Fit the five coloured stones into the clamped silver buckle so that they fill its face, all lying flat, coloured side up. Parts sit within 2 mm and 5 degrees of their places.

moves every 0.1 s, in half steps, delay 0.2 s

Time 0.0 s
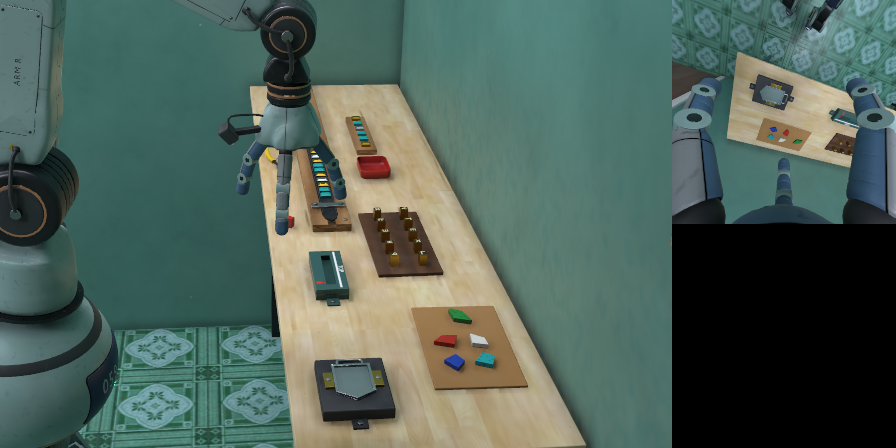C526 R489658588500600500508500600142t500418647i571541647m429541647e408566590

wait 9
R501502501t500501500i499500500m501500500
R511508502t500512500i490494500m510494500
R524516506500502500500
R548532513500504500500t500511499i491495499m509495499
R568546517500506500500t500507499i491495499m509495499
R586558520500508500500t500506500i490495500m510495500
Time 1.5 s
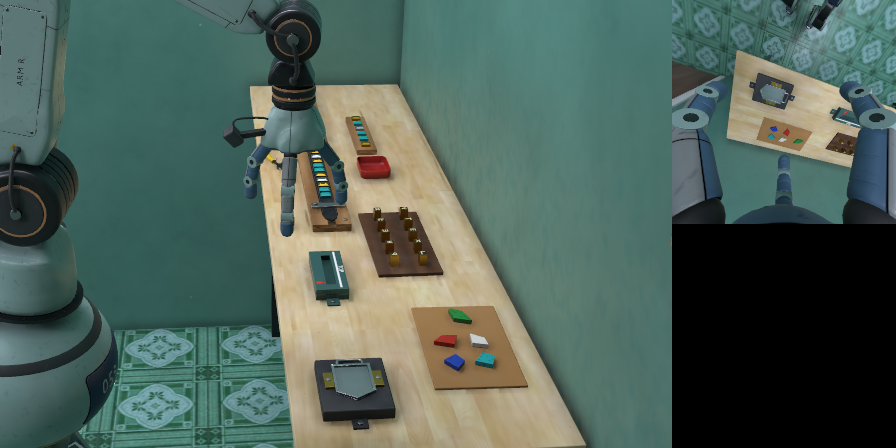C526 R492660588500600500508500600129t500428647i563536647m437536647e411566589

R595566523500510500500t500505500i490494500m510494500
R598570525501510499500t500506500i489494500m511494500
R598570525501508499500t500507500i490494500m510494500
R598570525500508497500t500508500i490494500m510494500
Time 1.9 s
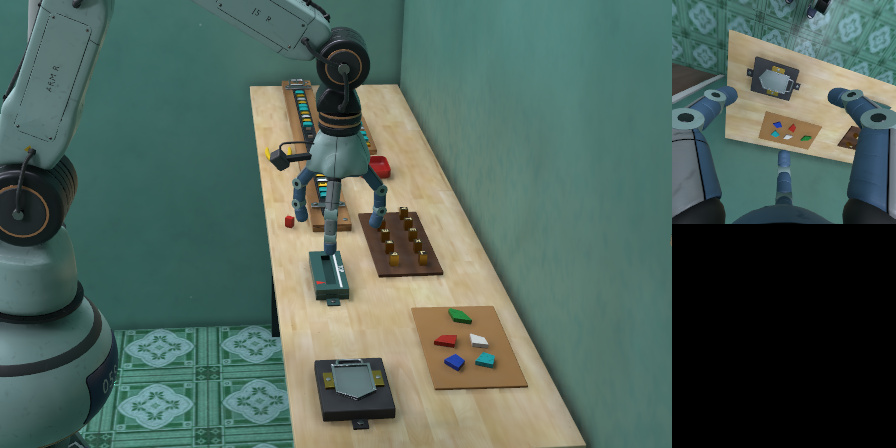C526 R509672593499600500514500599107t500436647i552530647m448530647e432572590

R596572524500508497500t500508500i490494497m510494497
R595574523500510497500t500508500i490494493m510494493
R595574523500510497500t500509500i490494490m510494490
R594574524500508497500t500509500i489494489m511494489
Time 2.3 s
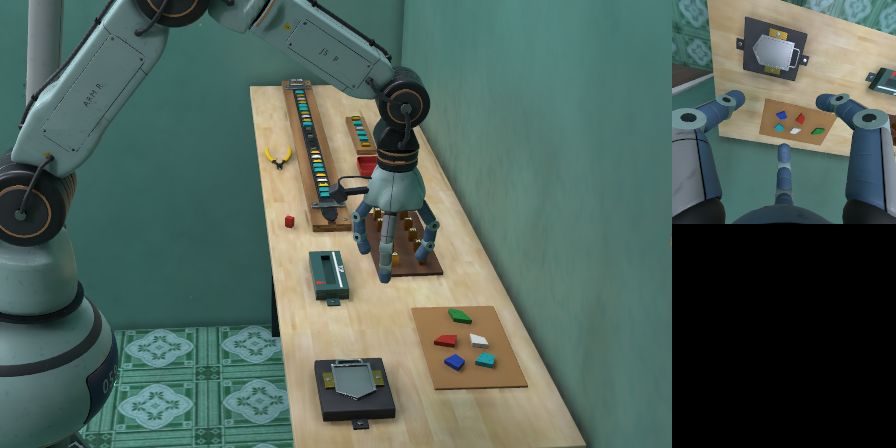C526 R531687598499600500520500598083t500445647i540523646m460523646e455584593

R594578524501508499500t500512494i490494492m510494492
R591580521501510499500t500512490i491495495m509495495
R586584520500510497500t500512487i498499498m502499498
R572578518500508497500t500512491i497498500m503498500
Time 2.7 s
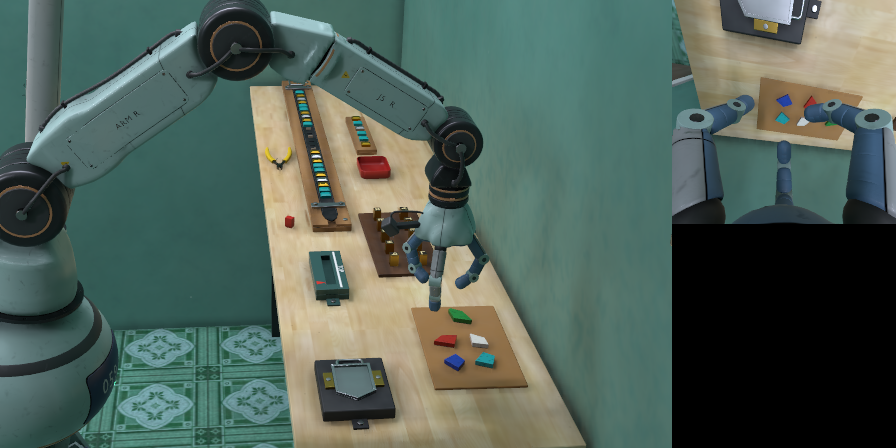C526 R551703604499600500527500596055t500456646i527516634m473516634e474604596

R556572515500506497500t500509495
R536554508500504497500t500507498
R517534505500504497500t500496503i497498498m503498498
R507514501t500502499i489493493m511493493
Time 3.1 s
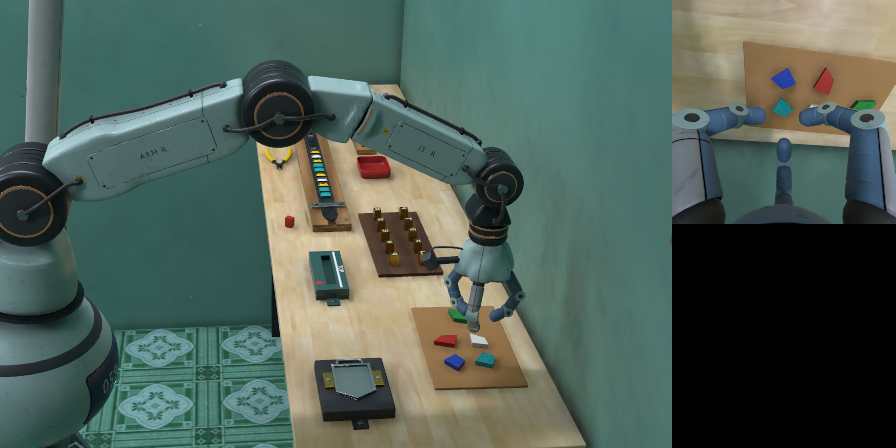C526 R567720608499600500533501595038t500472633i523513633m477513633e486629599

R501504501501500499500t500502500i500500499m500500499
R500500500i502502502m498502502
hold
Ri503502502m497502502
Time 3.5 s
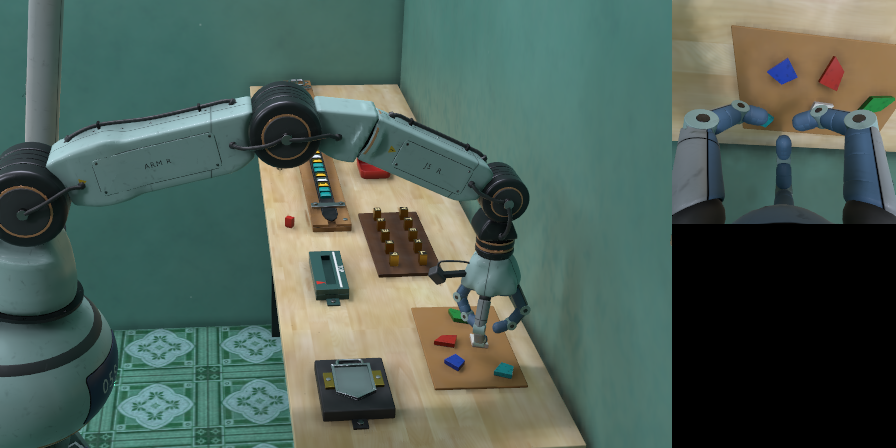C526 R569725609500600500534500594026t500473633i516509629m484509629e488634599

B506495500
B516488500
B522483500
B519485500
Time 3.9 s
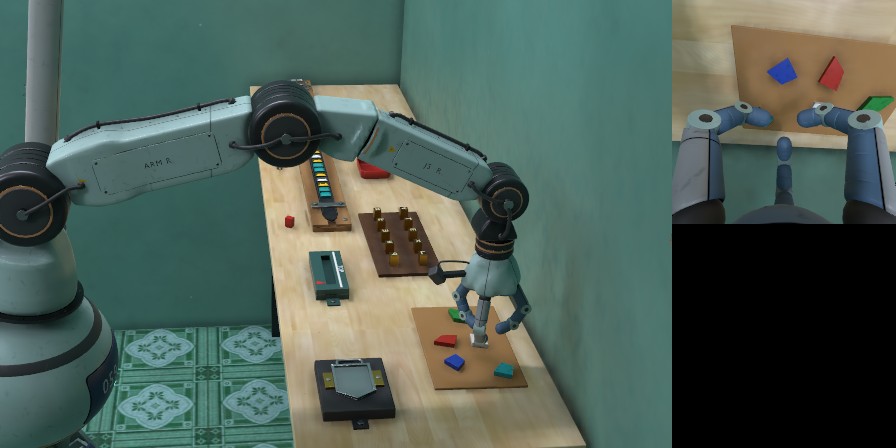C526 R569725608500600500534500594033t500475633i521512633m479512633e488634599

B510492500
hold
hold
hold
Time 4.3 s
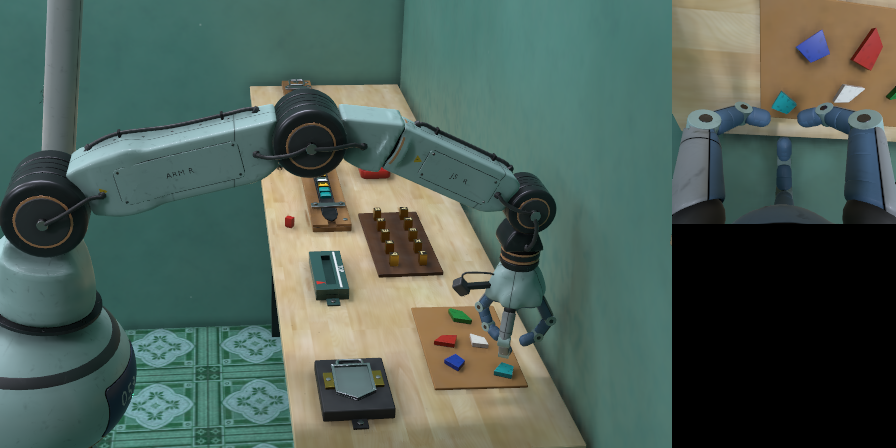C526 R577726601500600501534500594033t500475633i521512633m479512633e495634592

hold
hold
hold
R500508500
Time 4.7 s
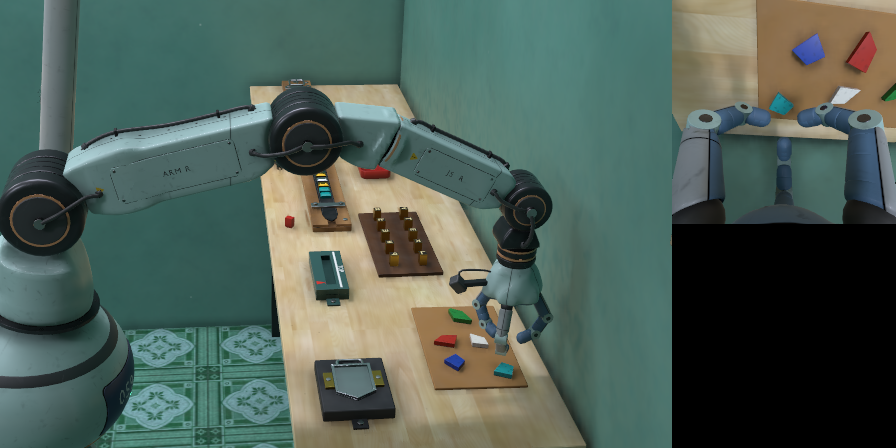C526 R576725602500600500534500594033t500475633i521513633m479512633e495634593

R501520499
R503534497
R503544497
R501536499
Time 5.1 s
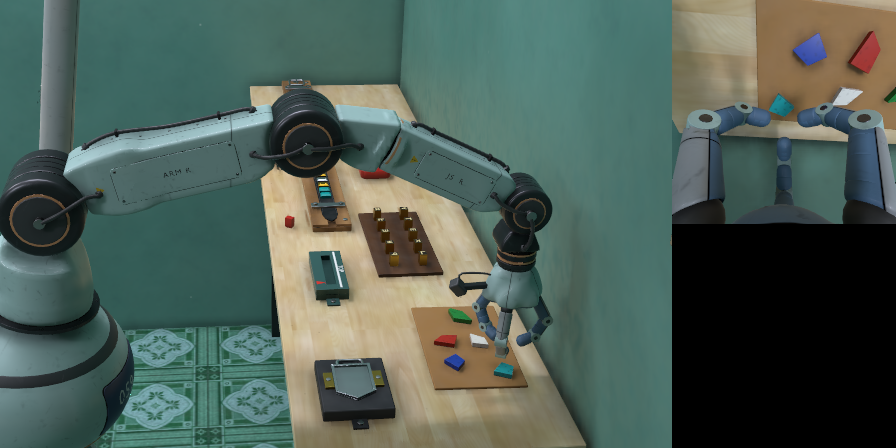C526 R576727602500600500534500594033t500475633i521513633m479512633e495635593

R501524499
R501518499
R500518500t500506500i496497500m504497500
R500512500
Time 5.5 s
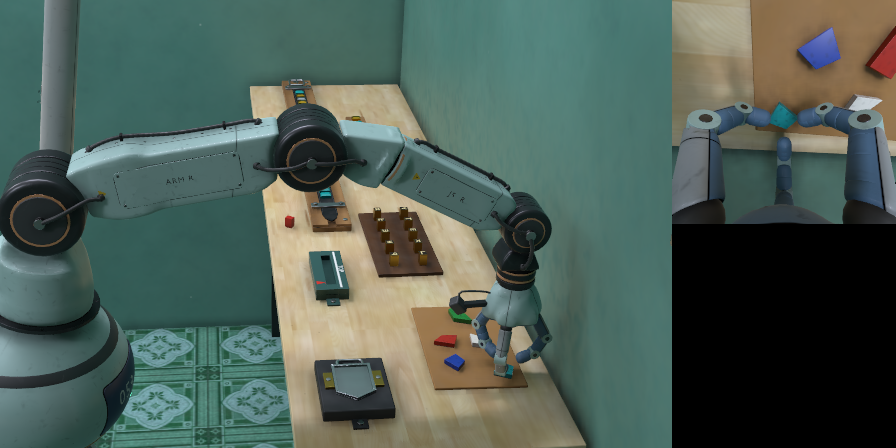C526 R577734601500600500534500594033t500475633i521513633m479512633e497640592

Ri496497500m504497500
R500500500t500504500i495498500m505498500
Rt500498500i495498500m505498500
Rt500500499i498499499m502499499
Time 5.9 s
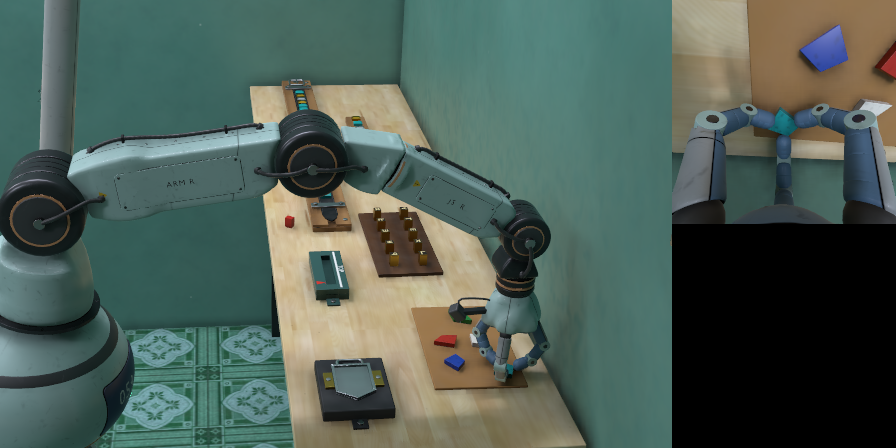C526 R577737601500600500534500594024t500481633i518510633m482510633e497642592

Rt500501497i495498496m505498496
Rt500504497i493497494m507497494
Ri493497495m507497495
R499498499
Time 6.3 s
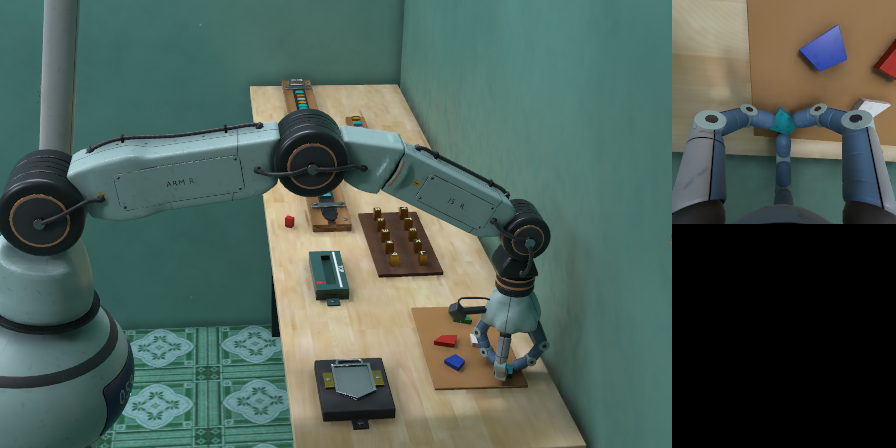C526 R577737601500600500534500594023t500481632i517509633m482509633e497642592

R496488499i493497496
R486476498
R456466496500496500500
R424460492500490500500
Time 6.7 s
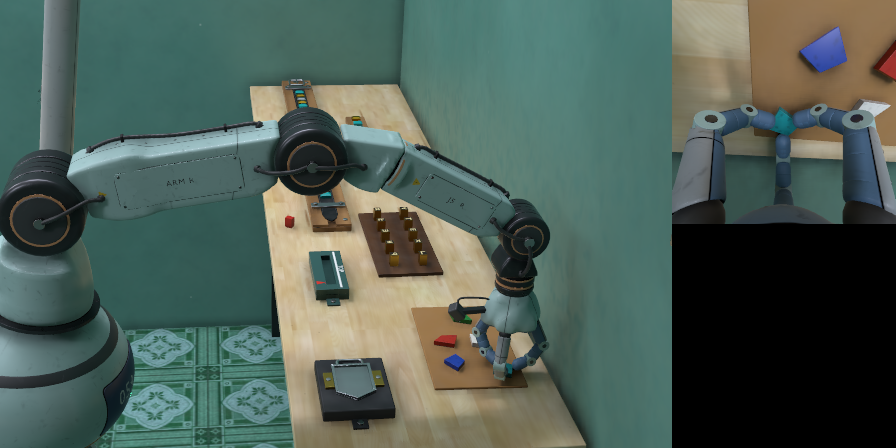C526 R577736601500600500534500594023t500481632i517509633m482509633e497641592

R399464488500480500500
R383474484499472501500
R374482485500464503500
R373488487500460503500
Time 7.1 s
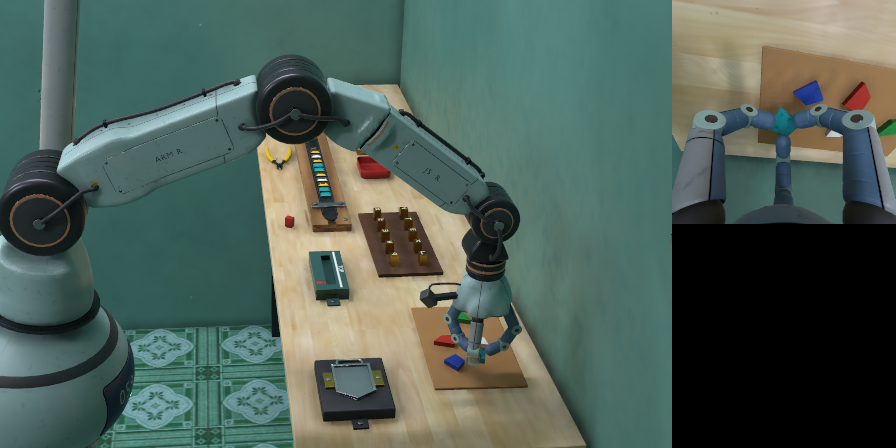C526 R562729599501600500526500596023t500481632i517509633m482509633e489618591

R372494485500460503500
R374500485500460503500
R389506487499464501500
R404512487499468501500
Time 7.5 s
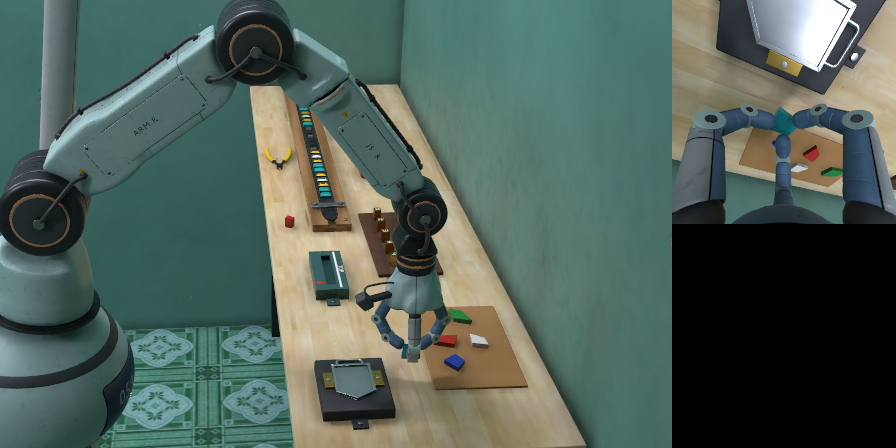C526 R534726596501600500498500600023t500481632i517509633m482509633e477598589

R436514491500478503500
R464514495500486503500
R486510498
hold
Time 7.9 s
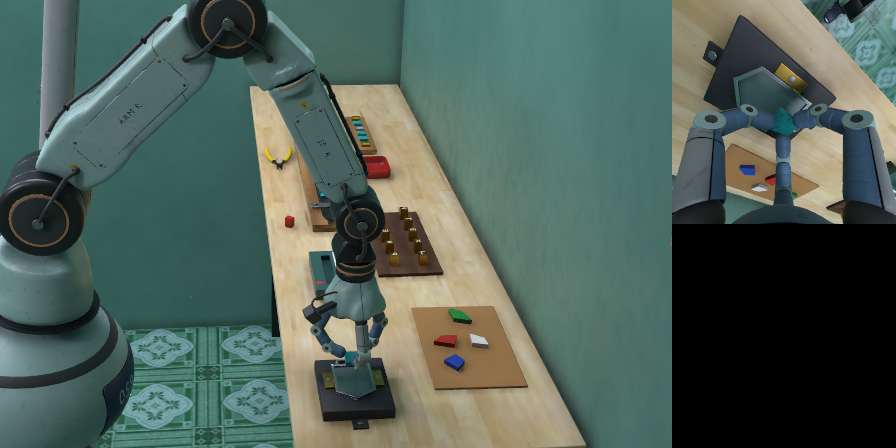C526 R514728593501600500475500597023t500481632i517509633m482509633e470591588

hold
hold
R501504501500506500500
R503508500500510500500
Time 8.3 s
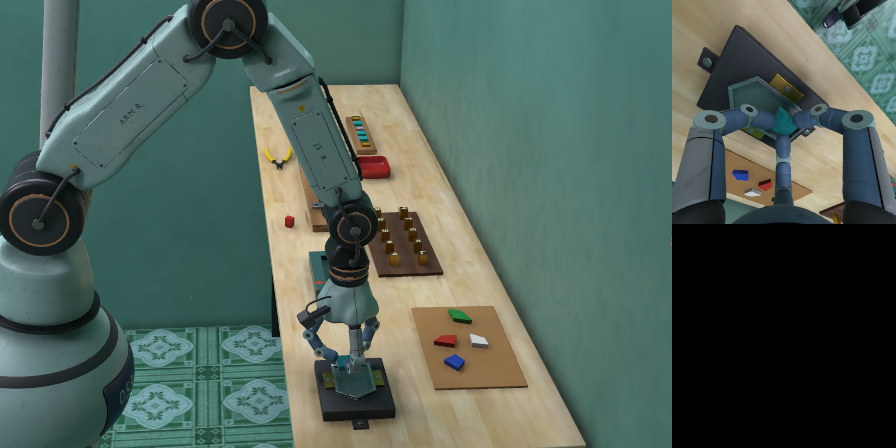C526 R512729593500600500473500596023t500481632i517509633m482509633e470591588

R503508500500508500500
R501508499
R500508500
R500508500
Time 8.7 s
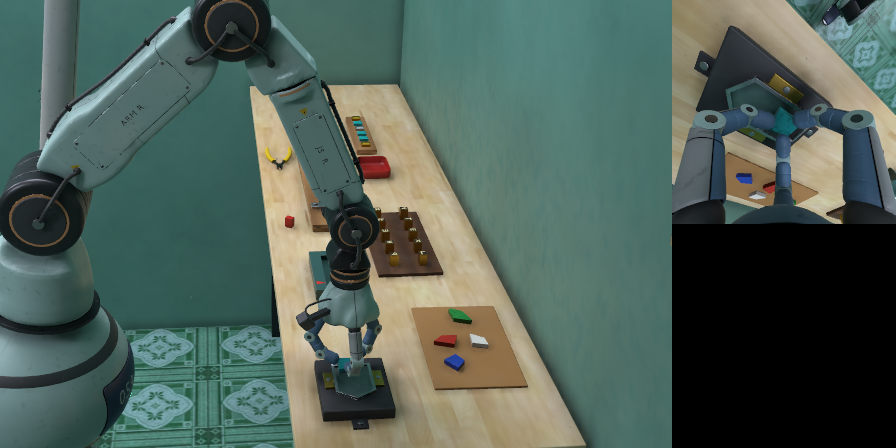C526 R513731593500600500478500597023t500481632i517509633m482509633e471592588

R499506501
R499504501
R499502501
R499502501
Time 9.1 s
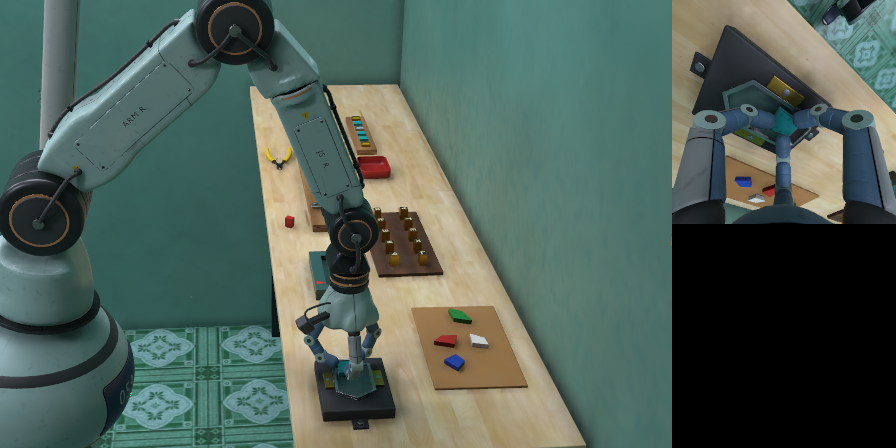C526 R512732593500600500478500597023t500481632i517509633m482509633e472593588

hold
hold
hold
R499500499500496500500
R497500500500492500500
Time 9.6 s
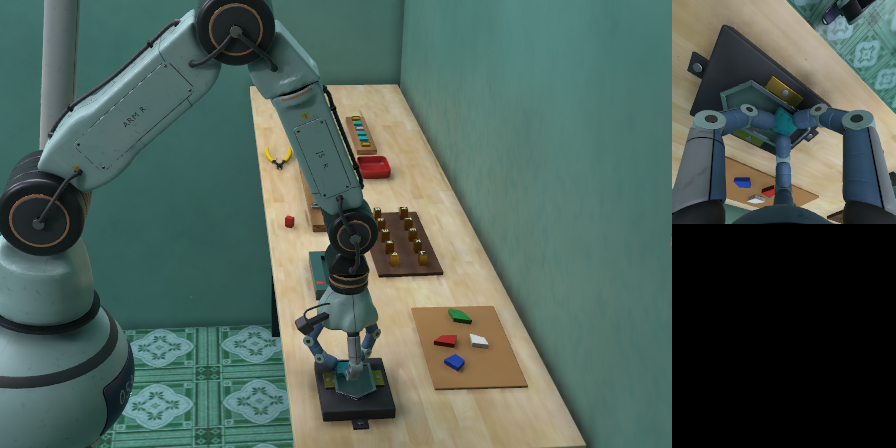C526 R512733593500600500478500597023t500481632i517509633m482509633e472593588

R497500500500492500500
R497502500
R499502499500498500500
hold
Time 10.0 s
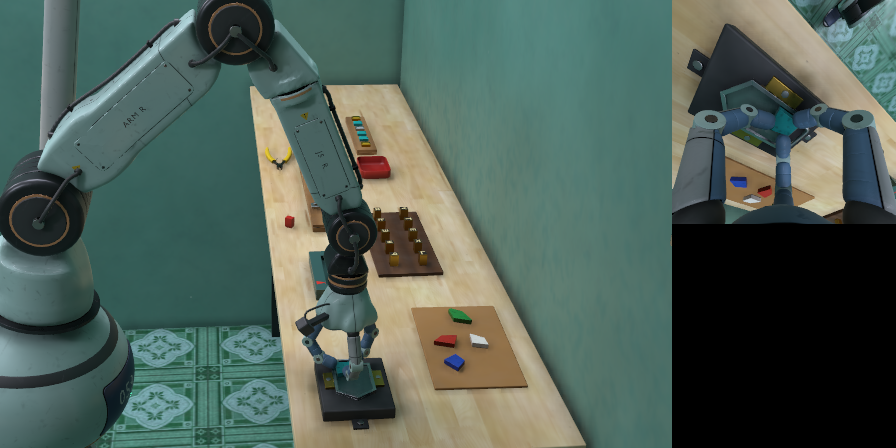C526 R512733593500600500473500596023t500481632i517509633m482509633e472593588

Rm508498496
hold
Rt500503498i495498497m506499497
Rt500501499i498499499m502499499
Rt500499500i501501500m499500500
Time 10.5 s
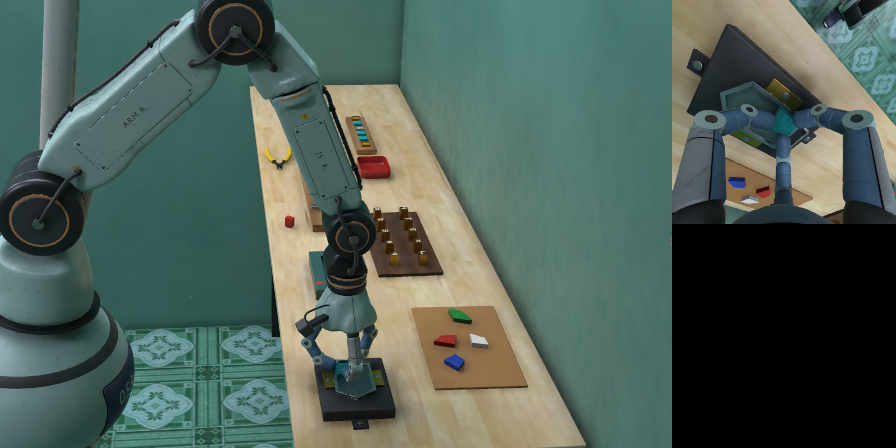C526 R512733593500600500472500596023t500481632i517509633m482509633e472593588

Rt500496500i503502500m497501500
Rt500496500i504502500m496502500
Ri503502500
Rt500498501m498502500
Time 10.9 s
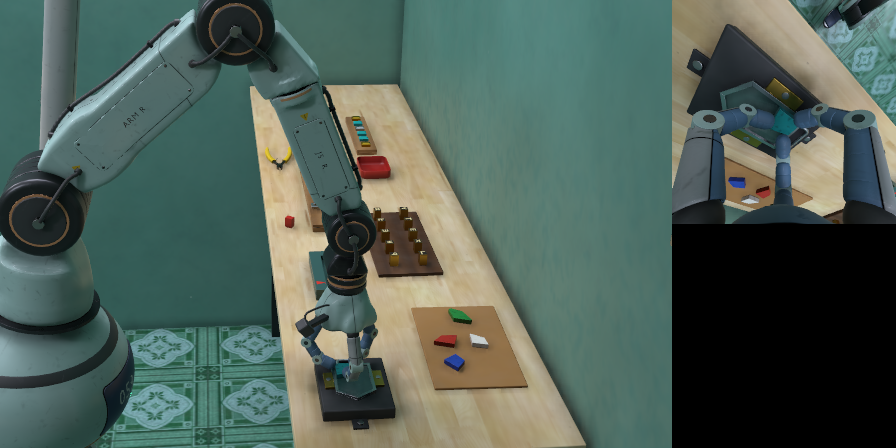C526 R512733593500600500472500596027t500479632i519510633m481510633e472593588

Rm500501500
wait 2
R500498500
R504488501
R514478505
R542472513500506500500
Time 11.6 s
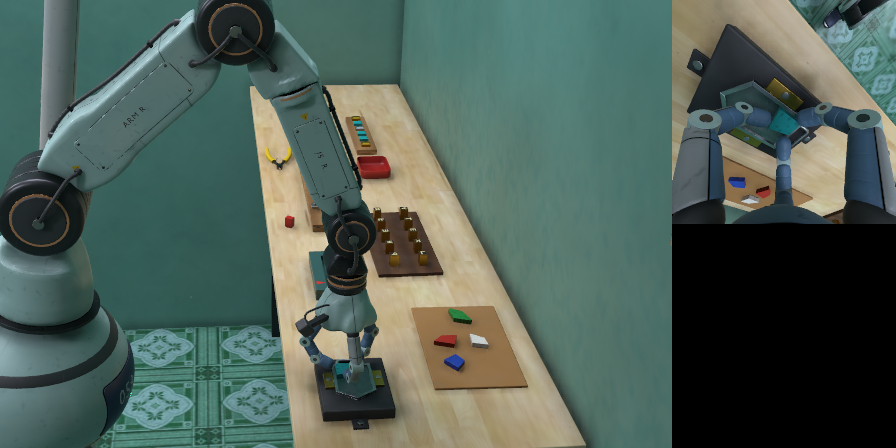C526 R512733593500600500472500596032t500476633i521512633m479512633e472593588

R571472520500516500500
R595482525500530500500
R608492529500542500500
R611502531500552500500
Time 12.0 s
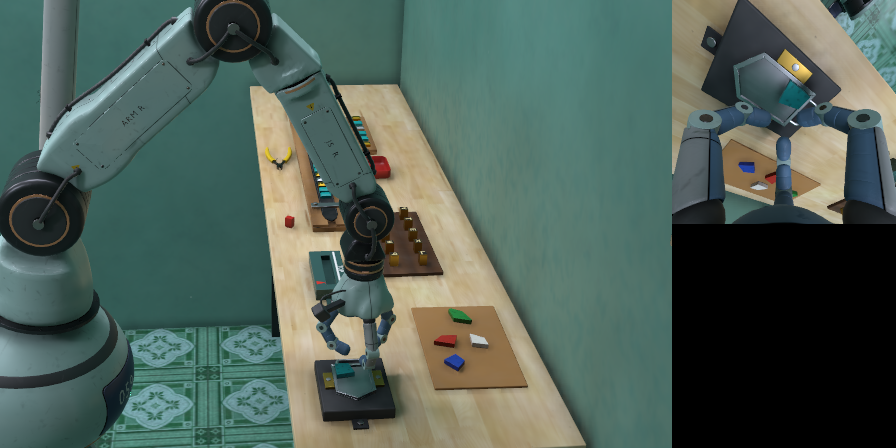C526 R520727595500600500478500598032t500476633i521512633m479512633e472593589

R611508531500560500500
R601516528500556500500
R582520522500548497500
R553520515500534497500
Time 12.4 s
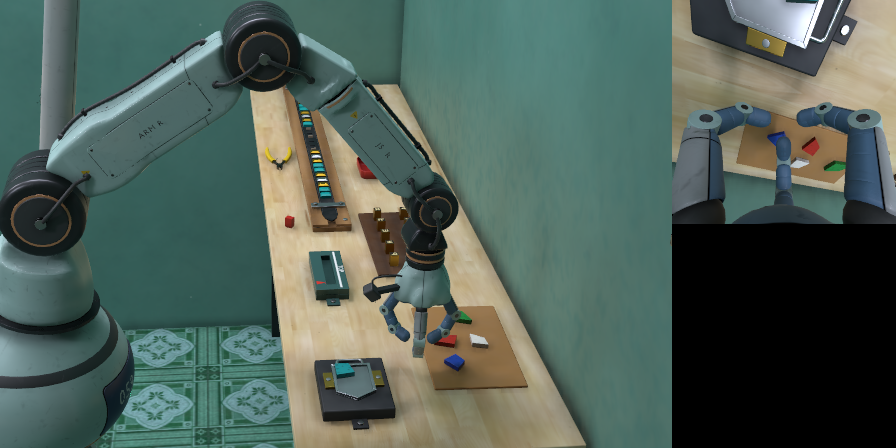C526 R544727602499600500516500599032t500476633i521512633m479512633e482606592

R530516508501520499500
R513510503501508499500
hold
hold
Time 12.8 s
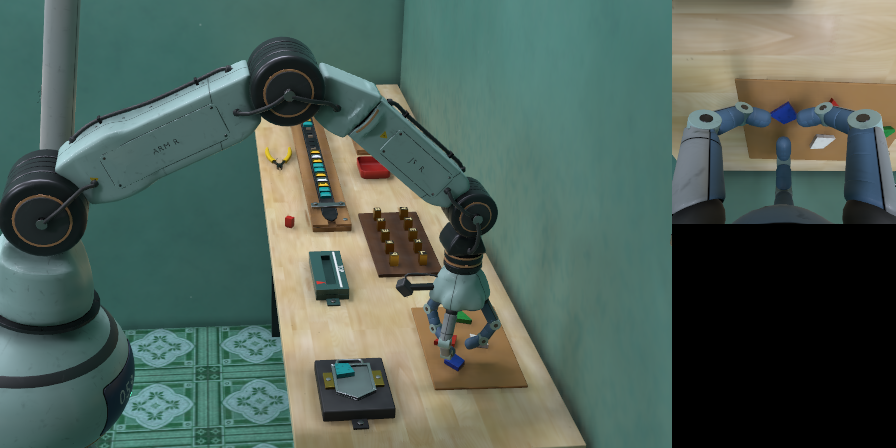C526 R557731606499600500541500591032t500476633i521512633m479512633e488617595

hold
R500508500499502499500
R500516500
R500520500500502500500
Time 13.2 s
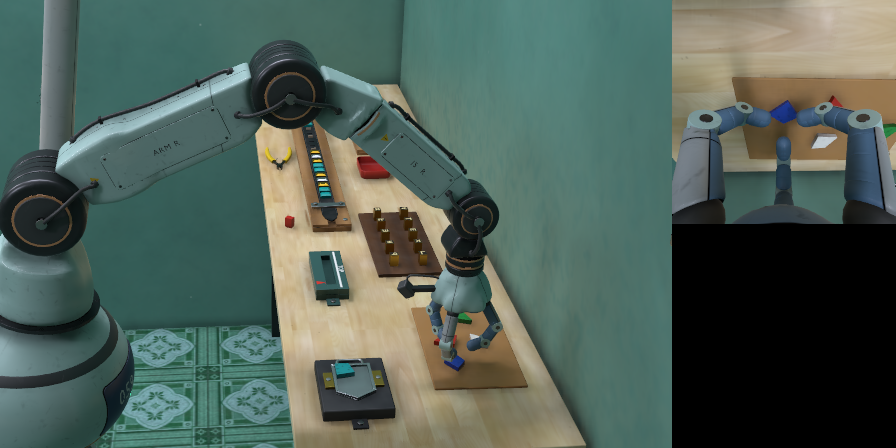C526 R557731606499600500542500591032t500476633i521512633m479512633e489618595

R500522500
R500518500
R500514500t500505500i495498500m505498500
R500508500
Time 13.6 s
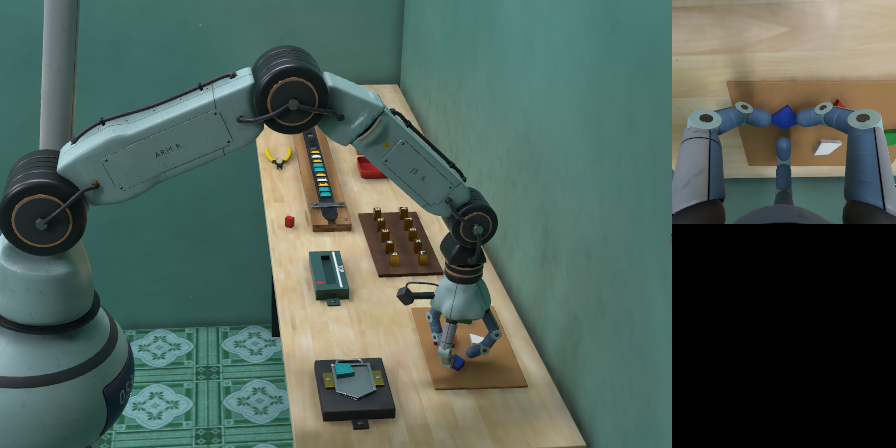C526 R557735606500600500543500590032t500476633i521512633m479512633e490620595

R500504500t500505500i495498500m505498500
Rt500504500i495497500m505497500
Rt500500499i498499499m502499499
Rt500502498i496497497m505497497
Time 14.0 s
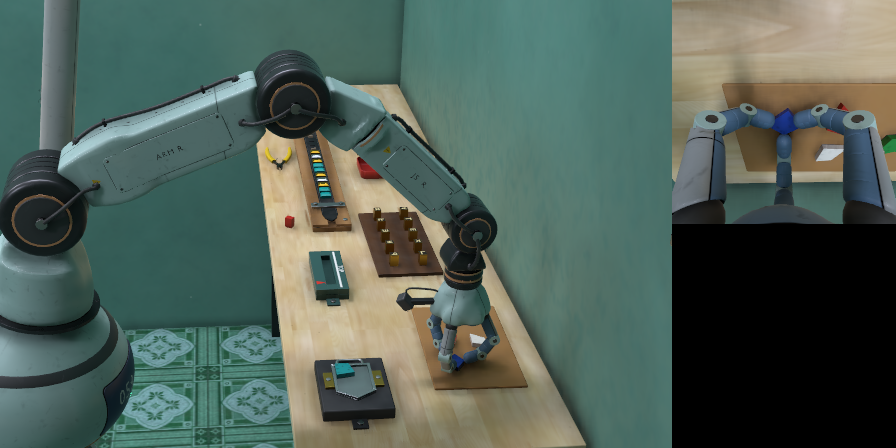C526 R557737606500600500543500590024t500480633i517510633m483510633e490621595

Rt500504496i493496494m507496494
Ri493496495m507496495
hold
Ri493497496
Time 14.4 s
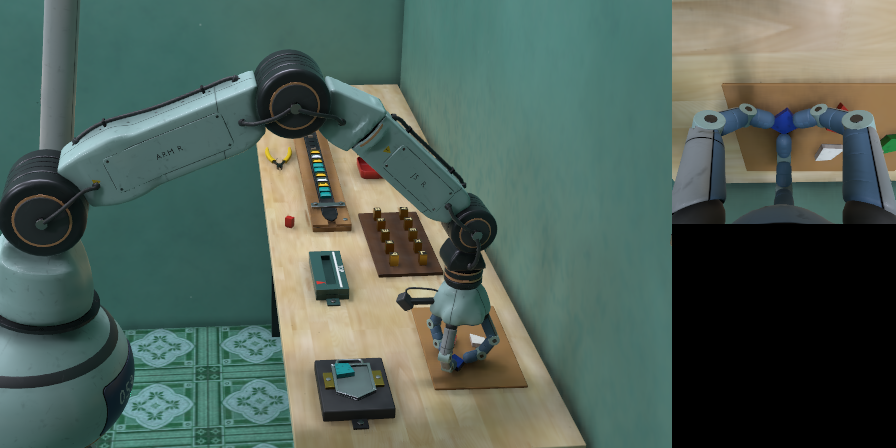C526 R557737606500600500543500590024t500480632i517509633m483510633e490621595

R497490497
R491476495
R471462485501494499500
R446456474500486500500
R423462461500474500500
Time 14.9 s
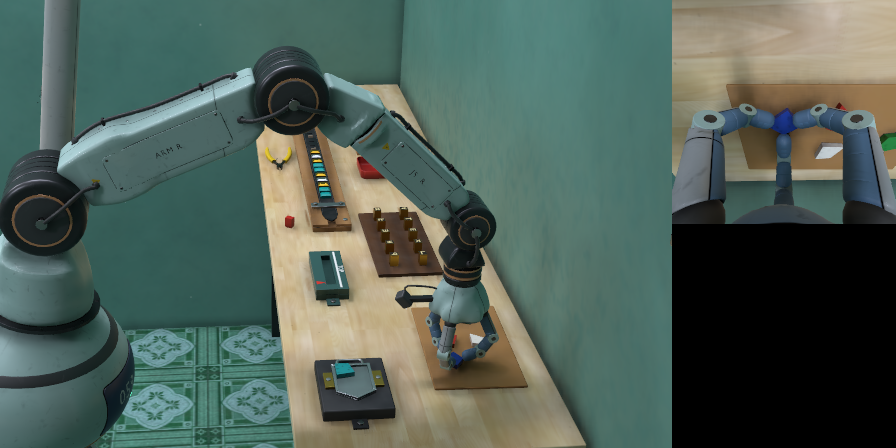C526 R557735606500600500543500590024t500480632i517510633m483510633e489619595

R409474455500462500500
R402484451499454501500
R404492452499450501500
R411502456500450503500
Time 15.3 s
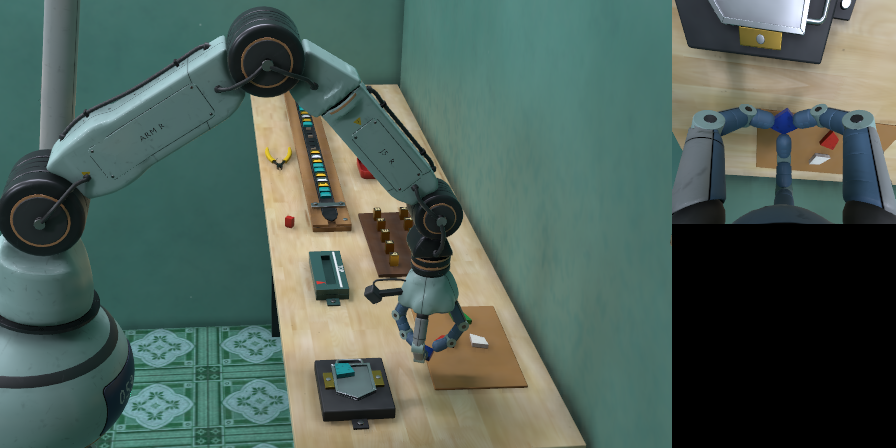C526 R541727598501600500526499597024t500480632i517510633m483510633e480603590

R426510463500458503500
R450514475499470501500
R475516486499482501500
R491510495
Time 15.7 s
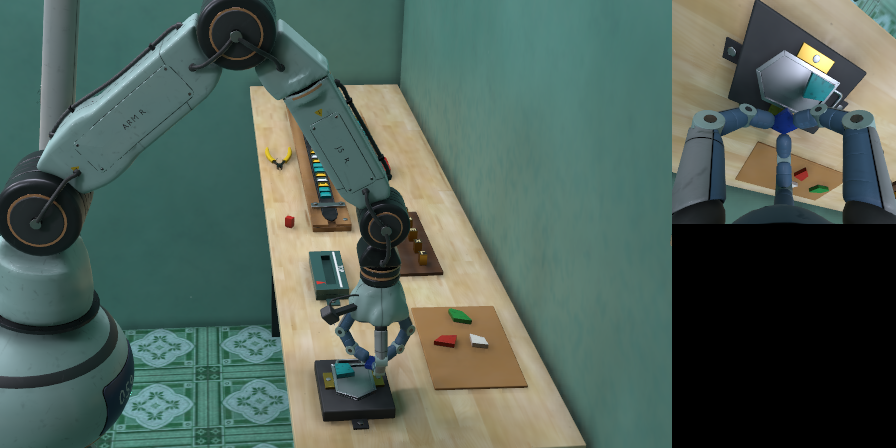C526 R522727588500600500491500600024t500480632i517510633m483510633e473594585

hold
R500500500500500500500
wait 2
R500504500
R500508500500502500500
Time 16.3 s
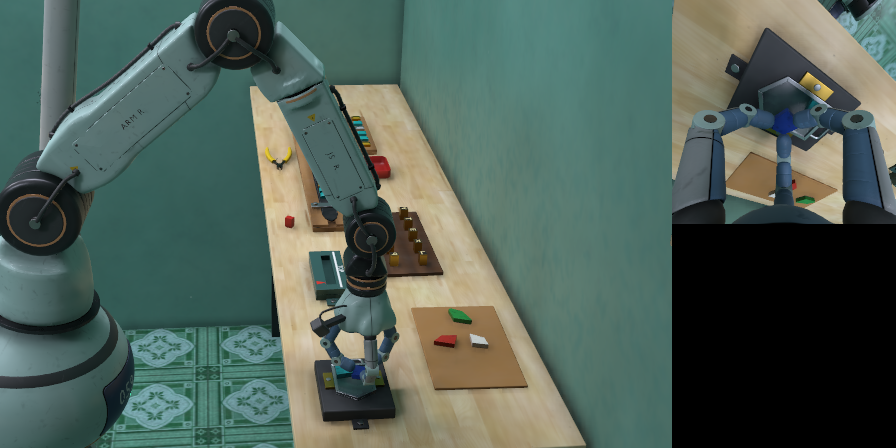C526 R519729586500600500482500598024t500480632i517510633m483510633e473594584

R500510500
R500510500
R500508500
R500508500
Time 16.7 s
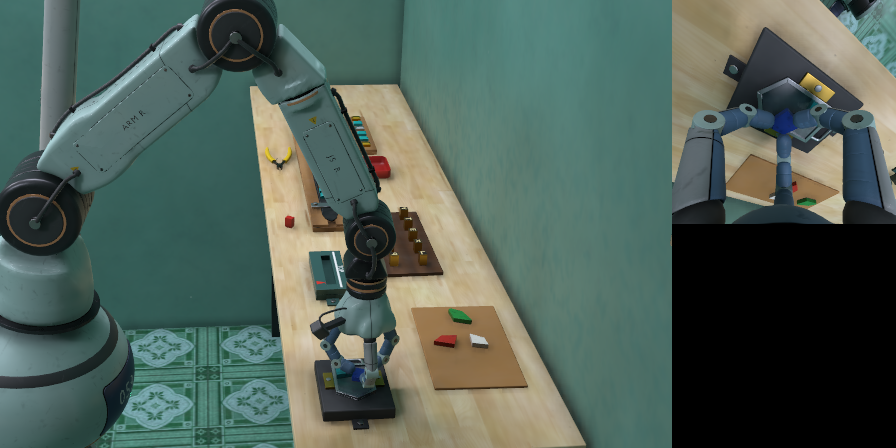C526 R519731586500600500483500599024t500480632i517510633m483510633e473595584

R501506501
hold
R501502501
hold
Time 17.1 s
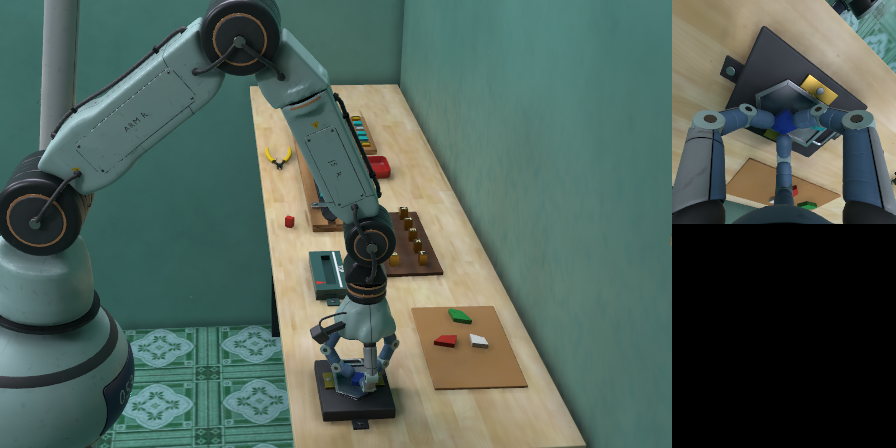C526 R519733586500600500483500599024t500480632i517510633m483510633e475596584

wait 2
Rt500502499i496498498m503498498
Rt500500501i499500500m501500500
Rt500498500i502501500m498501500
Rt500496500i504502500m496502500
hold
Ri503502500m497502500
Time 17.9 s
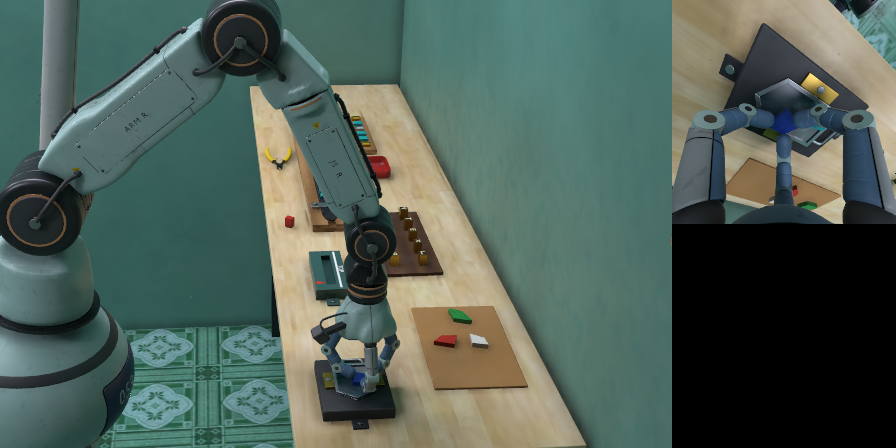C526 R519733586500600500483500599025t500479633i518510633m482510633e475596584

hold
hold
hold
hold
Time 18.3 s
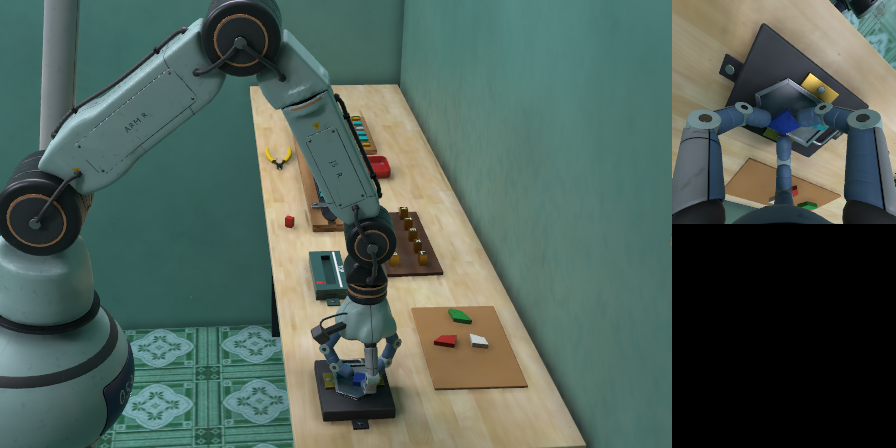C526 R519733586500600500483500599032t500476632i521512633m479512633e475596584

R503494503
R507482507
R525474517t500501500i499500500m501499500
R549472532500498500500
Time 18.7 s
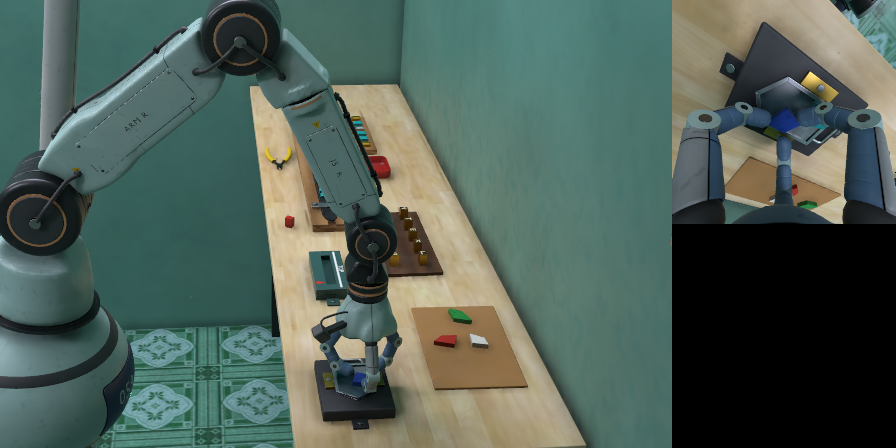C526 R519732587500600500483500599033t500476632i521512633m479512633e475596584

R570478548500496500500
R587484561500496500500
R595492568500494500500
R598500568501492499500
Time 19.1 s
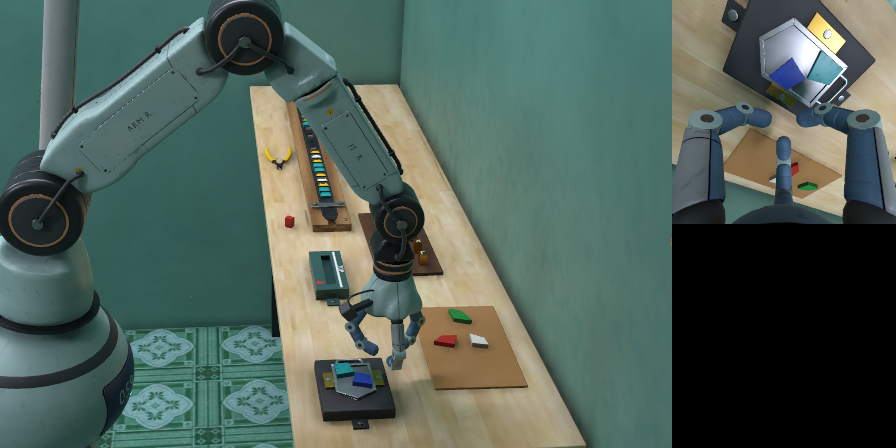C526 R531726595500600500482500598031t500476632i521512633m480511633e475597588

R596504566501492499500
R596508566501494499500
R589512563501494499500
R580516555500494497500
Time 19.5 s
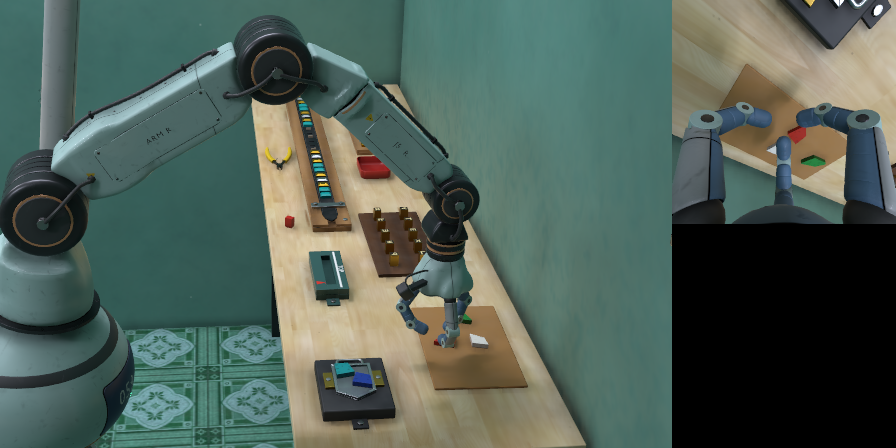C526 R552726610499600500476500597031t500477632i520512633m480511633e484609595

R561518540500494497500
R537518525
R518512513501498499500
hold
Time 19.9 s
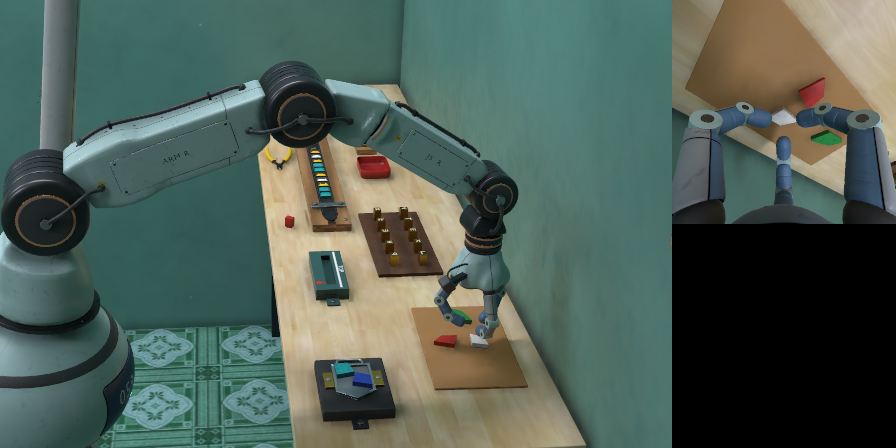C526 R567730621500600500472500596031t500477632i520512633m480511633e492627602

hold
hold
R501510499500502500500
R503518497
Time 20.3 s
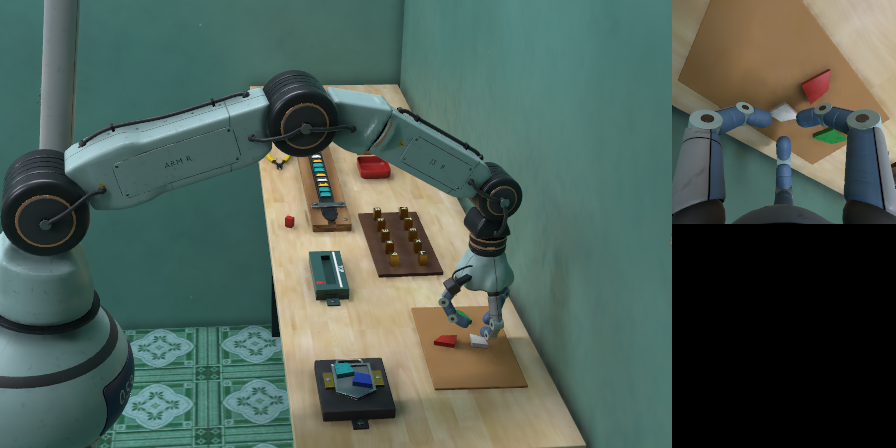C526 R569731622500600500472500596031t500477632i520512633m480511633e493631603

R501522499
R500522500
R500518500
R500514500
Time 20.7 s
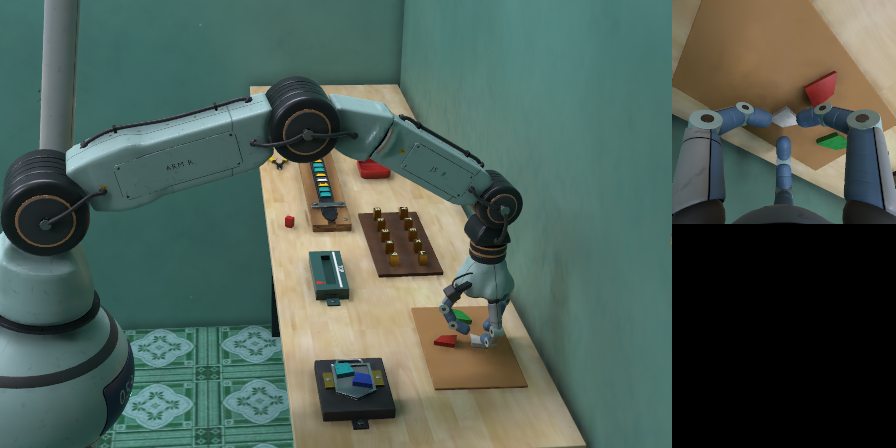C526 R569734622500600500473500596031t500477632i520512633m480511633e493633603

R500508500
hold
Rt500504500i496498500m505498500
R500500500
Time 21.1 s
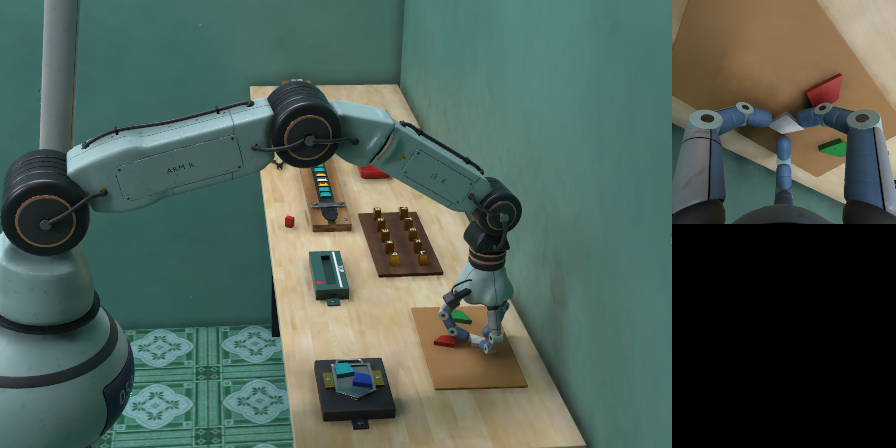C526 R569737622500600500473500596031t500477632i520512633m480511633e494635603

R500502500t500504500i496497500m505498500
Rt500504500i495497500m505497500
Rm504497500
Rt500499499i499500499m501499499
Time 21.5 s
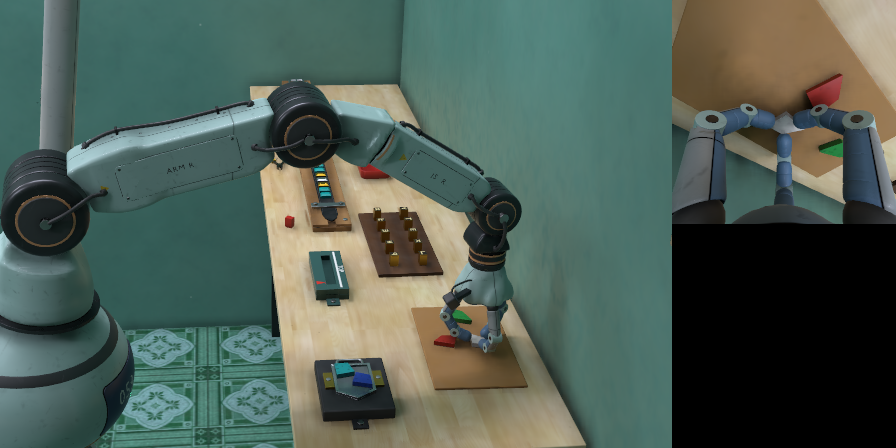C526 R569737622500600500473500596022t500481632i517509633m484509633e494635603

Rt500501498i496498497m504498497
Rt500503497i494497495m506496495
Rt500504497i493497495m507496495
Rt500504498
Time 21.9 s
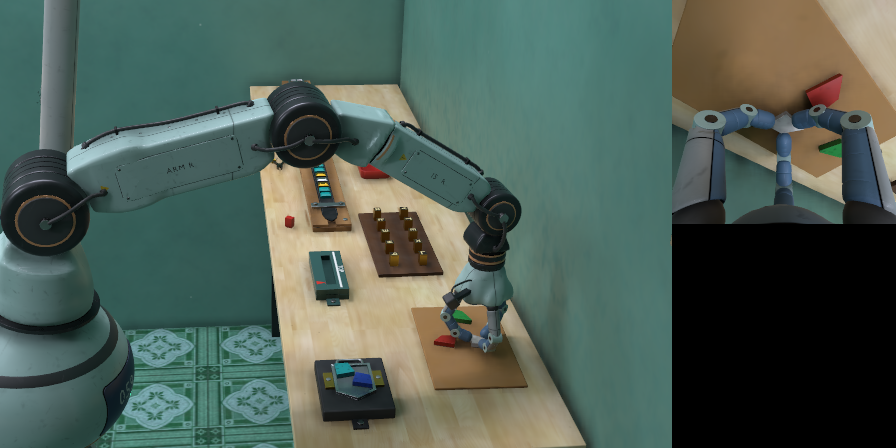C526 R569737622500600500473500596021t500480632i516509633m484509633e494635603

hold
Ri494497496
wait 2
R497490497
R488478492500502500500
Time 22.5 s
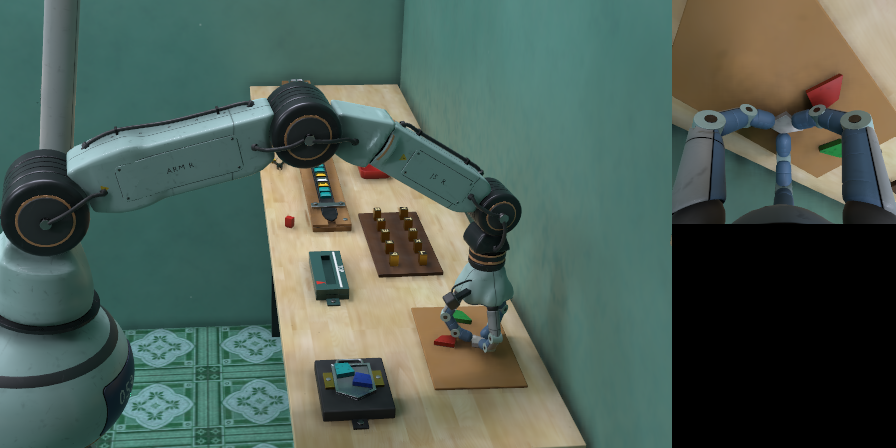C526 R569737622500600500473500596021t500480632i516509632m484508633e494636603

R468468479500508500500
R447462466500516500500
R426466454500530500500
R413474447500544500500
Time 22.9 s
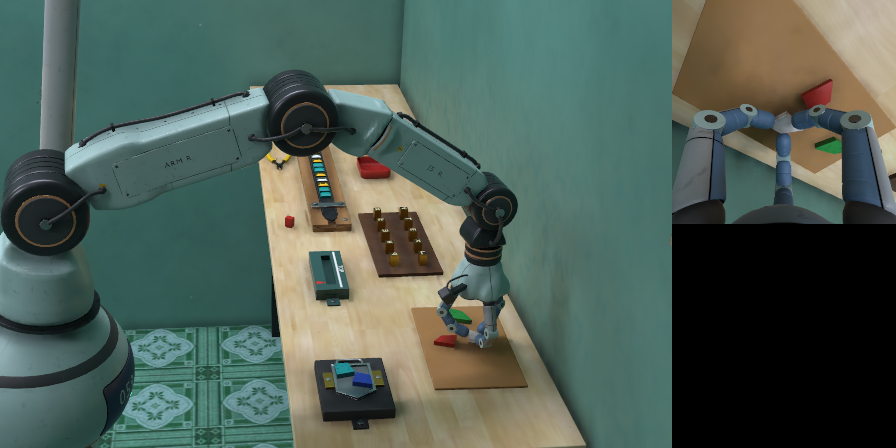C526 R566733620500600500475500597021t500480632i516509632m484508633e492628602

R409482446500554500500
R406488443500562503500
R407492442500564503500
R407496442500566503500
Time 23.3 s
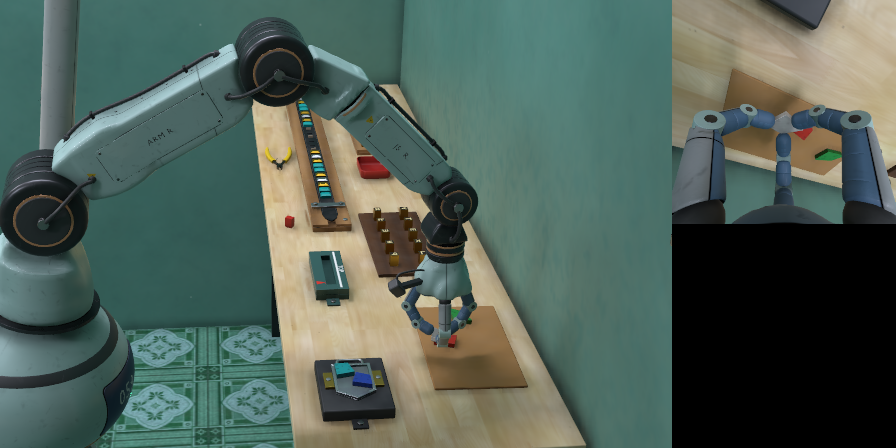C526 R548727608501600500506500600021t500480632i516509632m484508633e483608595

R406500443500564503500
R407504445499564501500
R419508450499558501500
R431512457500548503500
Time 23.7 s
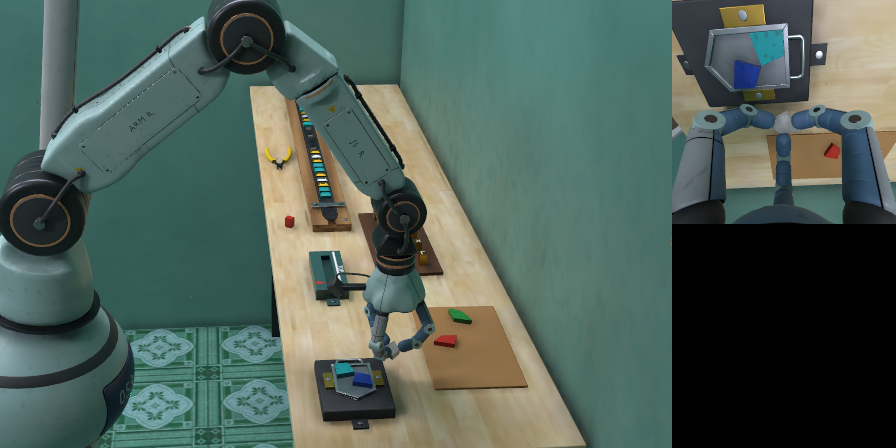C526 R528726596501600501552499585021t500480632i516509632m484508633e474596589

R453514472500534503500
R475512486499520501500
R490508494499508501500
hold
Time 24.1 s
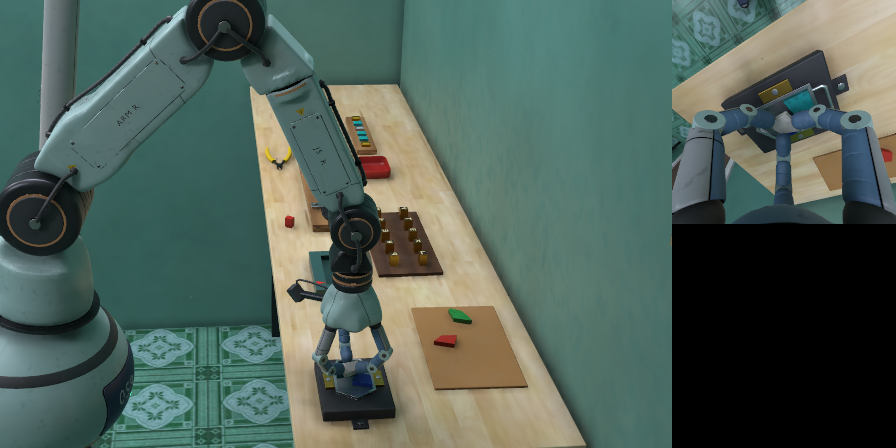C526 R513729586500600501579499561021t500480632i516509632m484508633e470591584

R501500499500500500500i495496496m508497495
hold
hold
R501500501
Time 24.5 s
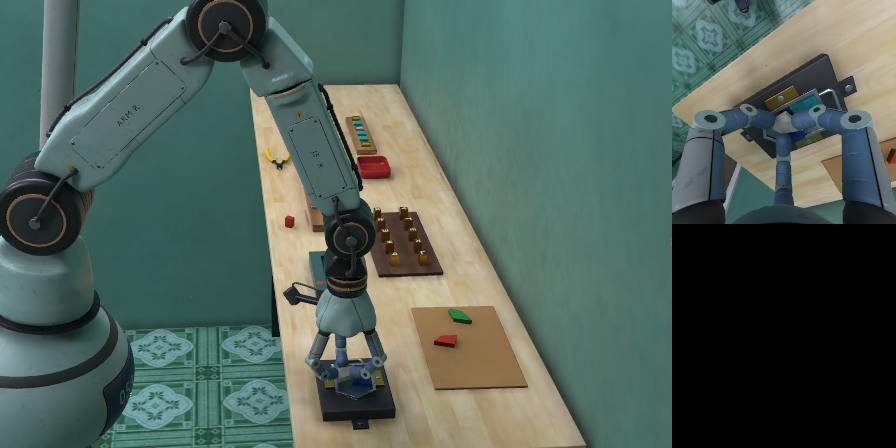C526 R512730585500600500582500558021t500480632i516509632m484508633e470591584

R503502503500502500500
R501504501i493499497
R500506500
R499506501
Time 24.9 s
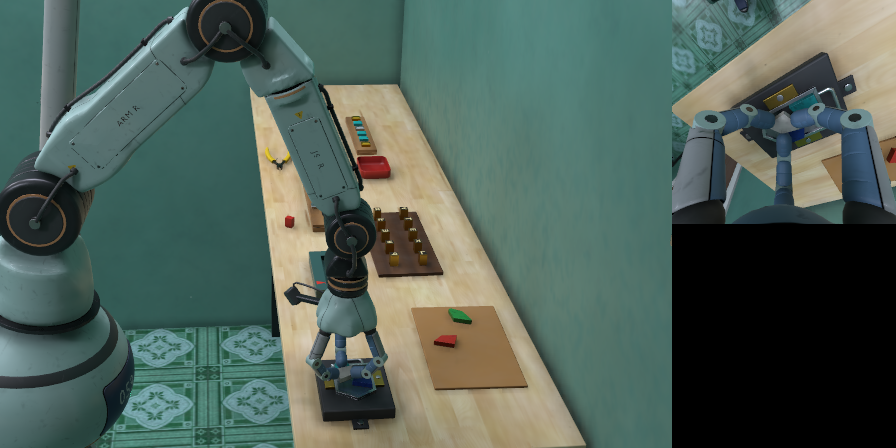C526 R512730586500600500582500557021t500480632i517507632m485509633e470591584

R500506500i494500497m506497496
R501504501t500502499i495500498m505497497
R503504503
R503504503
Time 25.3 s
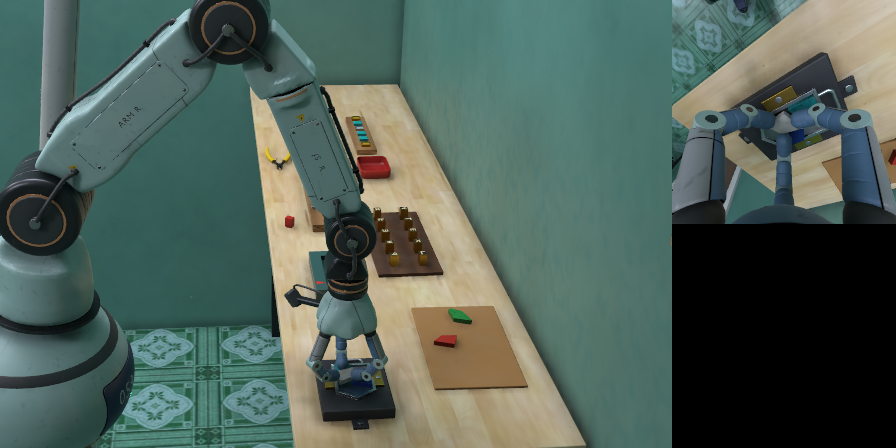C526 R512731586500600500582500557021t500481632i517507632m484509633e471592584

R501506501m506497496
R500504500
hold
hold
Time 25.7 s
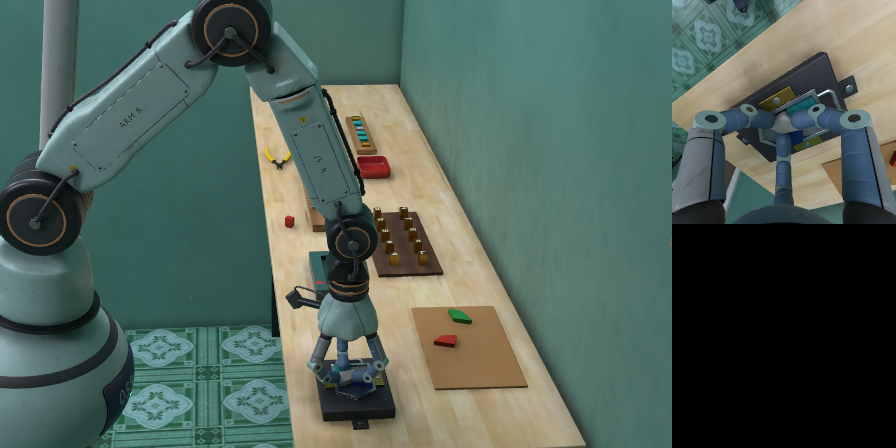C526 R512732586500600500582500557021t500480632i516508632m484509633e472593584

R500500500500502500500
R497500500500506500500i497500499m505498498
Rt500501499i499500499m502499499
R500500500t500499500i501501500m499500500
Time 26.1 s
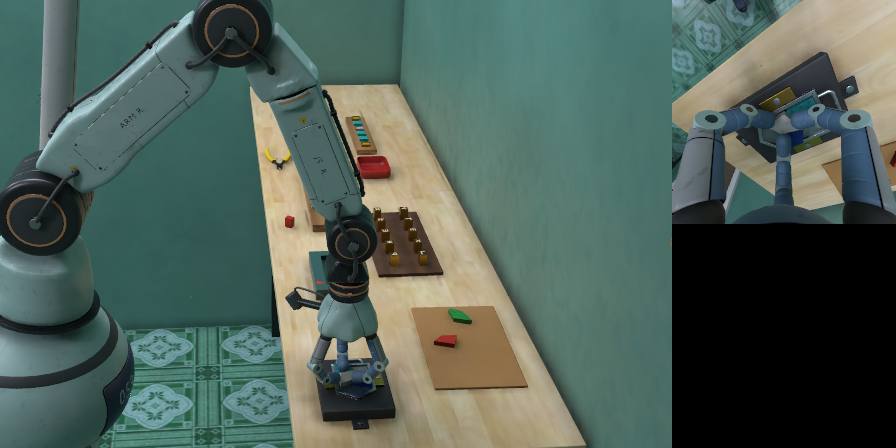C526 R512732586500600500582500557021t500480632i516508632m484509633e472593584

Rt500496500i503502500m497502500
Rt500496500i504502500m496502500
Ri504502500
Rt500499500i502502500
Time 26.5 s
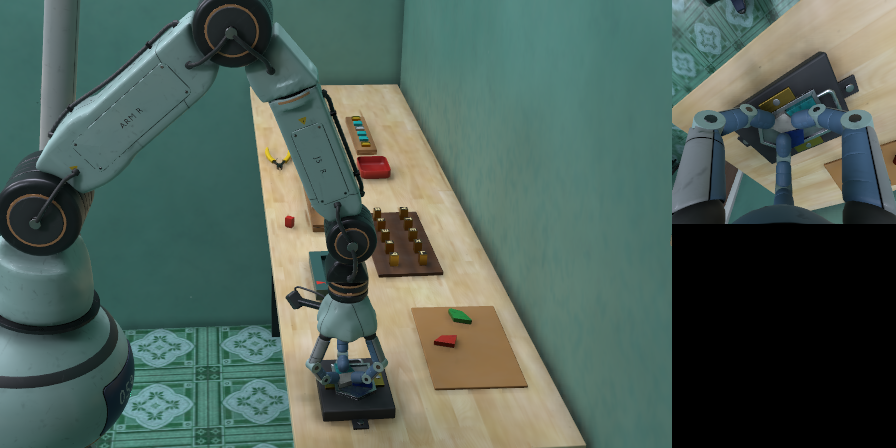C526 R512732586500600500584500555023t500479632i517508632m483509633e472593584

Rm499501500
hold
Ri500501500
R500498500
R503490503500498500500
R509482508500496500500t500499500i501501500m499501500
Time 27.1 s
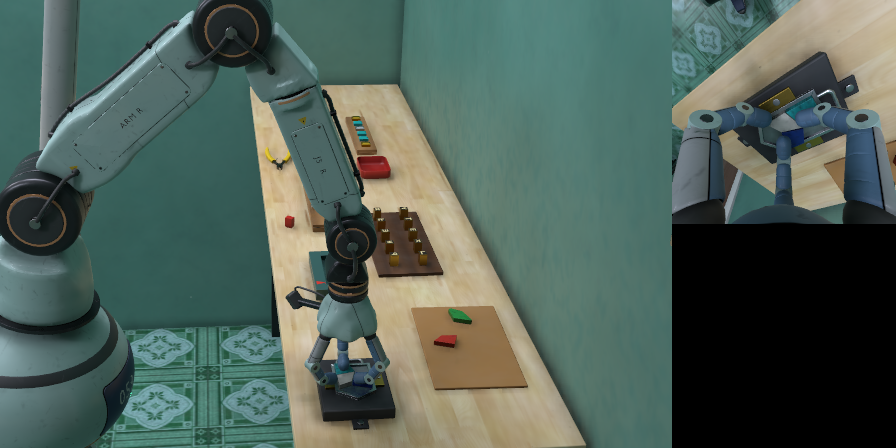C526 R512732586500600500584500555030t500476632i520511632m480511633e472593584

R525476520500506500500
R543474533500520500500
R560480547500542500500
R569488555500564500500
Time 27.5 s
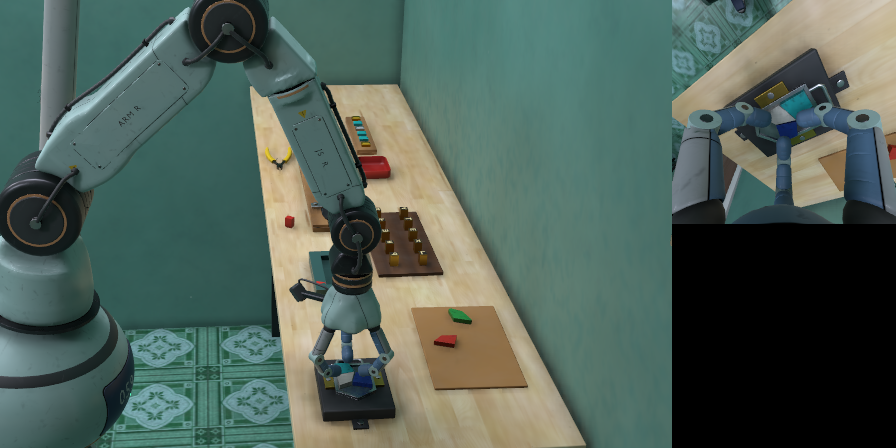C526 R515729588500600500584500554032t500476632i521512633m479512633e471592585

R572494558500580500500
R572498558501590499500
R572502558501596499500
R572506558501596499500
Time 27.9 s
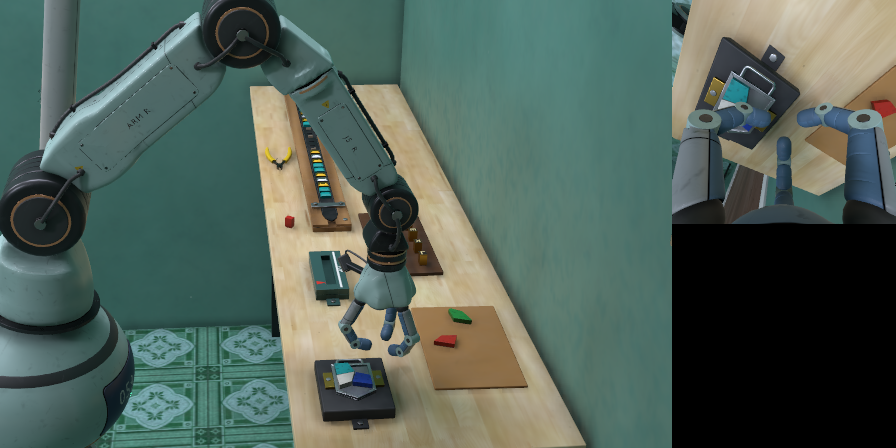C526 R528725600500600500599500514032t500476632i521512633m479512633e474596591

R572510558501594499500
R569512555500592500500
R561514549500584500500
R552516541501572499500
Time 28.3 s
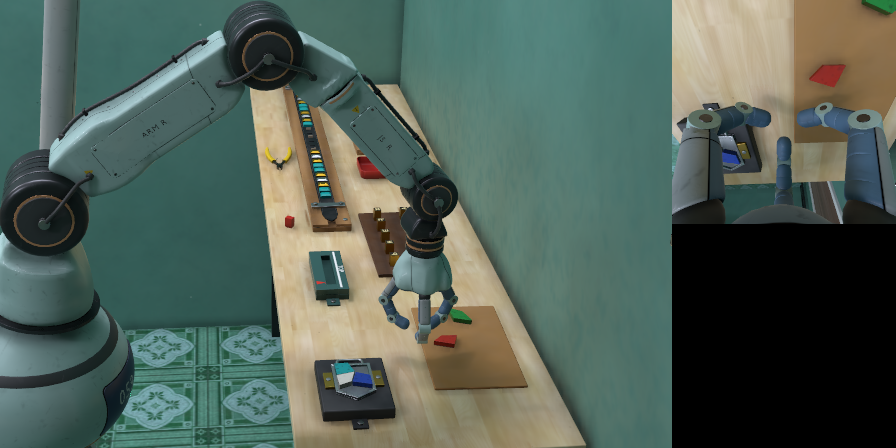C526 R544726612500600500584500445033t500476632i521512633m479512633e481606597

R534516528500550497500
R519514514500530497500
R507508504501514499500
hold
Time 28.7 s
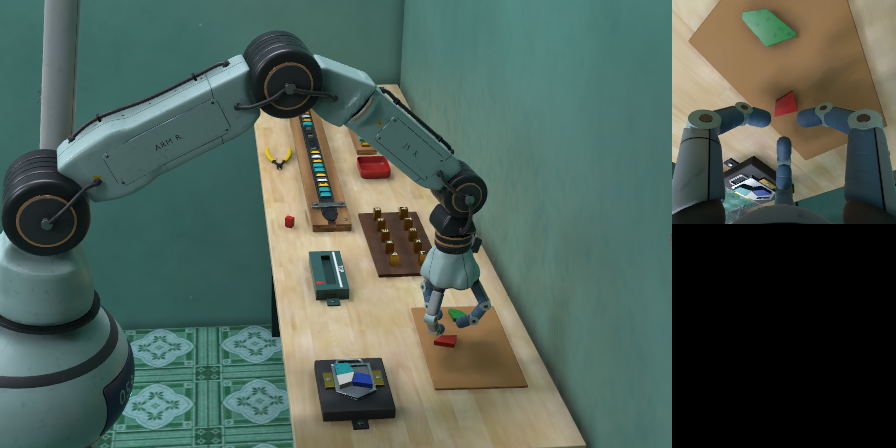C526 R555730621500600500545500410033t500476632i521512633m479512633e487617602

R500500500
hold
R500502500500500500500
R500508500
R500516500500502500500
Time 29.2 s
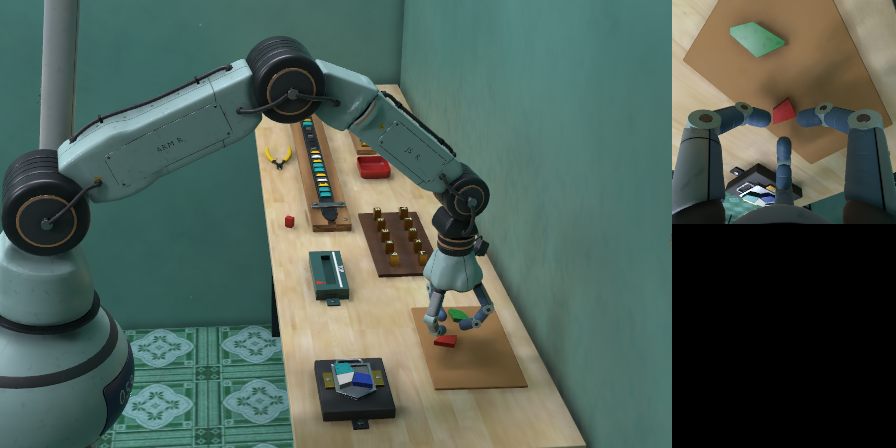C526 R556731622500600500539500408033t500476632i521512633m479512633e488619603

R500522500
R500522500
R500518500
R499514499
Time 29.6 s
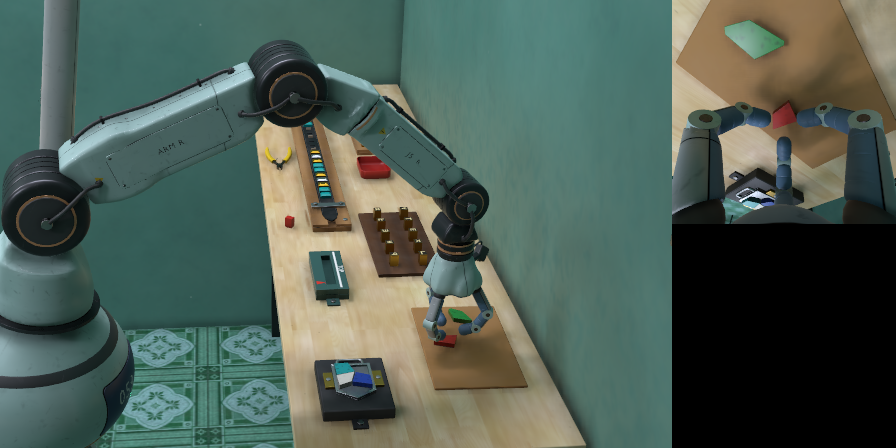C526 R556734622500600500538500407033t500476632i521512633m479512633e488620603

R499508499
hold
hold
Rt500505500i496497500m505497499
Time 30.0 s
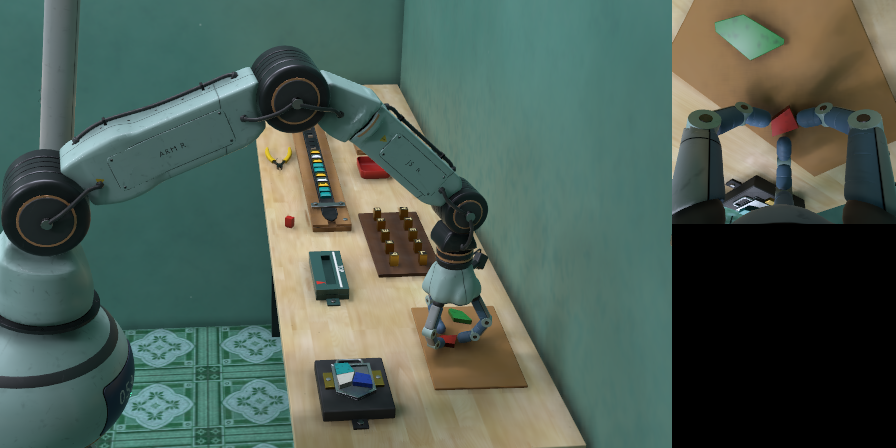C526 R556737622500600500538500407033t500476632i521512633m479512633e489622603

R500502500
Rt500505500i496498500m505497500
Rt500503500i495498500m504498500
Rt500498500i498499500m500500501
Rt500500499i497498498m503498498
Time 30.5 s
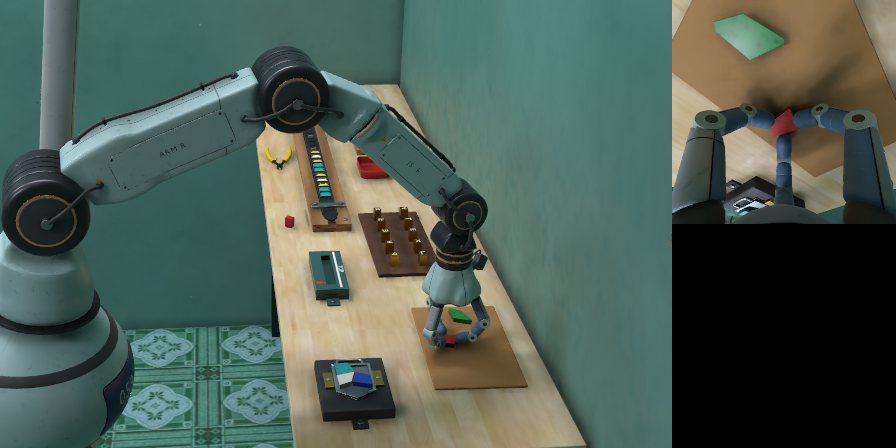C526 R556737622500600500538500407024t500480632i518510633m483510632e489622603

Rt500503497i495497496m505497496
Rt500502499i497499498m503498498
Ri497498498m503498498
Rt500503499
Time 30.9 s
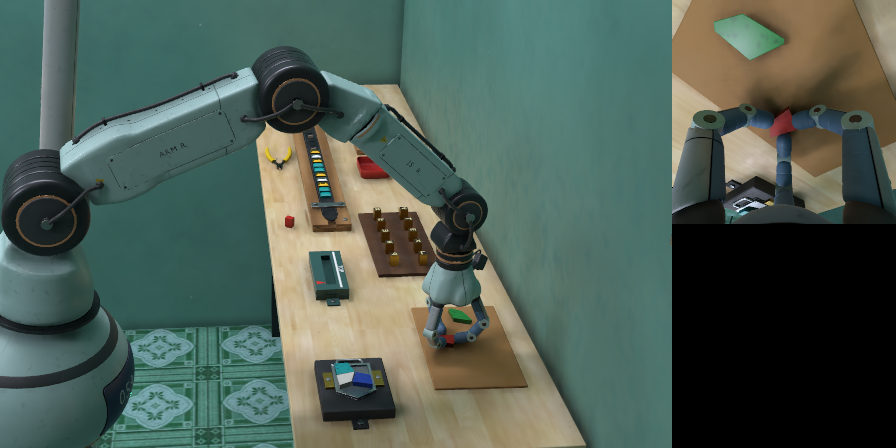C526 R556737622500600500538500407023t500479632i516509632m484510633e489622603

Rm504497497
hold
hold
R500492500
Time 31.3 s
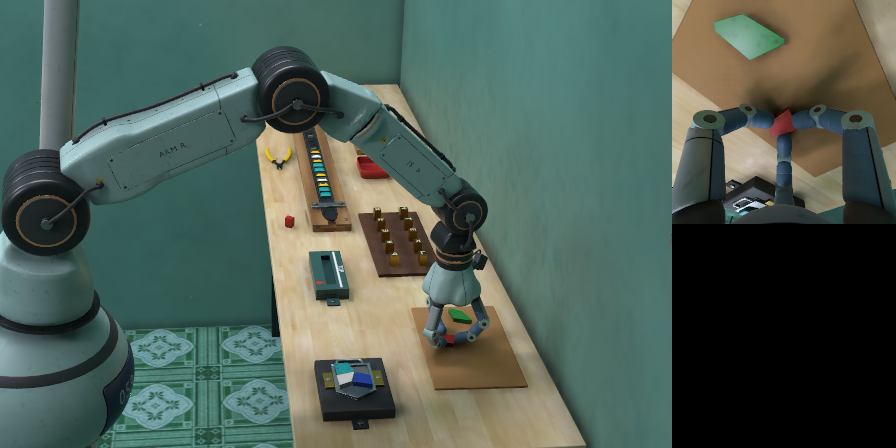C526 R556737622500600500538500407023t500479633i516509632m484510633e489622603

R497484497500498500500
R487474491500490500500
R475468483500480500500
R463468473500460500500
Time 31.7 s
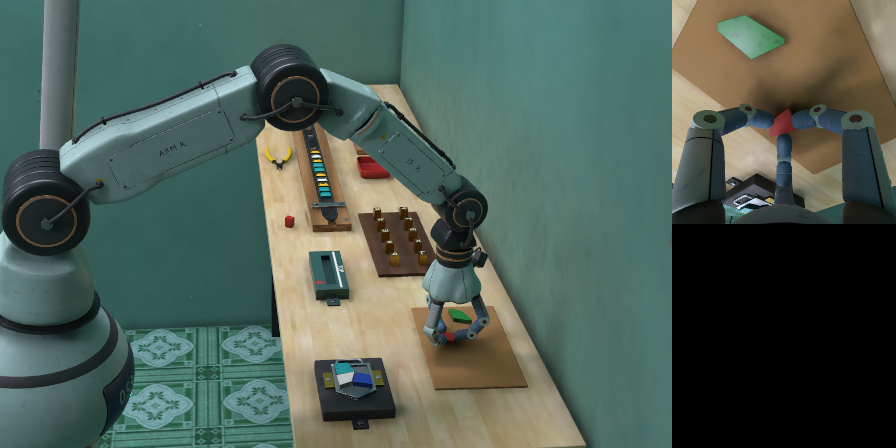C526 R556735622500600500538500408023t500479633i516509632m484510633e489621603

R454472465500442500500
R448478462499428501500t500503498i496499498
R448484462499418501500t500504497i495498497
R447490461500414500500m505496497
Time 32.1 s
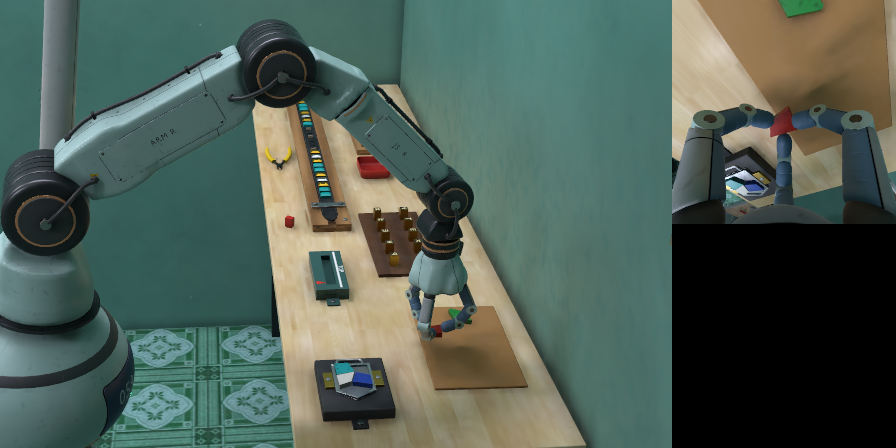C526 R548729616501600501563500423023t500479633i516509632m484510633e484610599

R447492461500416500500t500505497
R447494461499414501500m505496496
R447498461499412501500
R447502461499414501500
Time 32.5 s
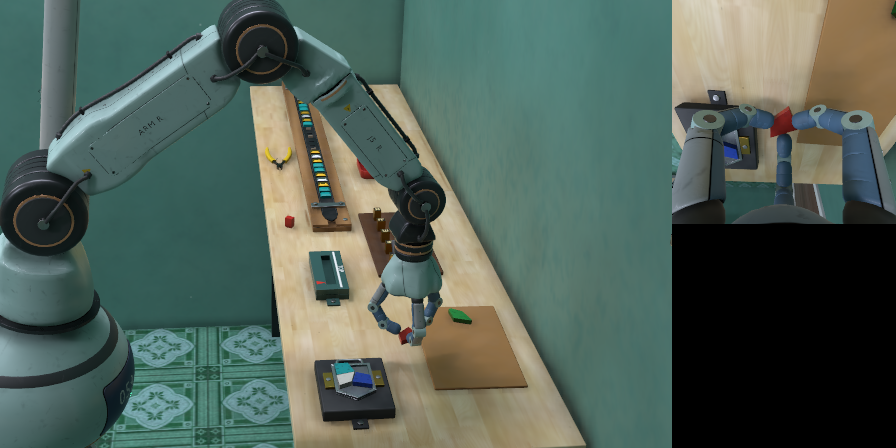C526 R536726608501600501597499474023t500479632i516509632m484510633e478601595

R447504461500416500500
R453508466500424500500
R461510471499434501500
R475512480499454501500
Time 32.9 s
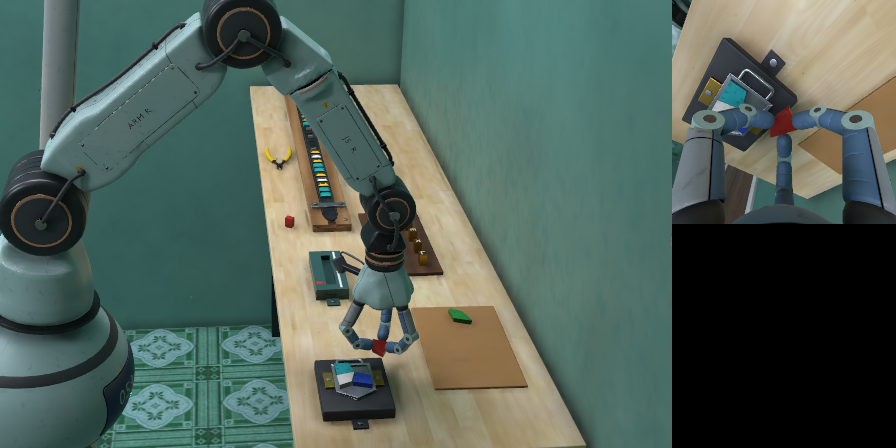C526 R525727599501600500593499538023t500479632i516509632m484510633e473595590

R487512491500472500500
R494508498499486501500
hold
hold
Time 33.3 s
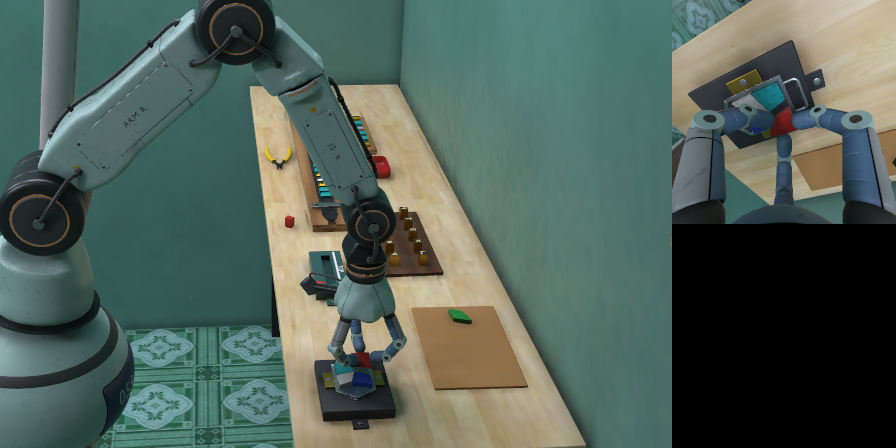C526 R519729594501600500573499569023t500479632i516509632m484510633e472594588

R500504500
R500508500
R500508500
R500508500
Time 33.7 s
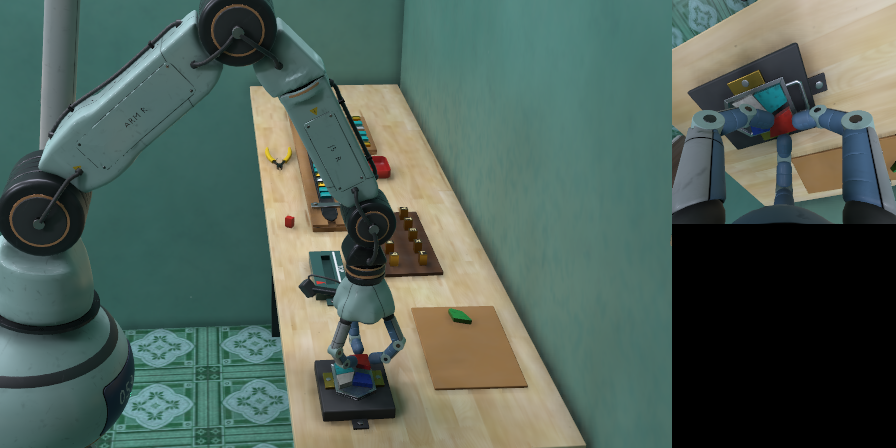C526 R519730594500600500571500570023t500479632i516509632m484510633e473594589

R499504499501500499500
R498502496
R498504496
R499506499
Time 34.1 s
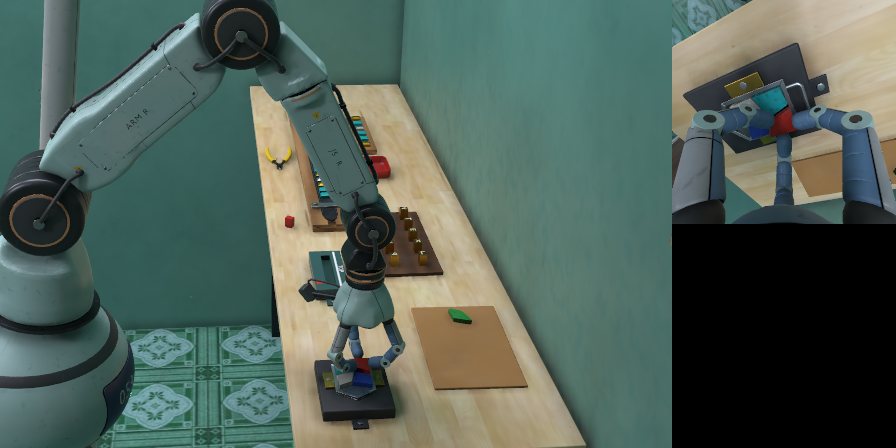C526 R518731594500600500571500570023t500479632i516509632m484510633e474595589

R501504501
hold
hold
hold
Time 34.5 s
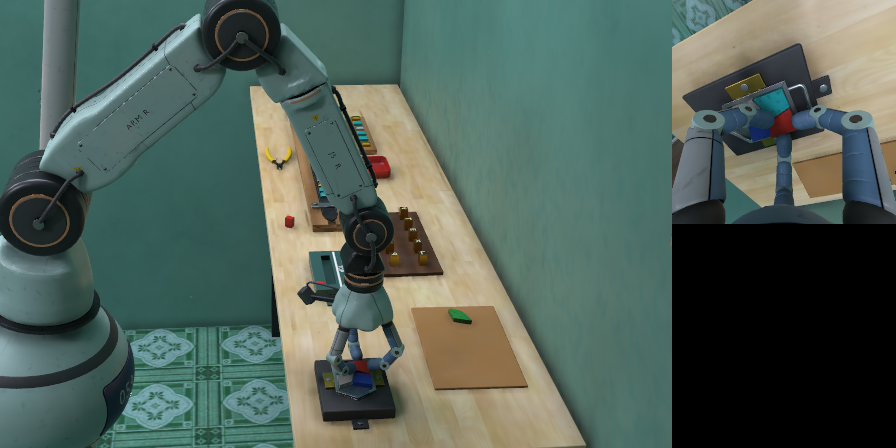C526 R518732594500600500572500570023t500479632i516509632m484510633e474595588

Rt500502499i497499499m503498499
Rt500501500i499500500m501500500
Rt500498500i502501500m498501500
Rt500495500i504502500m496502500
Rt500496500
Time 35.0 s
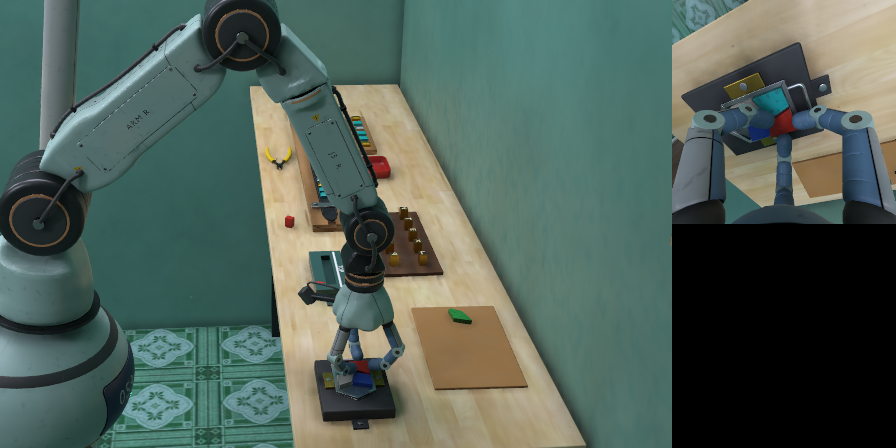C526 R518732594500600500572500570023t500479632i516510633m484510633e474595588

Rt500498500i503502500
Ri502501500m498501500
hold
hold
hold
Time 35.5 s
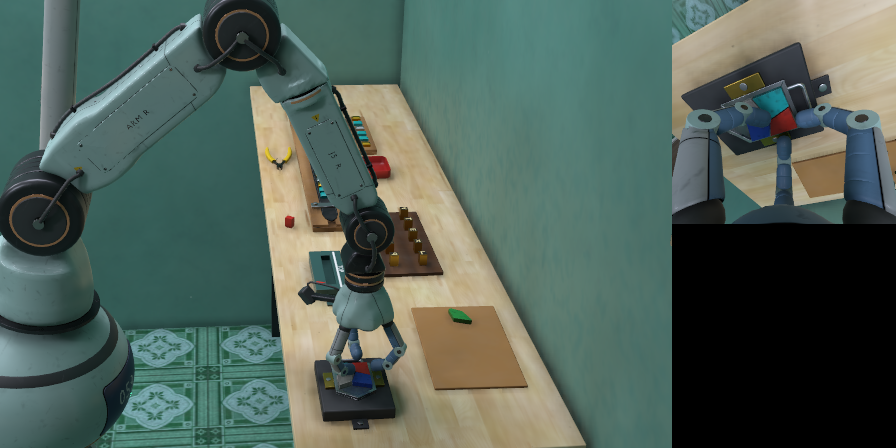C526 R518732594500600500572500570032t500476632i520512633m480512633e474595588

R502492504
R506482508
R521476524500498500500t500498500i502501500m498501500
R543474548500494500500
R564478570500486500500
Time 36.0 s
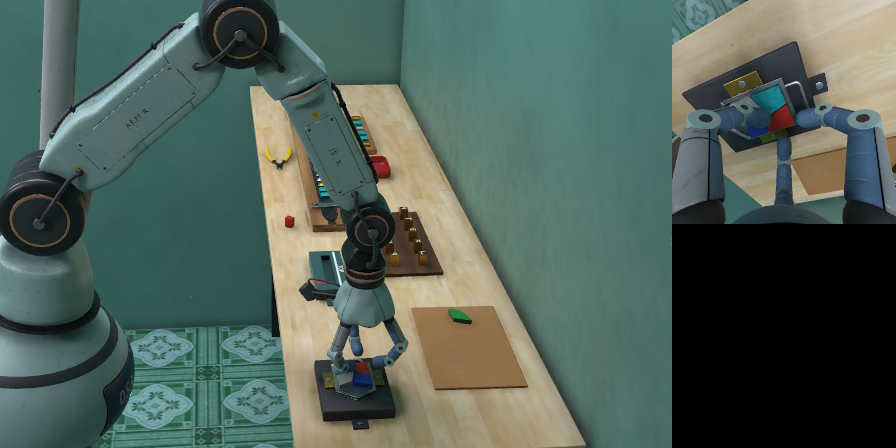C526 R519730595500600500572500570032t500476632i521512633m479512633e473594589

R577486585500478500500
R584494593500470500500
R582500594500466500500
R582506594500464500500
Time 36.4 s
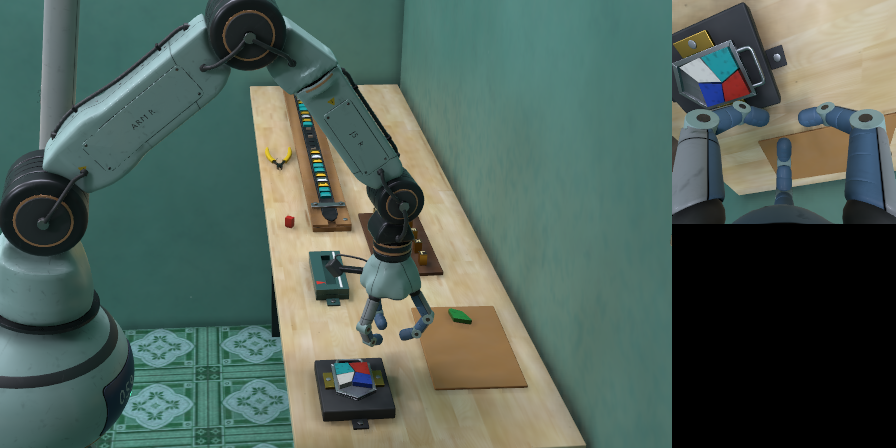C526 R532726609500600500564500577036t500474632i522513633m477513633e476598596

R585510594501462499500
R579514586501464499500
R568518577501468499500
R553518558501476499500
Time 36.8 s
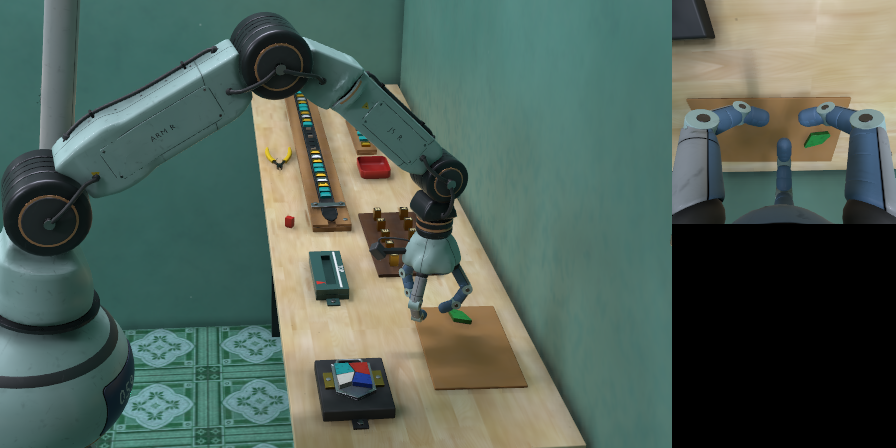C526 R549726630499600499541501591036t500474632i522513633m477513633e484613606

R533516535501484499500
R517512517503492497500
hold
hold
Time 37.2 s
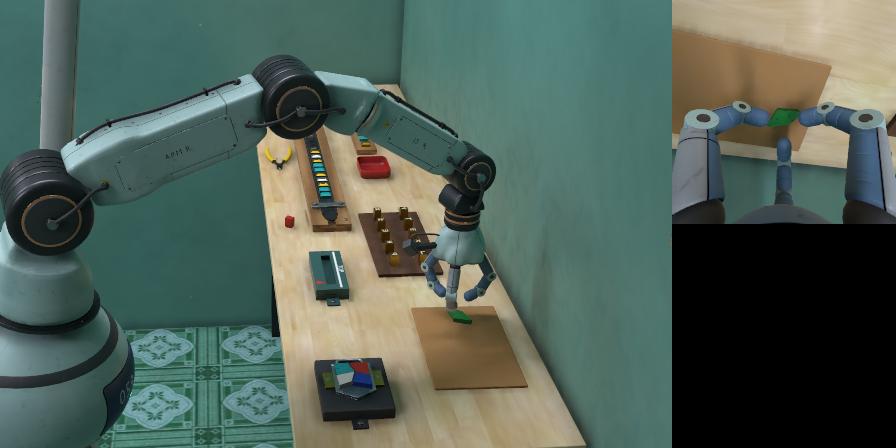C526 R561730642499600499523501597036t500474632i522513633m477513633e489630614

R500500500500500500500
hold
hold
R500508500
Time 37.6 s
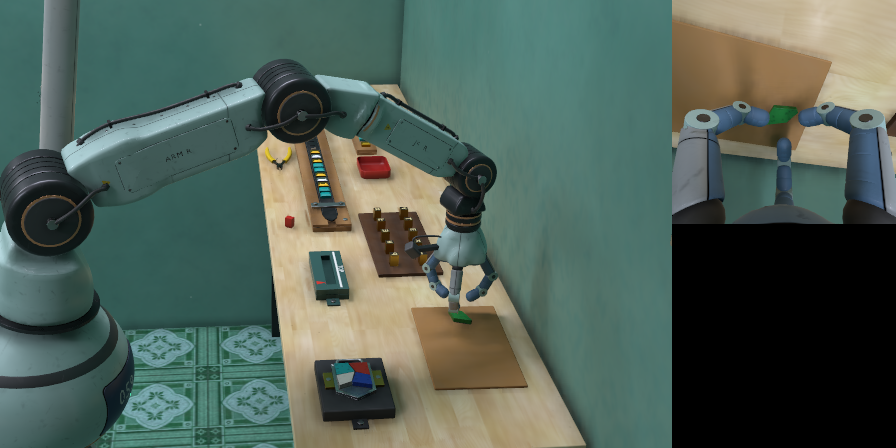C526 R562731643500600500522500598036t500474632i522513633m477513633e489630614

R499516501
R499522501
R499522499
R500518500
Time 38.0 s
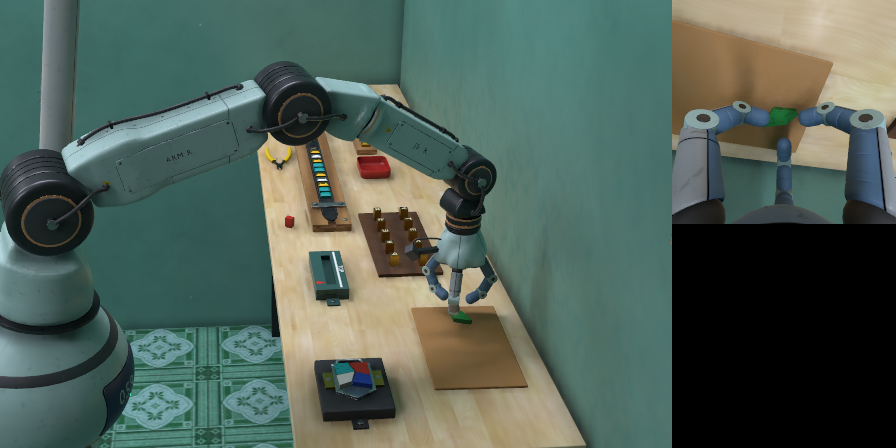C526 R562732644500600500522500598036t500474632i522513633m477513633e490632614

R500512500
R500508500
hold
hold
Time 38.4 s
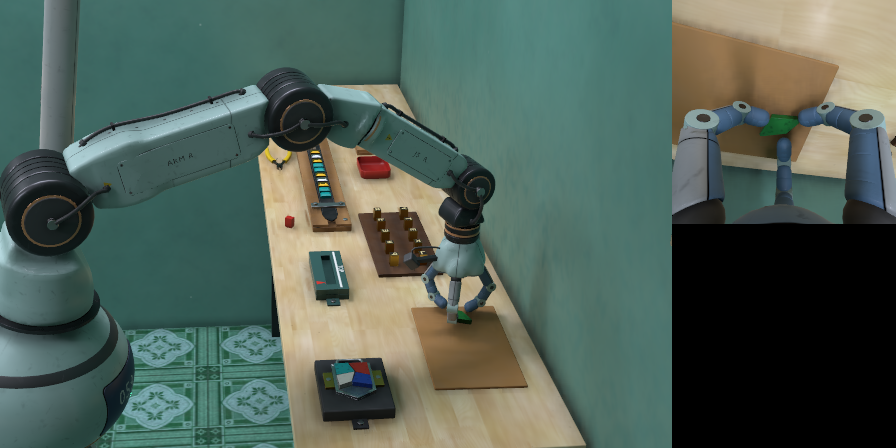C526 R561736644500600500522500598036t500474632i522513633m477513633e490634614

Rt500506500i496498500m505497500
hold
R500502500i496498500
Rt500503500i496497500m505497499
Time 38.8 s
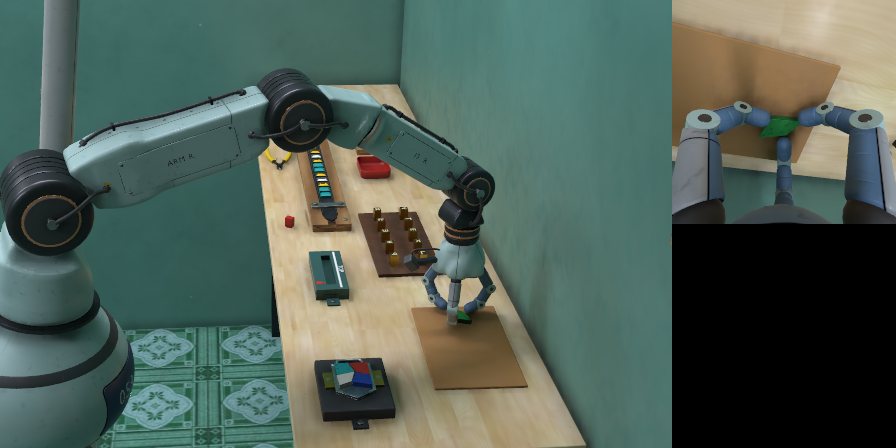C526 R561737643500600500522500598032t500476632i521512633m479512633e490634614

Rt500498500i496497500m501499499
Rt500500499i497498498m503498498
Rt500502498i495497496m506497497
Ri496498496m505498497
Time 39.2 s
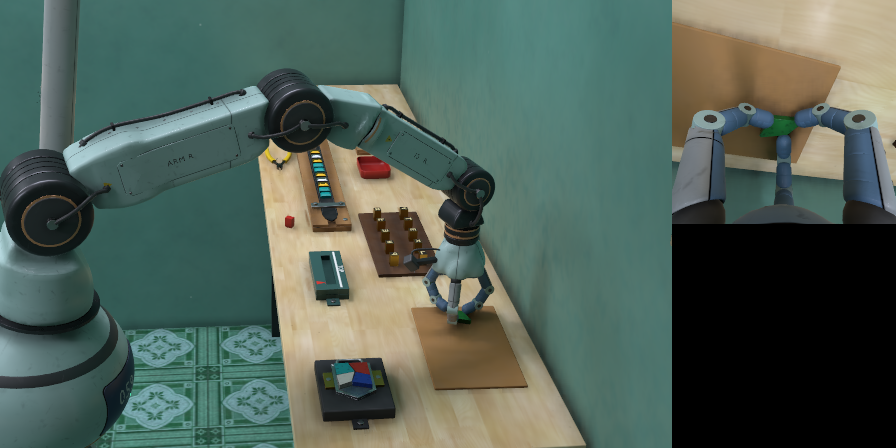C526 R561737643500600500522500598027t500478633i518510634m482510633e490634614

Ri496498497
hold
hold
hold
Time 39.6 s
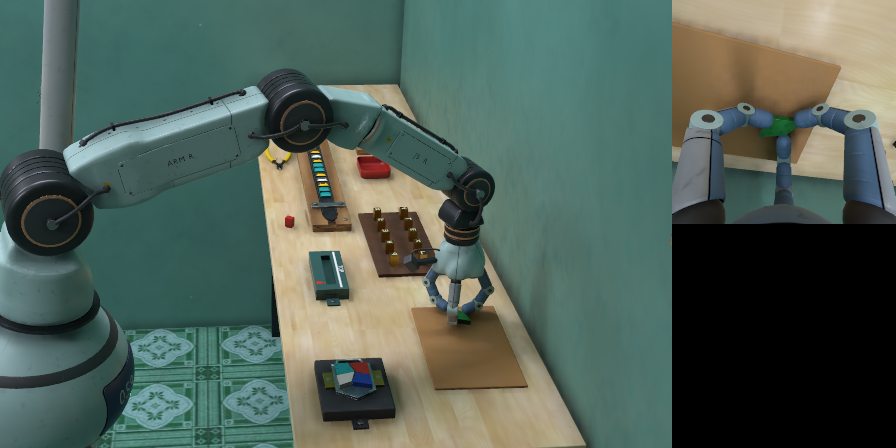C526 R561737643500600500522500598027t500478632i519510633m482510633e490634614

R497488495
R489476485
R471466464500494500500
R454464440500488500500
R440468417500476500500
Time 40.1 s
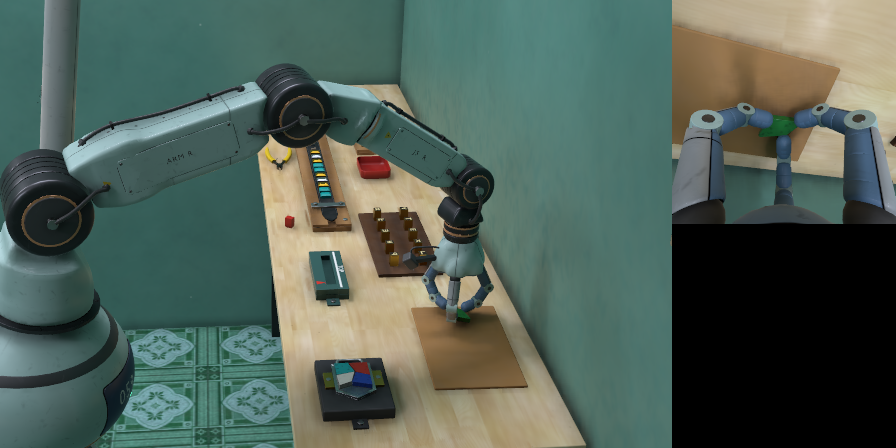C526 R560735642500600500522500598027t500478632i519510633m482510633e490631613

R430476404499466501500t500504498i495497497m505497497
R425482401499458501500i494497496m506496497
R423486400499452501500
R423492400499450501500
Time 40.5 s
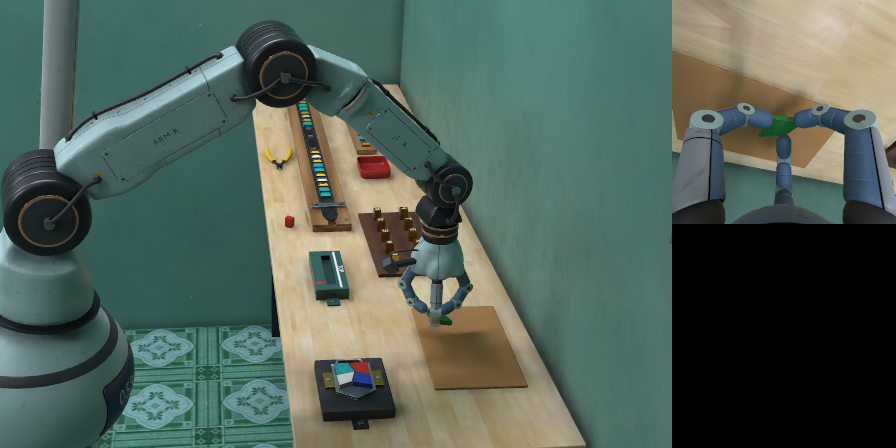C526 R548728625501600500505500600027t500478632i518510633m482510633e484612604

R423496400499450501500
R424500398499450501500
R426504400499450501500
R432508411499454501500
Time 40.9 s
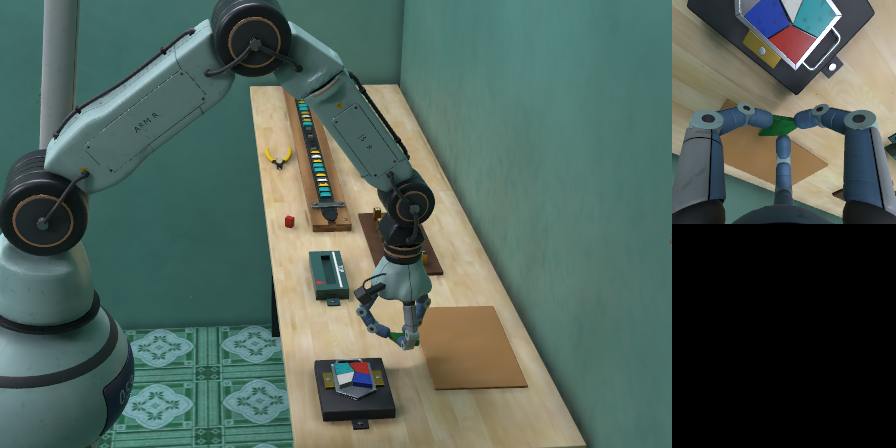C526 R532726603501600500469500595027t500478632i518510632m481510633e476598593

R443512426499462501500
R462514450499472501500
R479512473499484501500i496496498m505497497
R492508488500492500500t500503498i497497498m504497498
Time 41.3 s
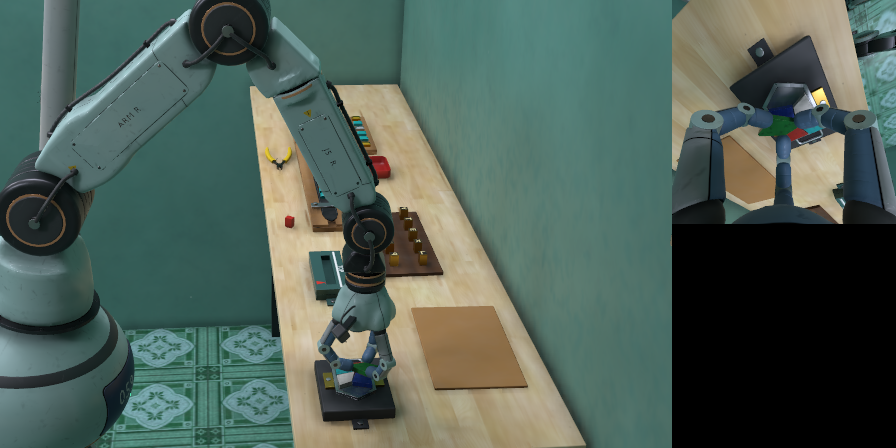C526 R517728583500600501439500579027t500478632i518510632m481510633e471592583

R498504496500498500500
hold
hold
R500500500499496501500
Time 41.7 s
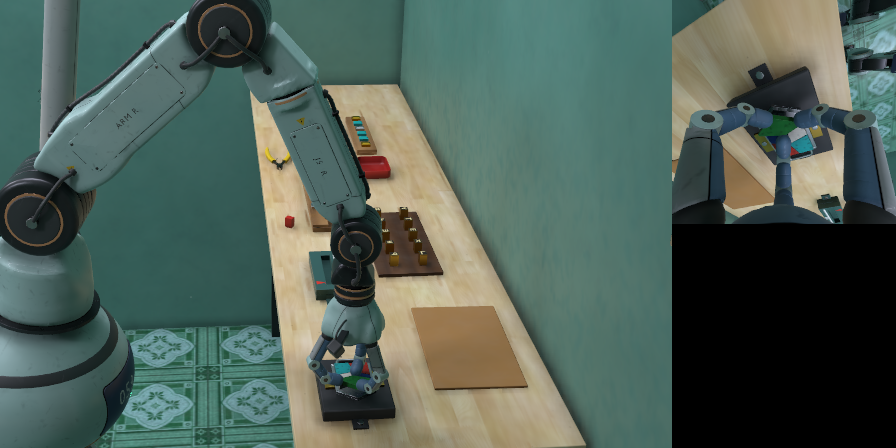C526 R514730579500600501433500574027t500478632i518510632m482510633e471592581

R500500500499492501500
R501504501500494500500
R500506500
R501506499
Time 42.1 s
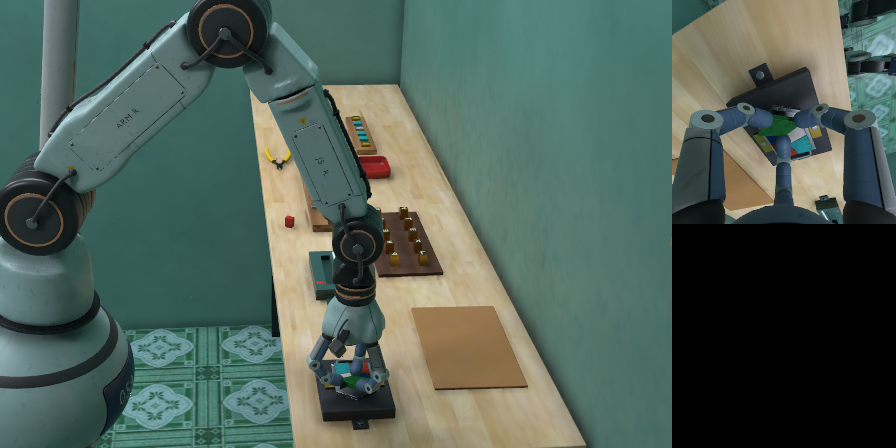C526 R514730580499600500431500572027t500478632i518510632m482510633e471592581

R500506500
R499504501
R497502503
R497504503
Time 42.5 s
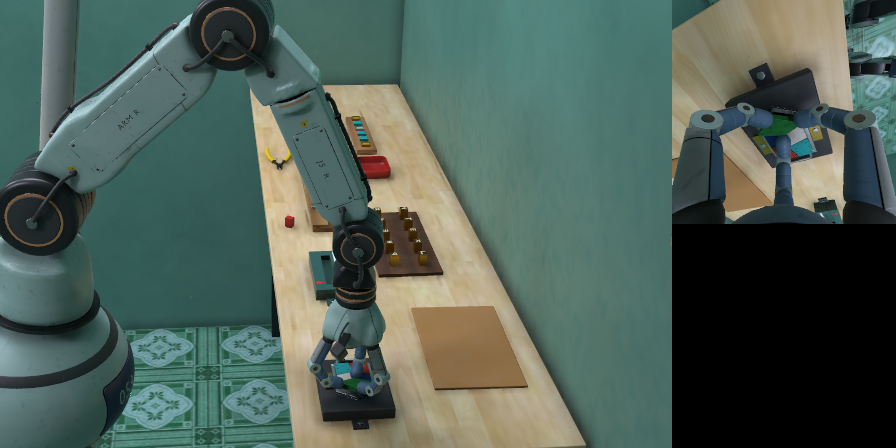C526 R514731580500600500430500572027t500478632i518510632m482510633e472593581

R499506501
hold
R503502500
hold
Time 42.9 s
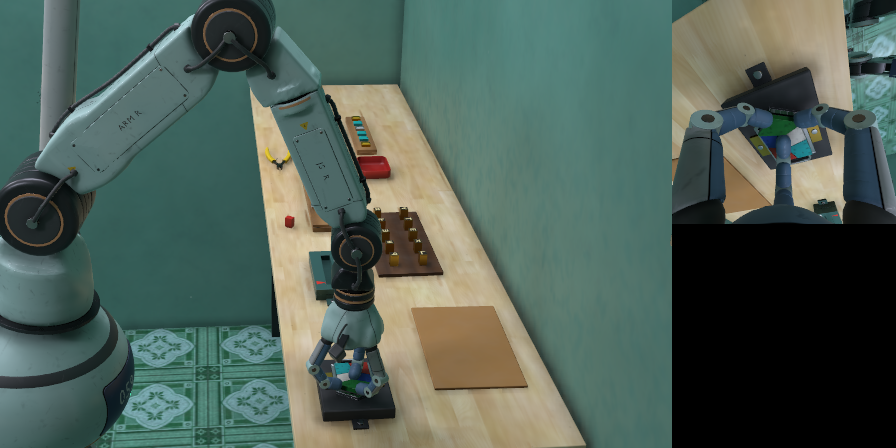C526 R514732580500600500430500572027t500478632i518510632m482510633e472594581

R499500499
hold
hold
hold
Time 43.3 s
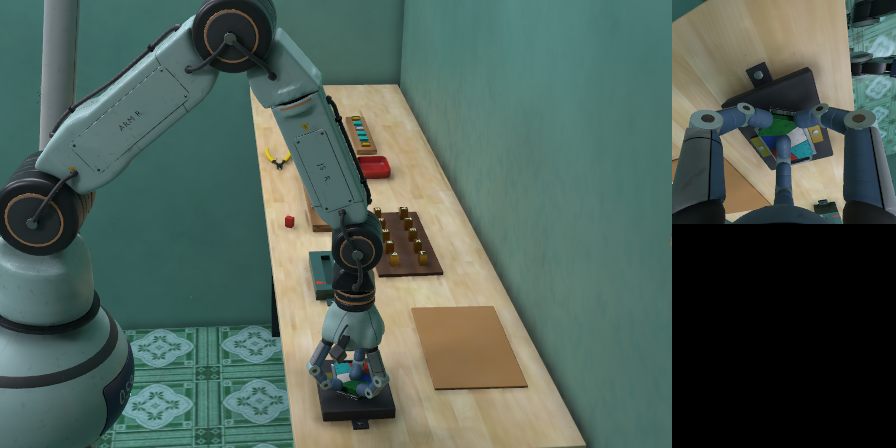C526 R514732580500600500430500572027t500478632i518510632m482510633e473594581

Rt500502499i499498499m502498499
Rt500501500i499500500m501500500
Rt500498500i502501500m498501500
Rt500496500i504503500m496502500
hold
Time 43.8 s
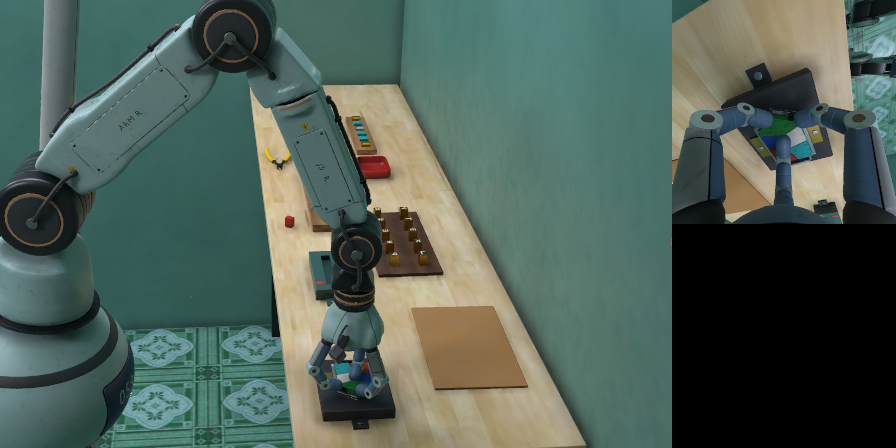C526 R514732580500600500430500572027t500477632i519510632m482510633e473594581

Rt500498500m497502500
hold
hold
hold
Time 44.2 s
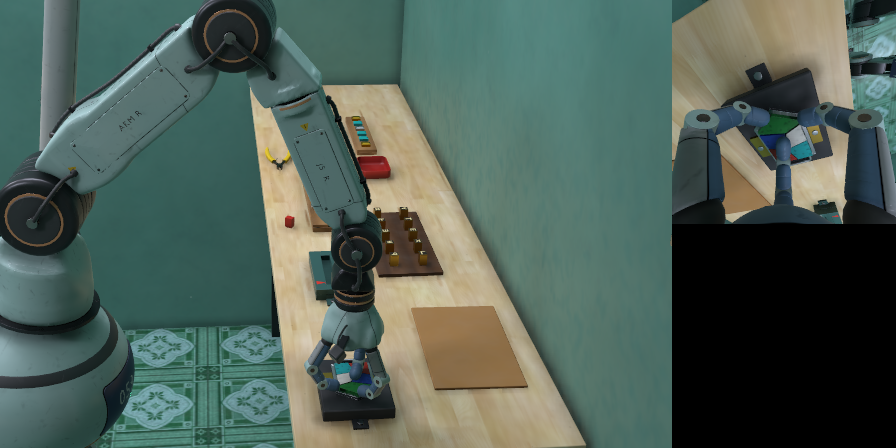C526 R514732580500600500430500572035t500474632i522512633m478512633e473594581

hold
R501492501
R501478501
R502460513t500493502i509506506m490506506
R506438529t500490507i512507509m488508509
R511430545t500488508m489507508
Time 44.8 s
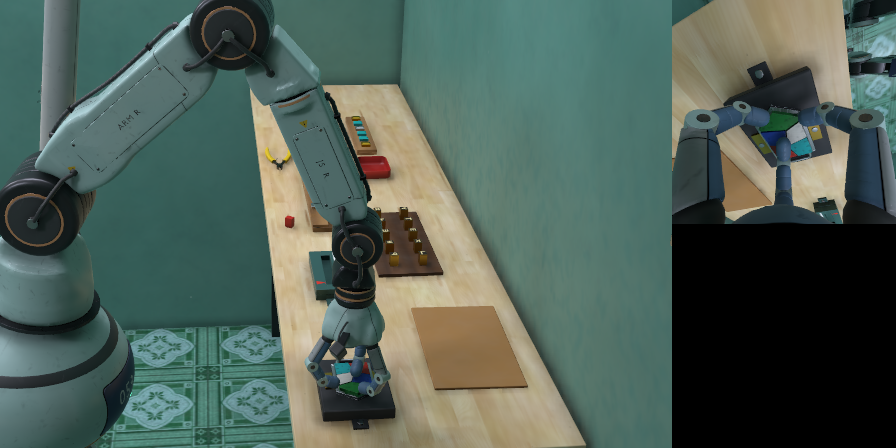C526 R514730580500600500430500572036t500474632i523513633m478512633e471592581

R515434559t500493506
R515452556t500495504
R511470542t500498502
R506486524
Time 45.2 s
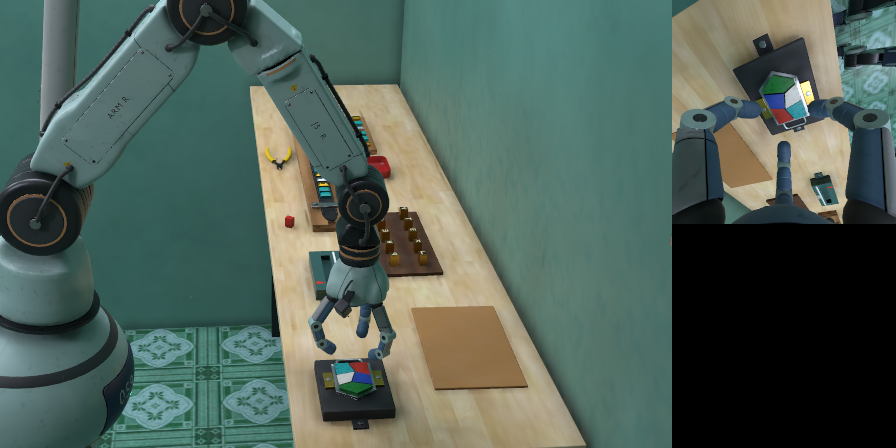C526 R516716589500600500430500572061t500462640i534519641m466520642e463585585

Rt500501499
hold
Rt500499500
hold
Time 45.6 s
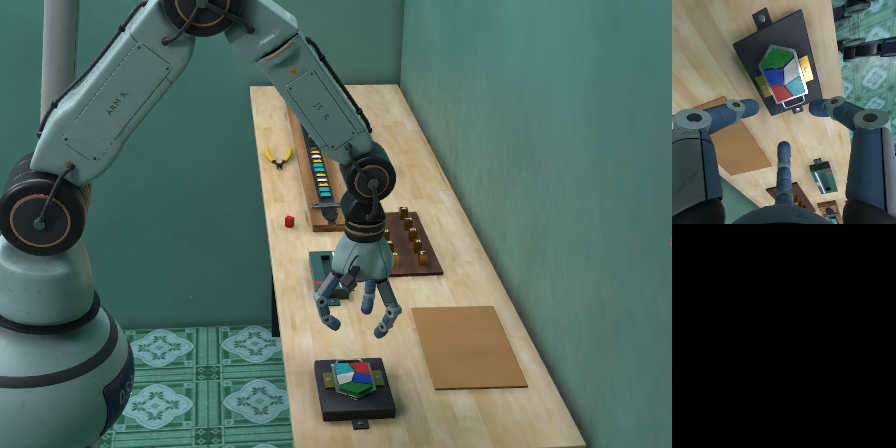C526 R517712595500600500430500572063t500461642i534519641m465520642e462584588

hold
hold
hold
hold
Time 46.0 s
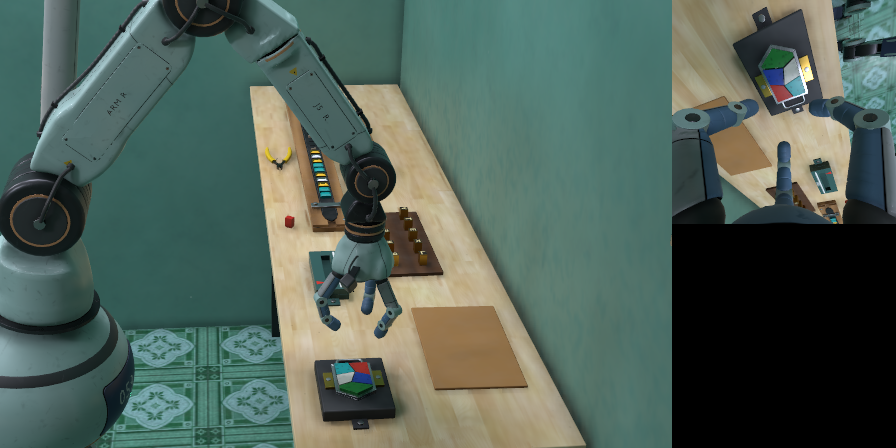C526 R517712595500600500430500572063t500460642i534519641m465520642e462584588

hold
hold
hold
hold
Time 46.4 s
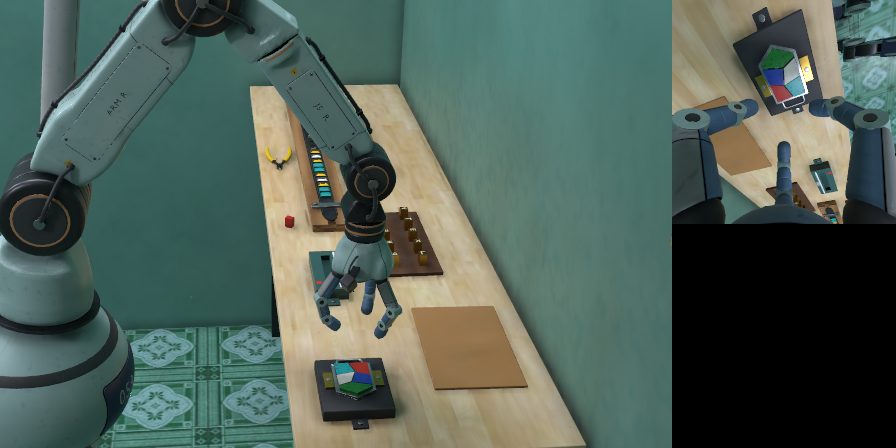C526 R517712595500600500430500572064t500460642i534519641m465520642e462584588

done
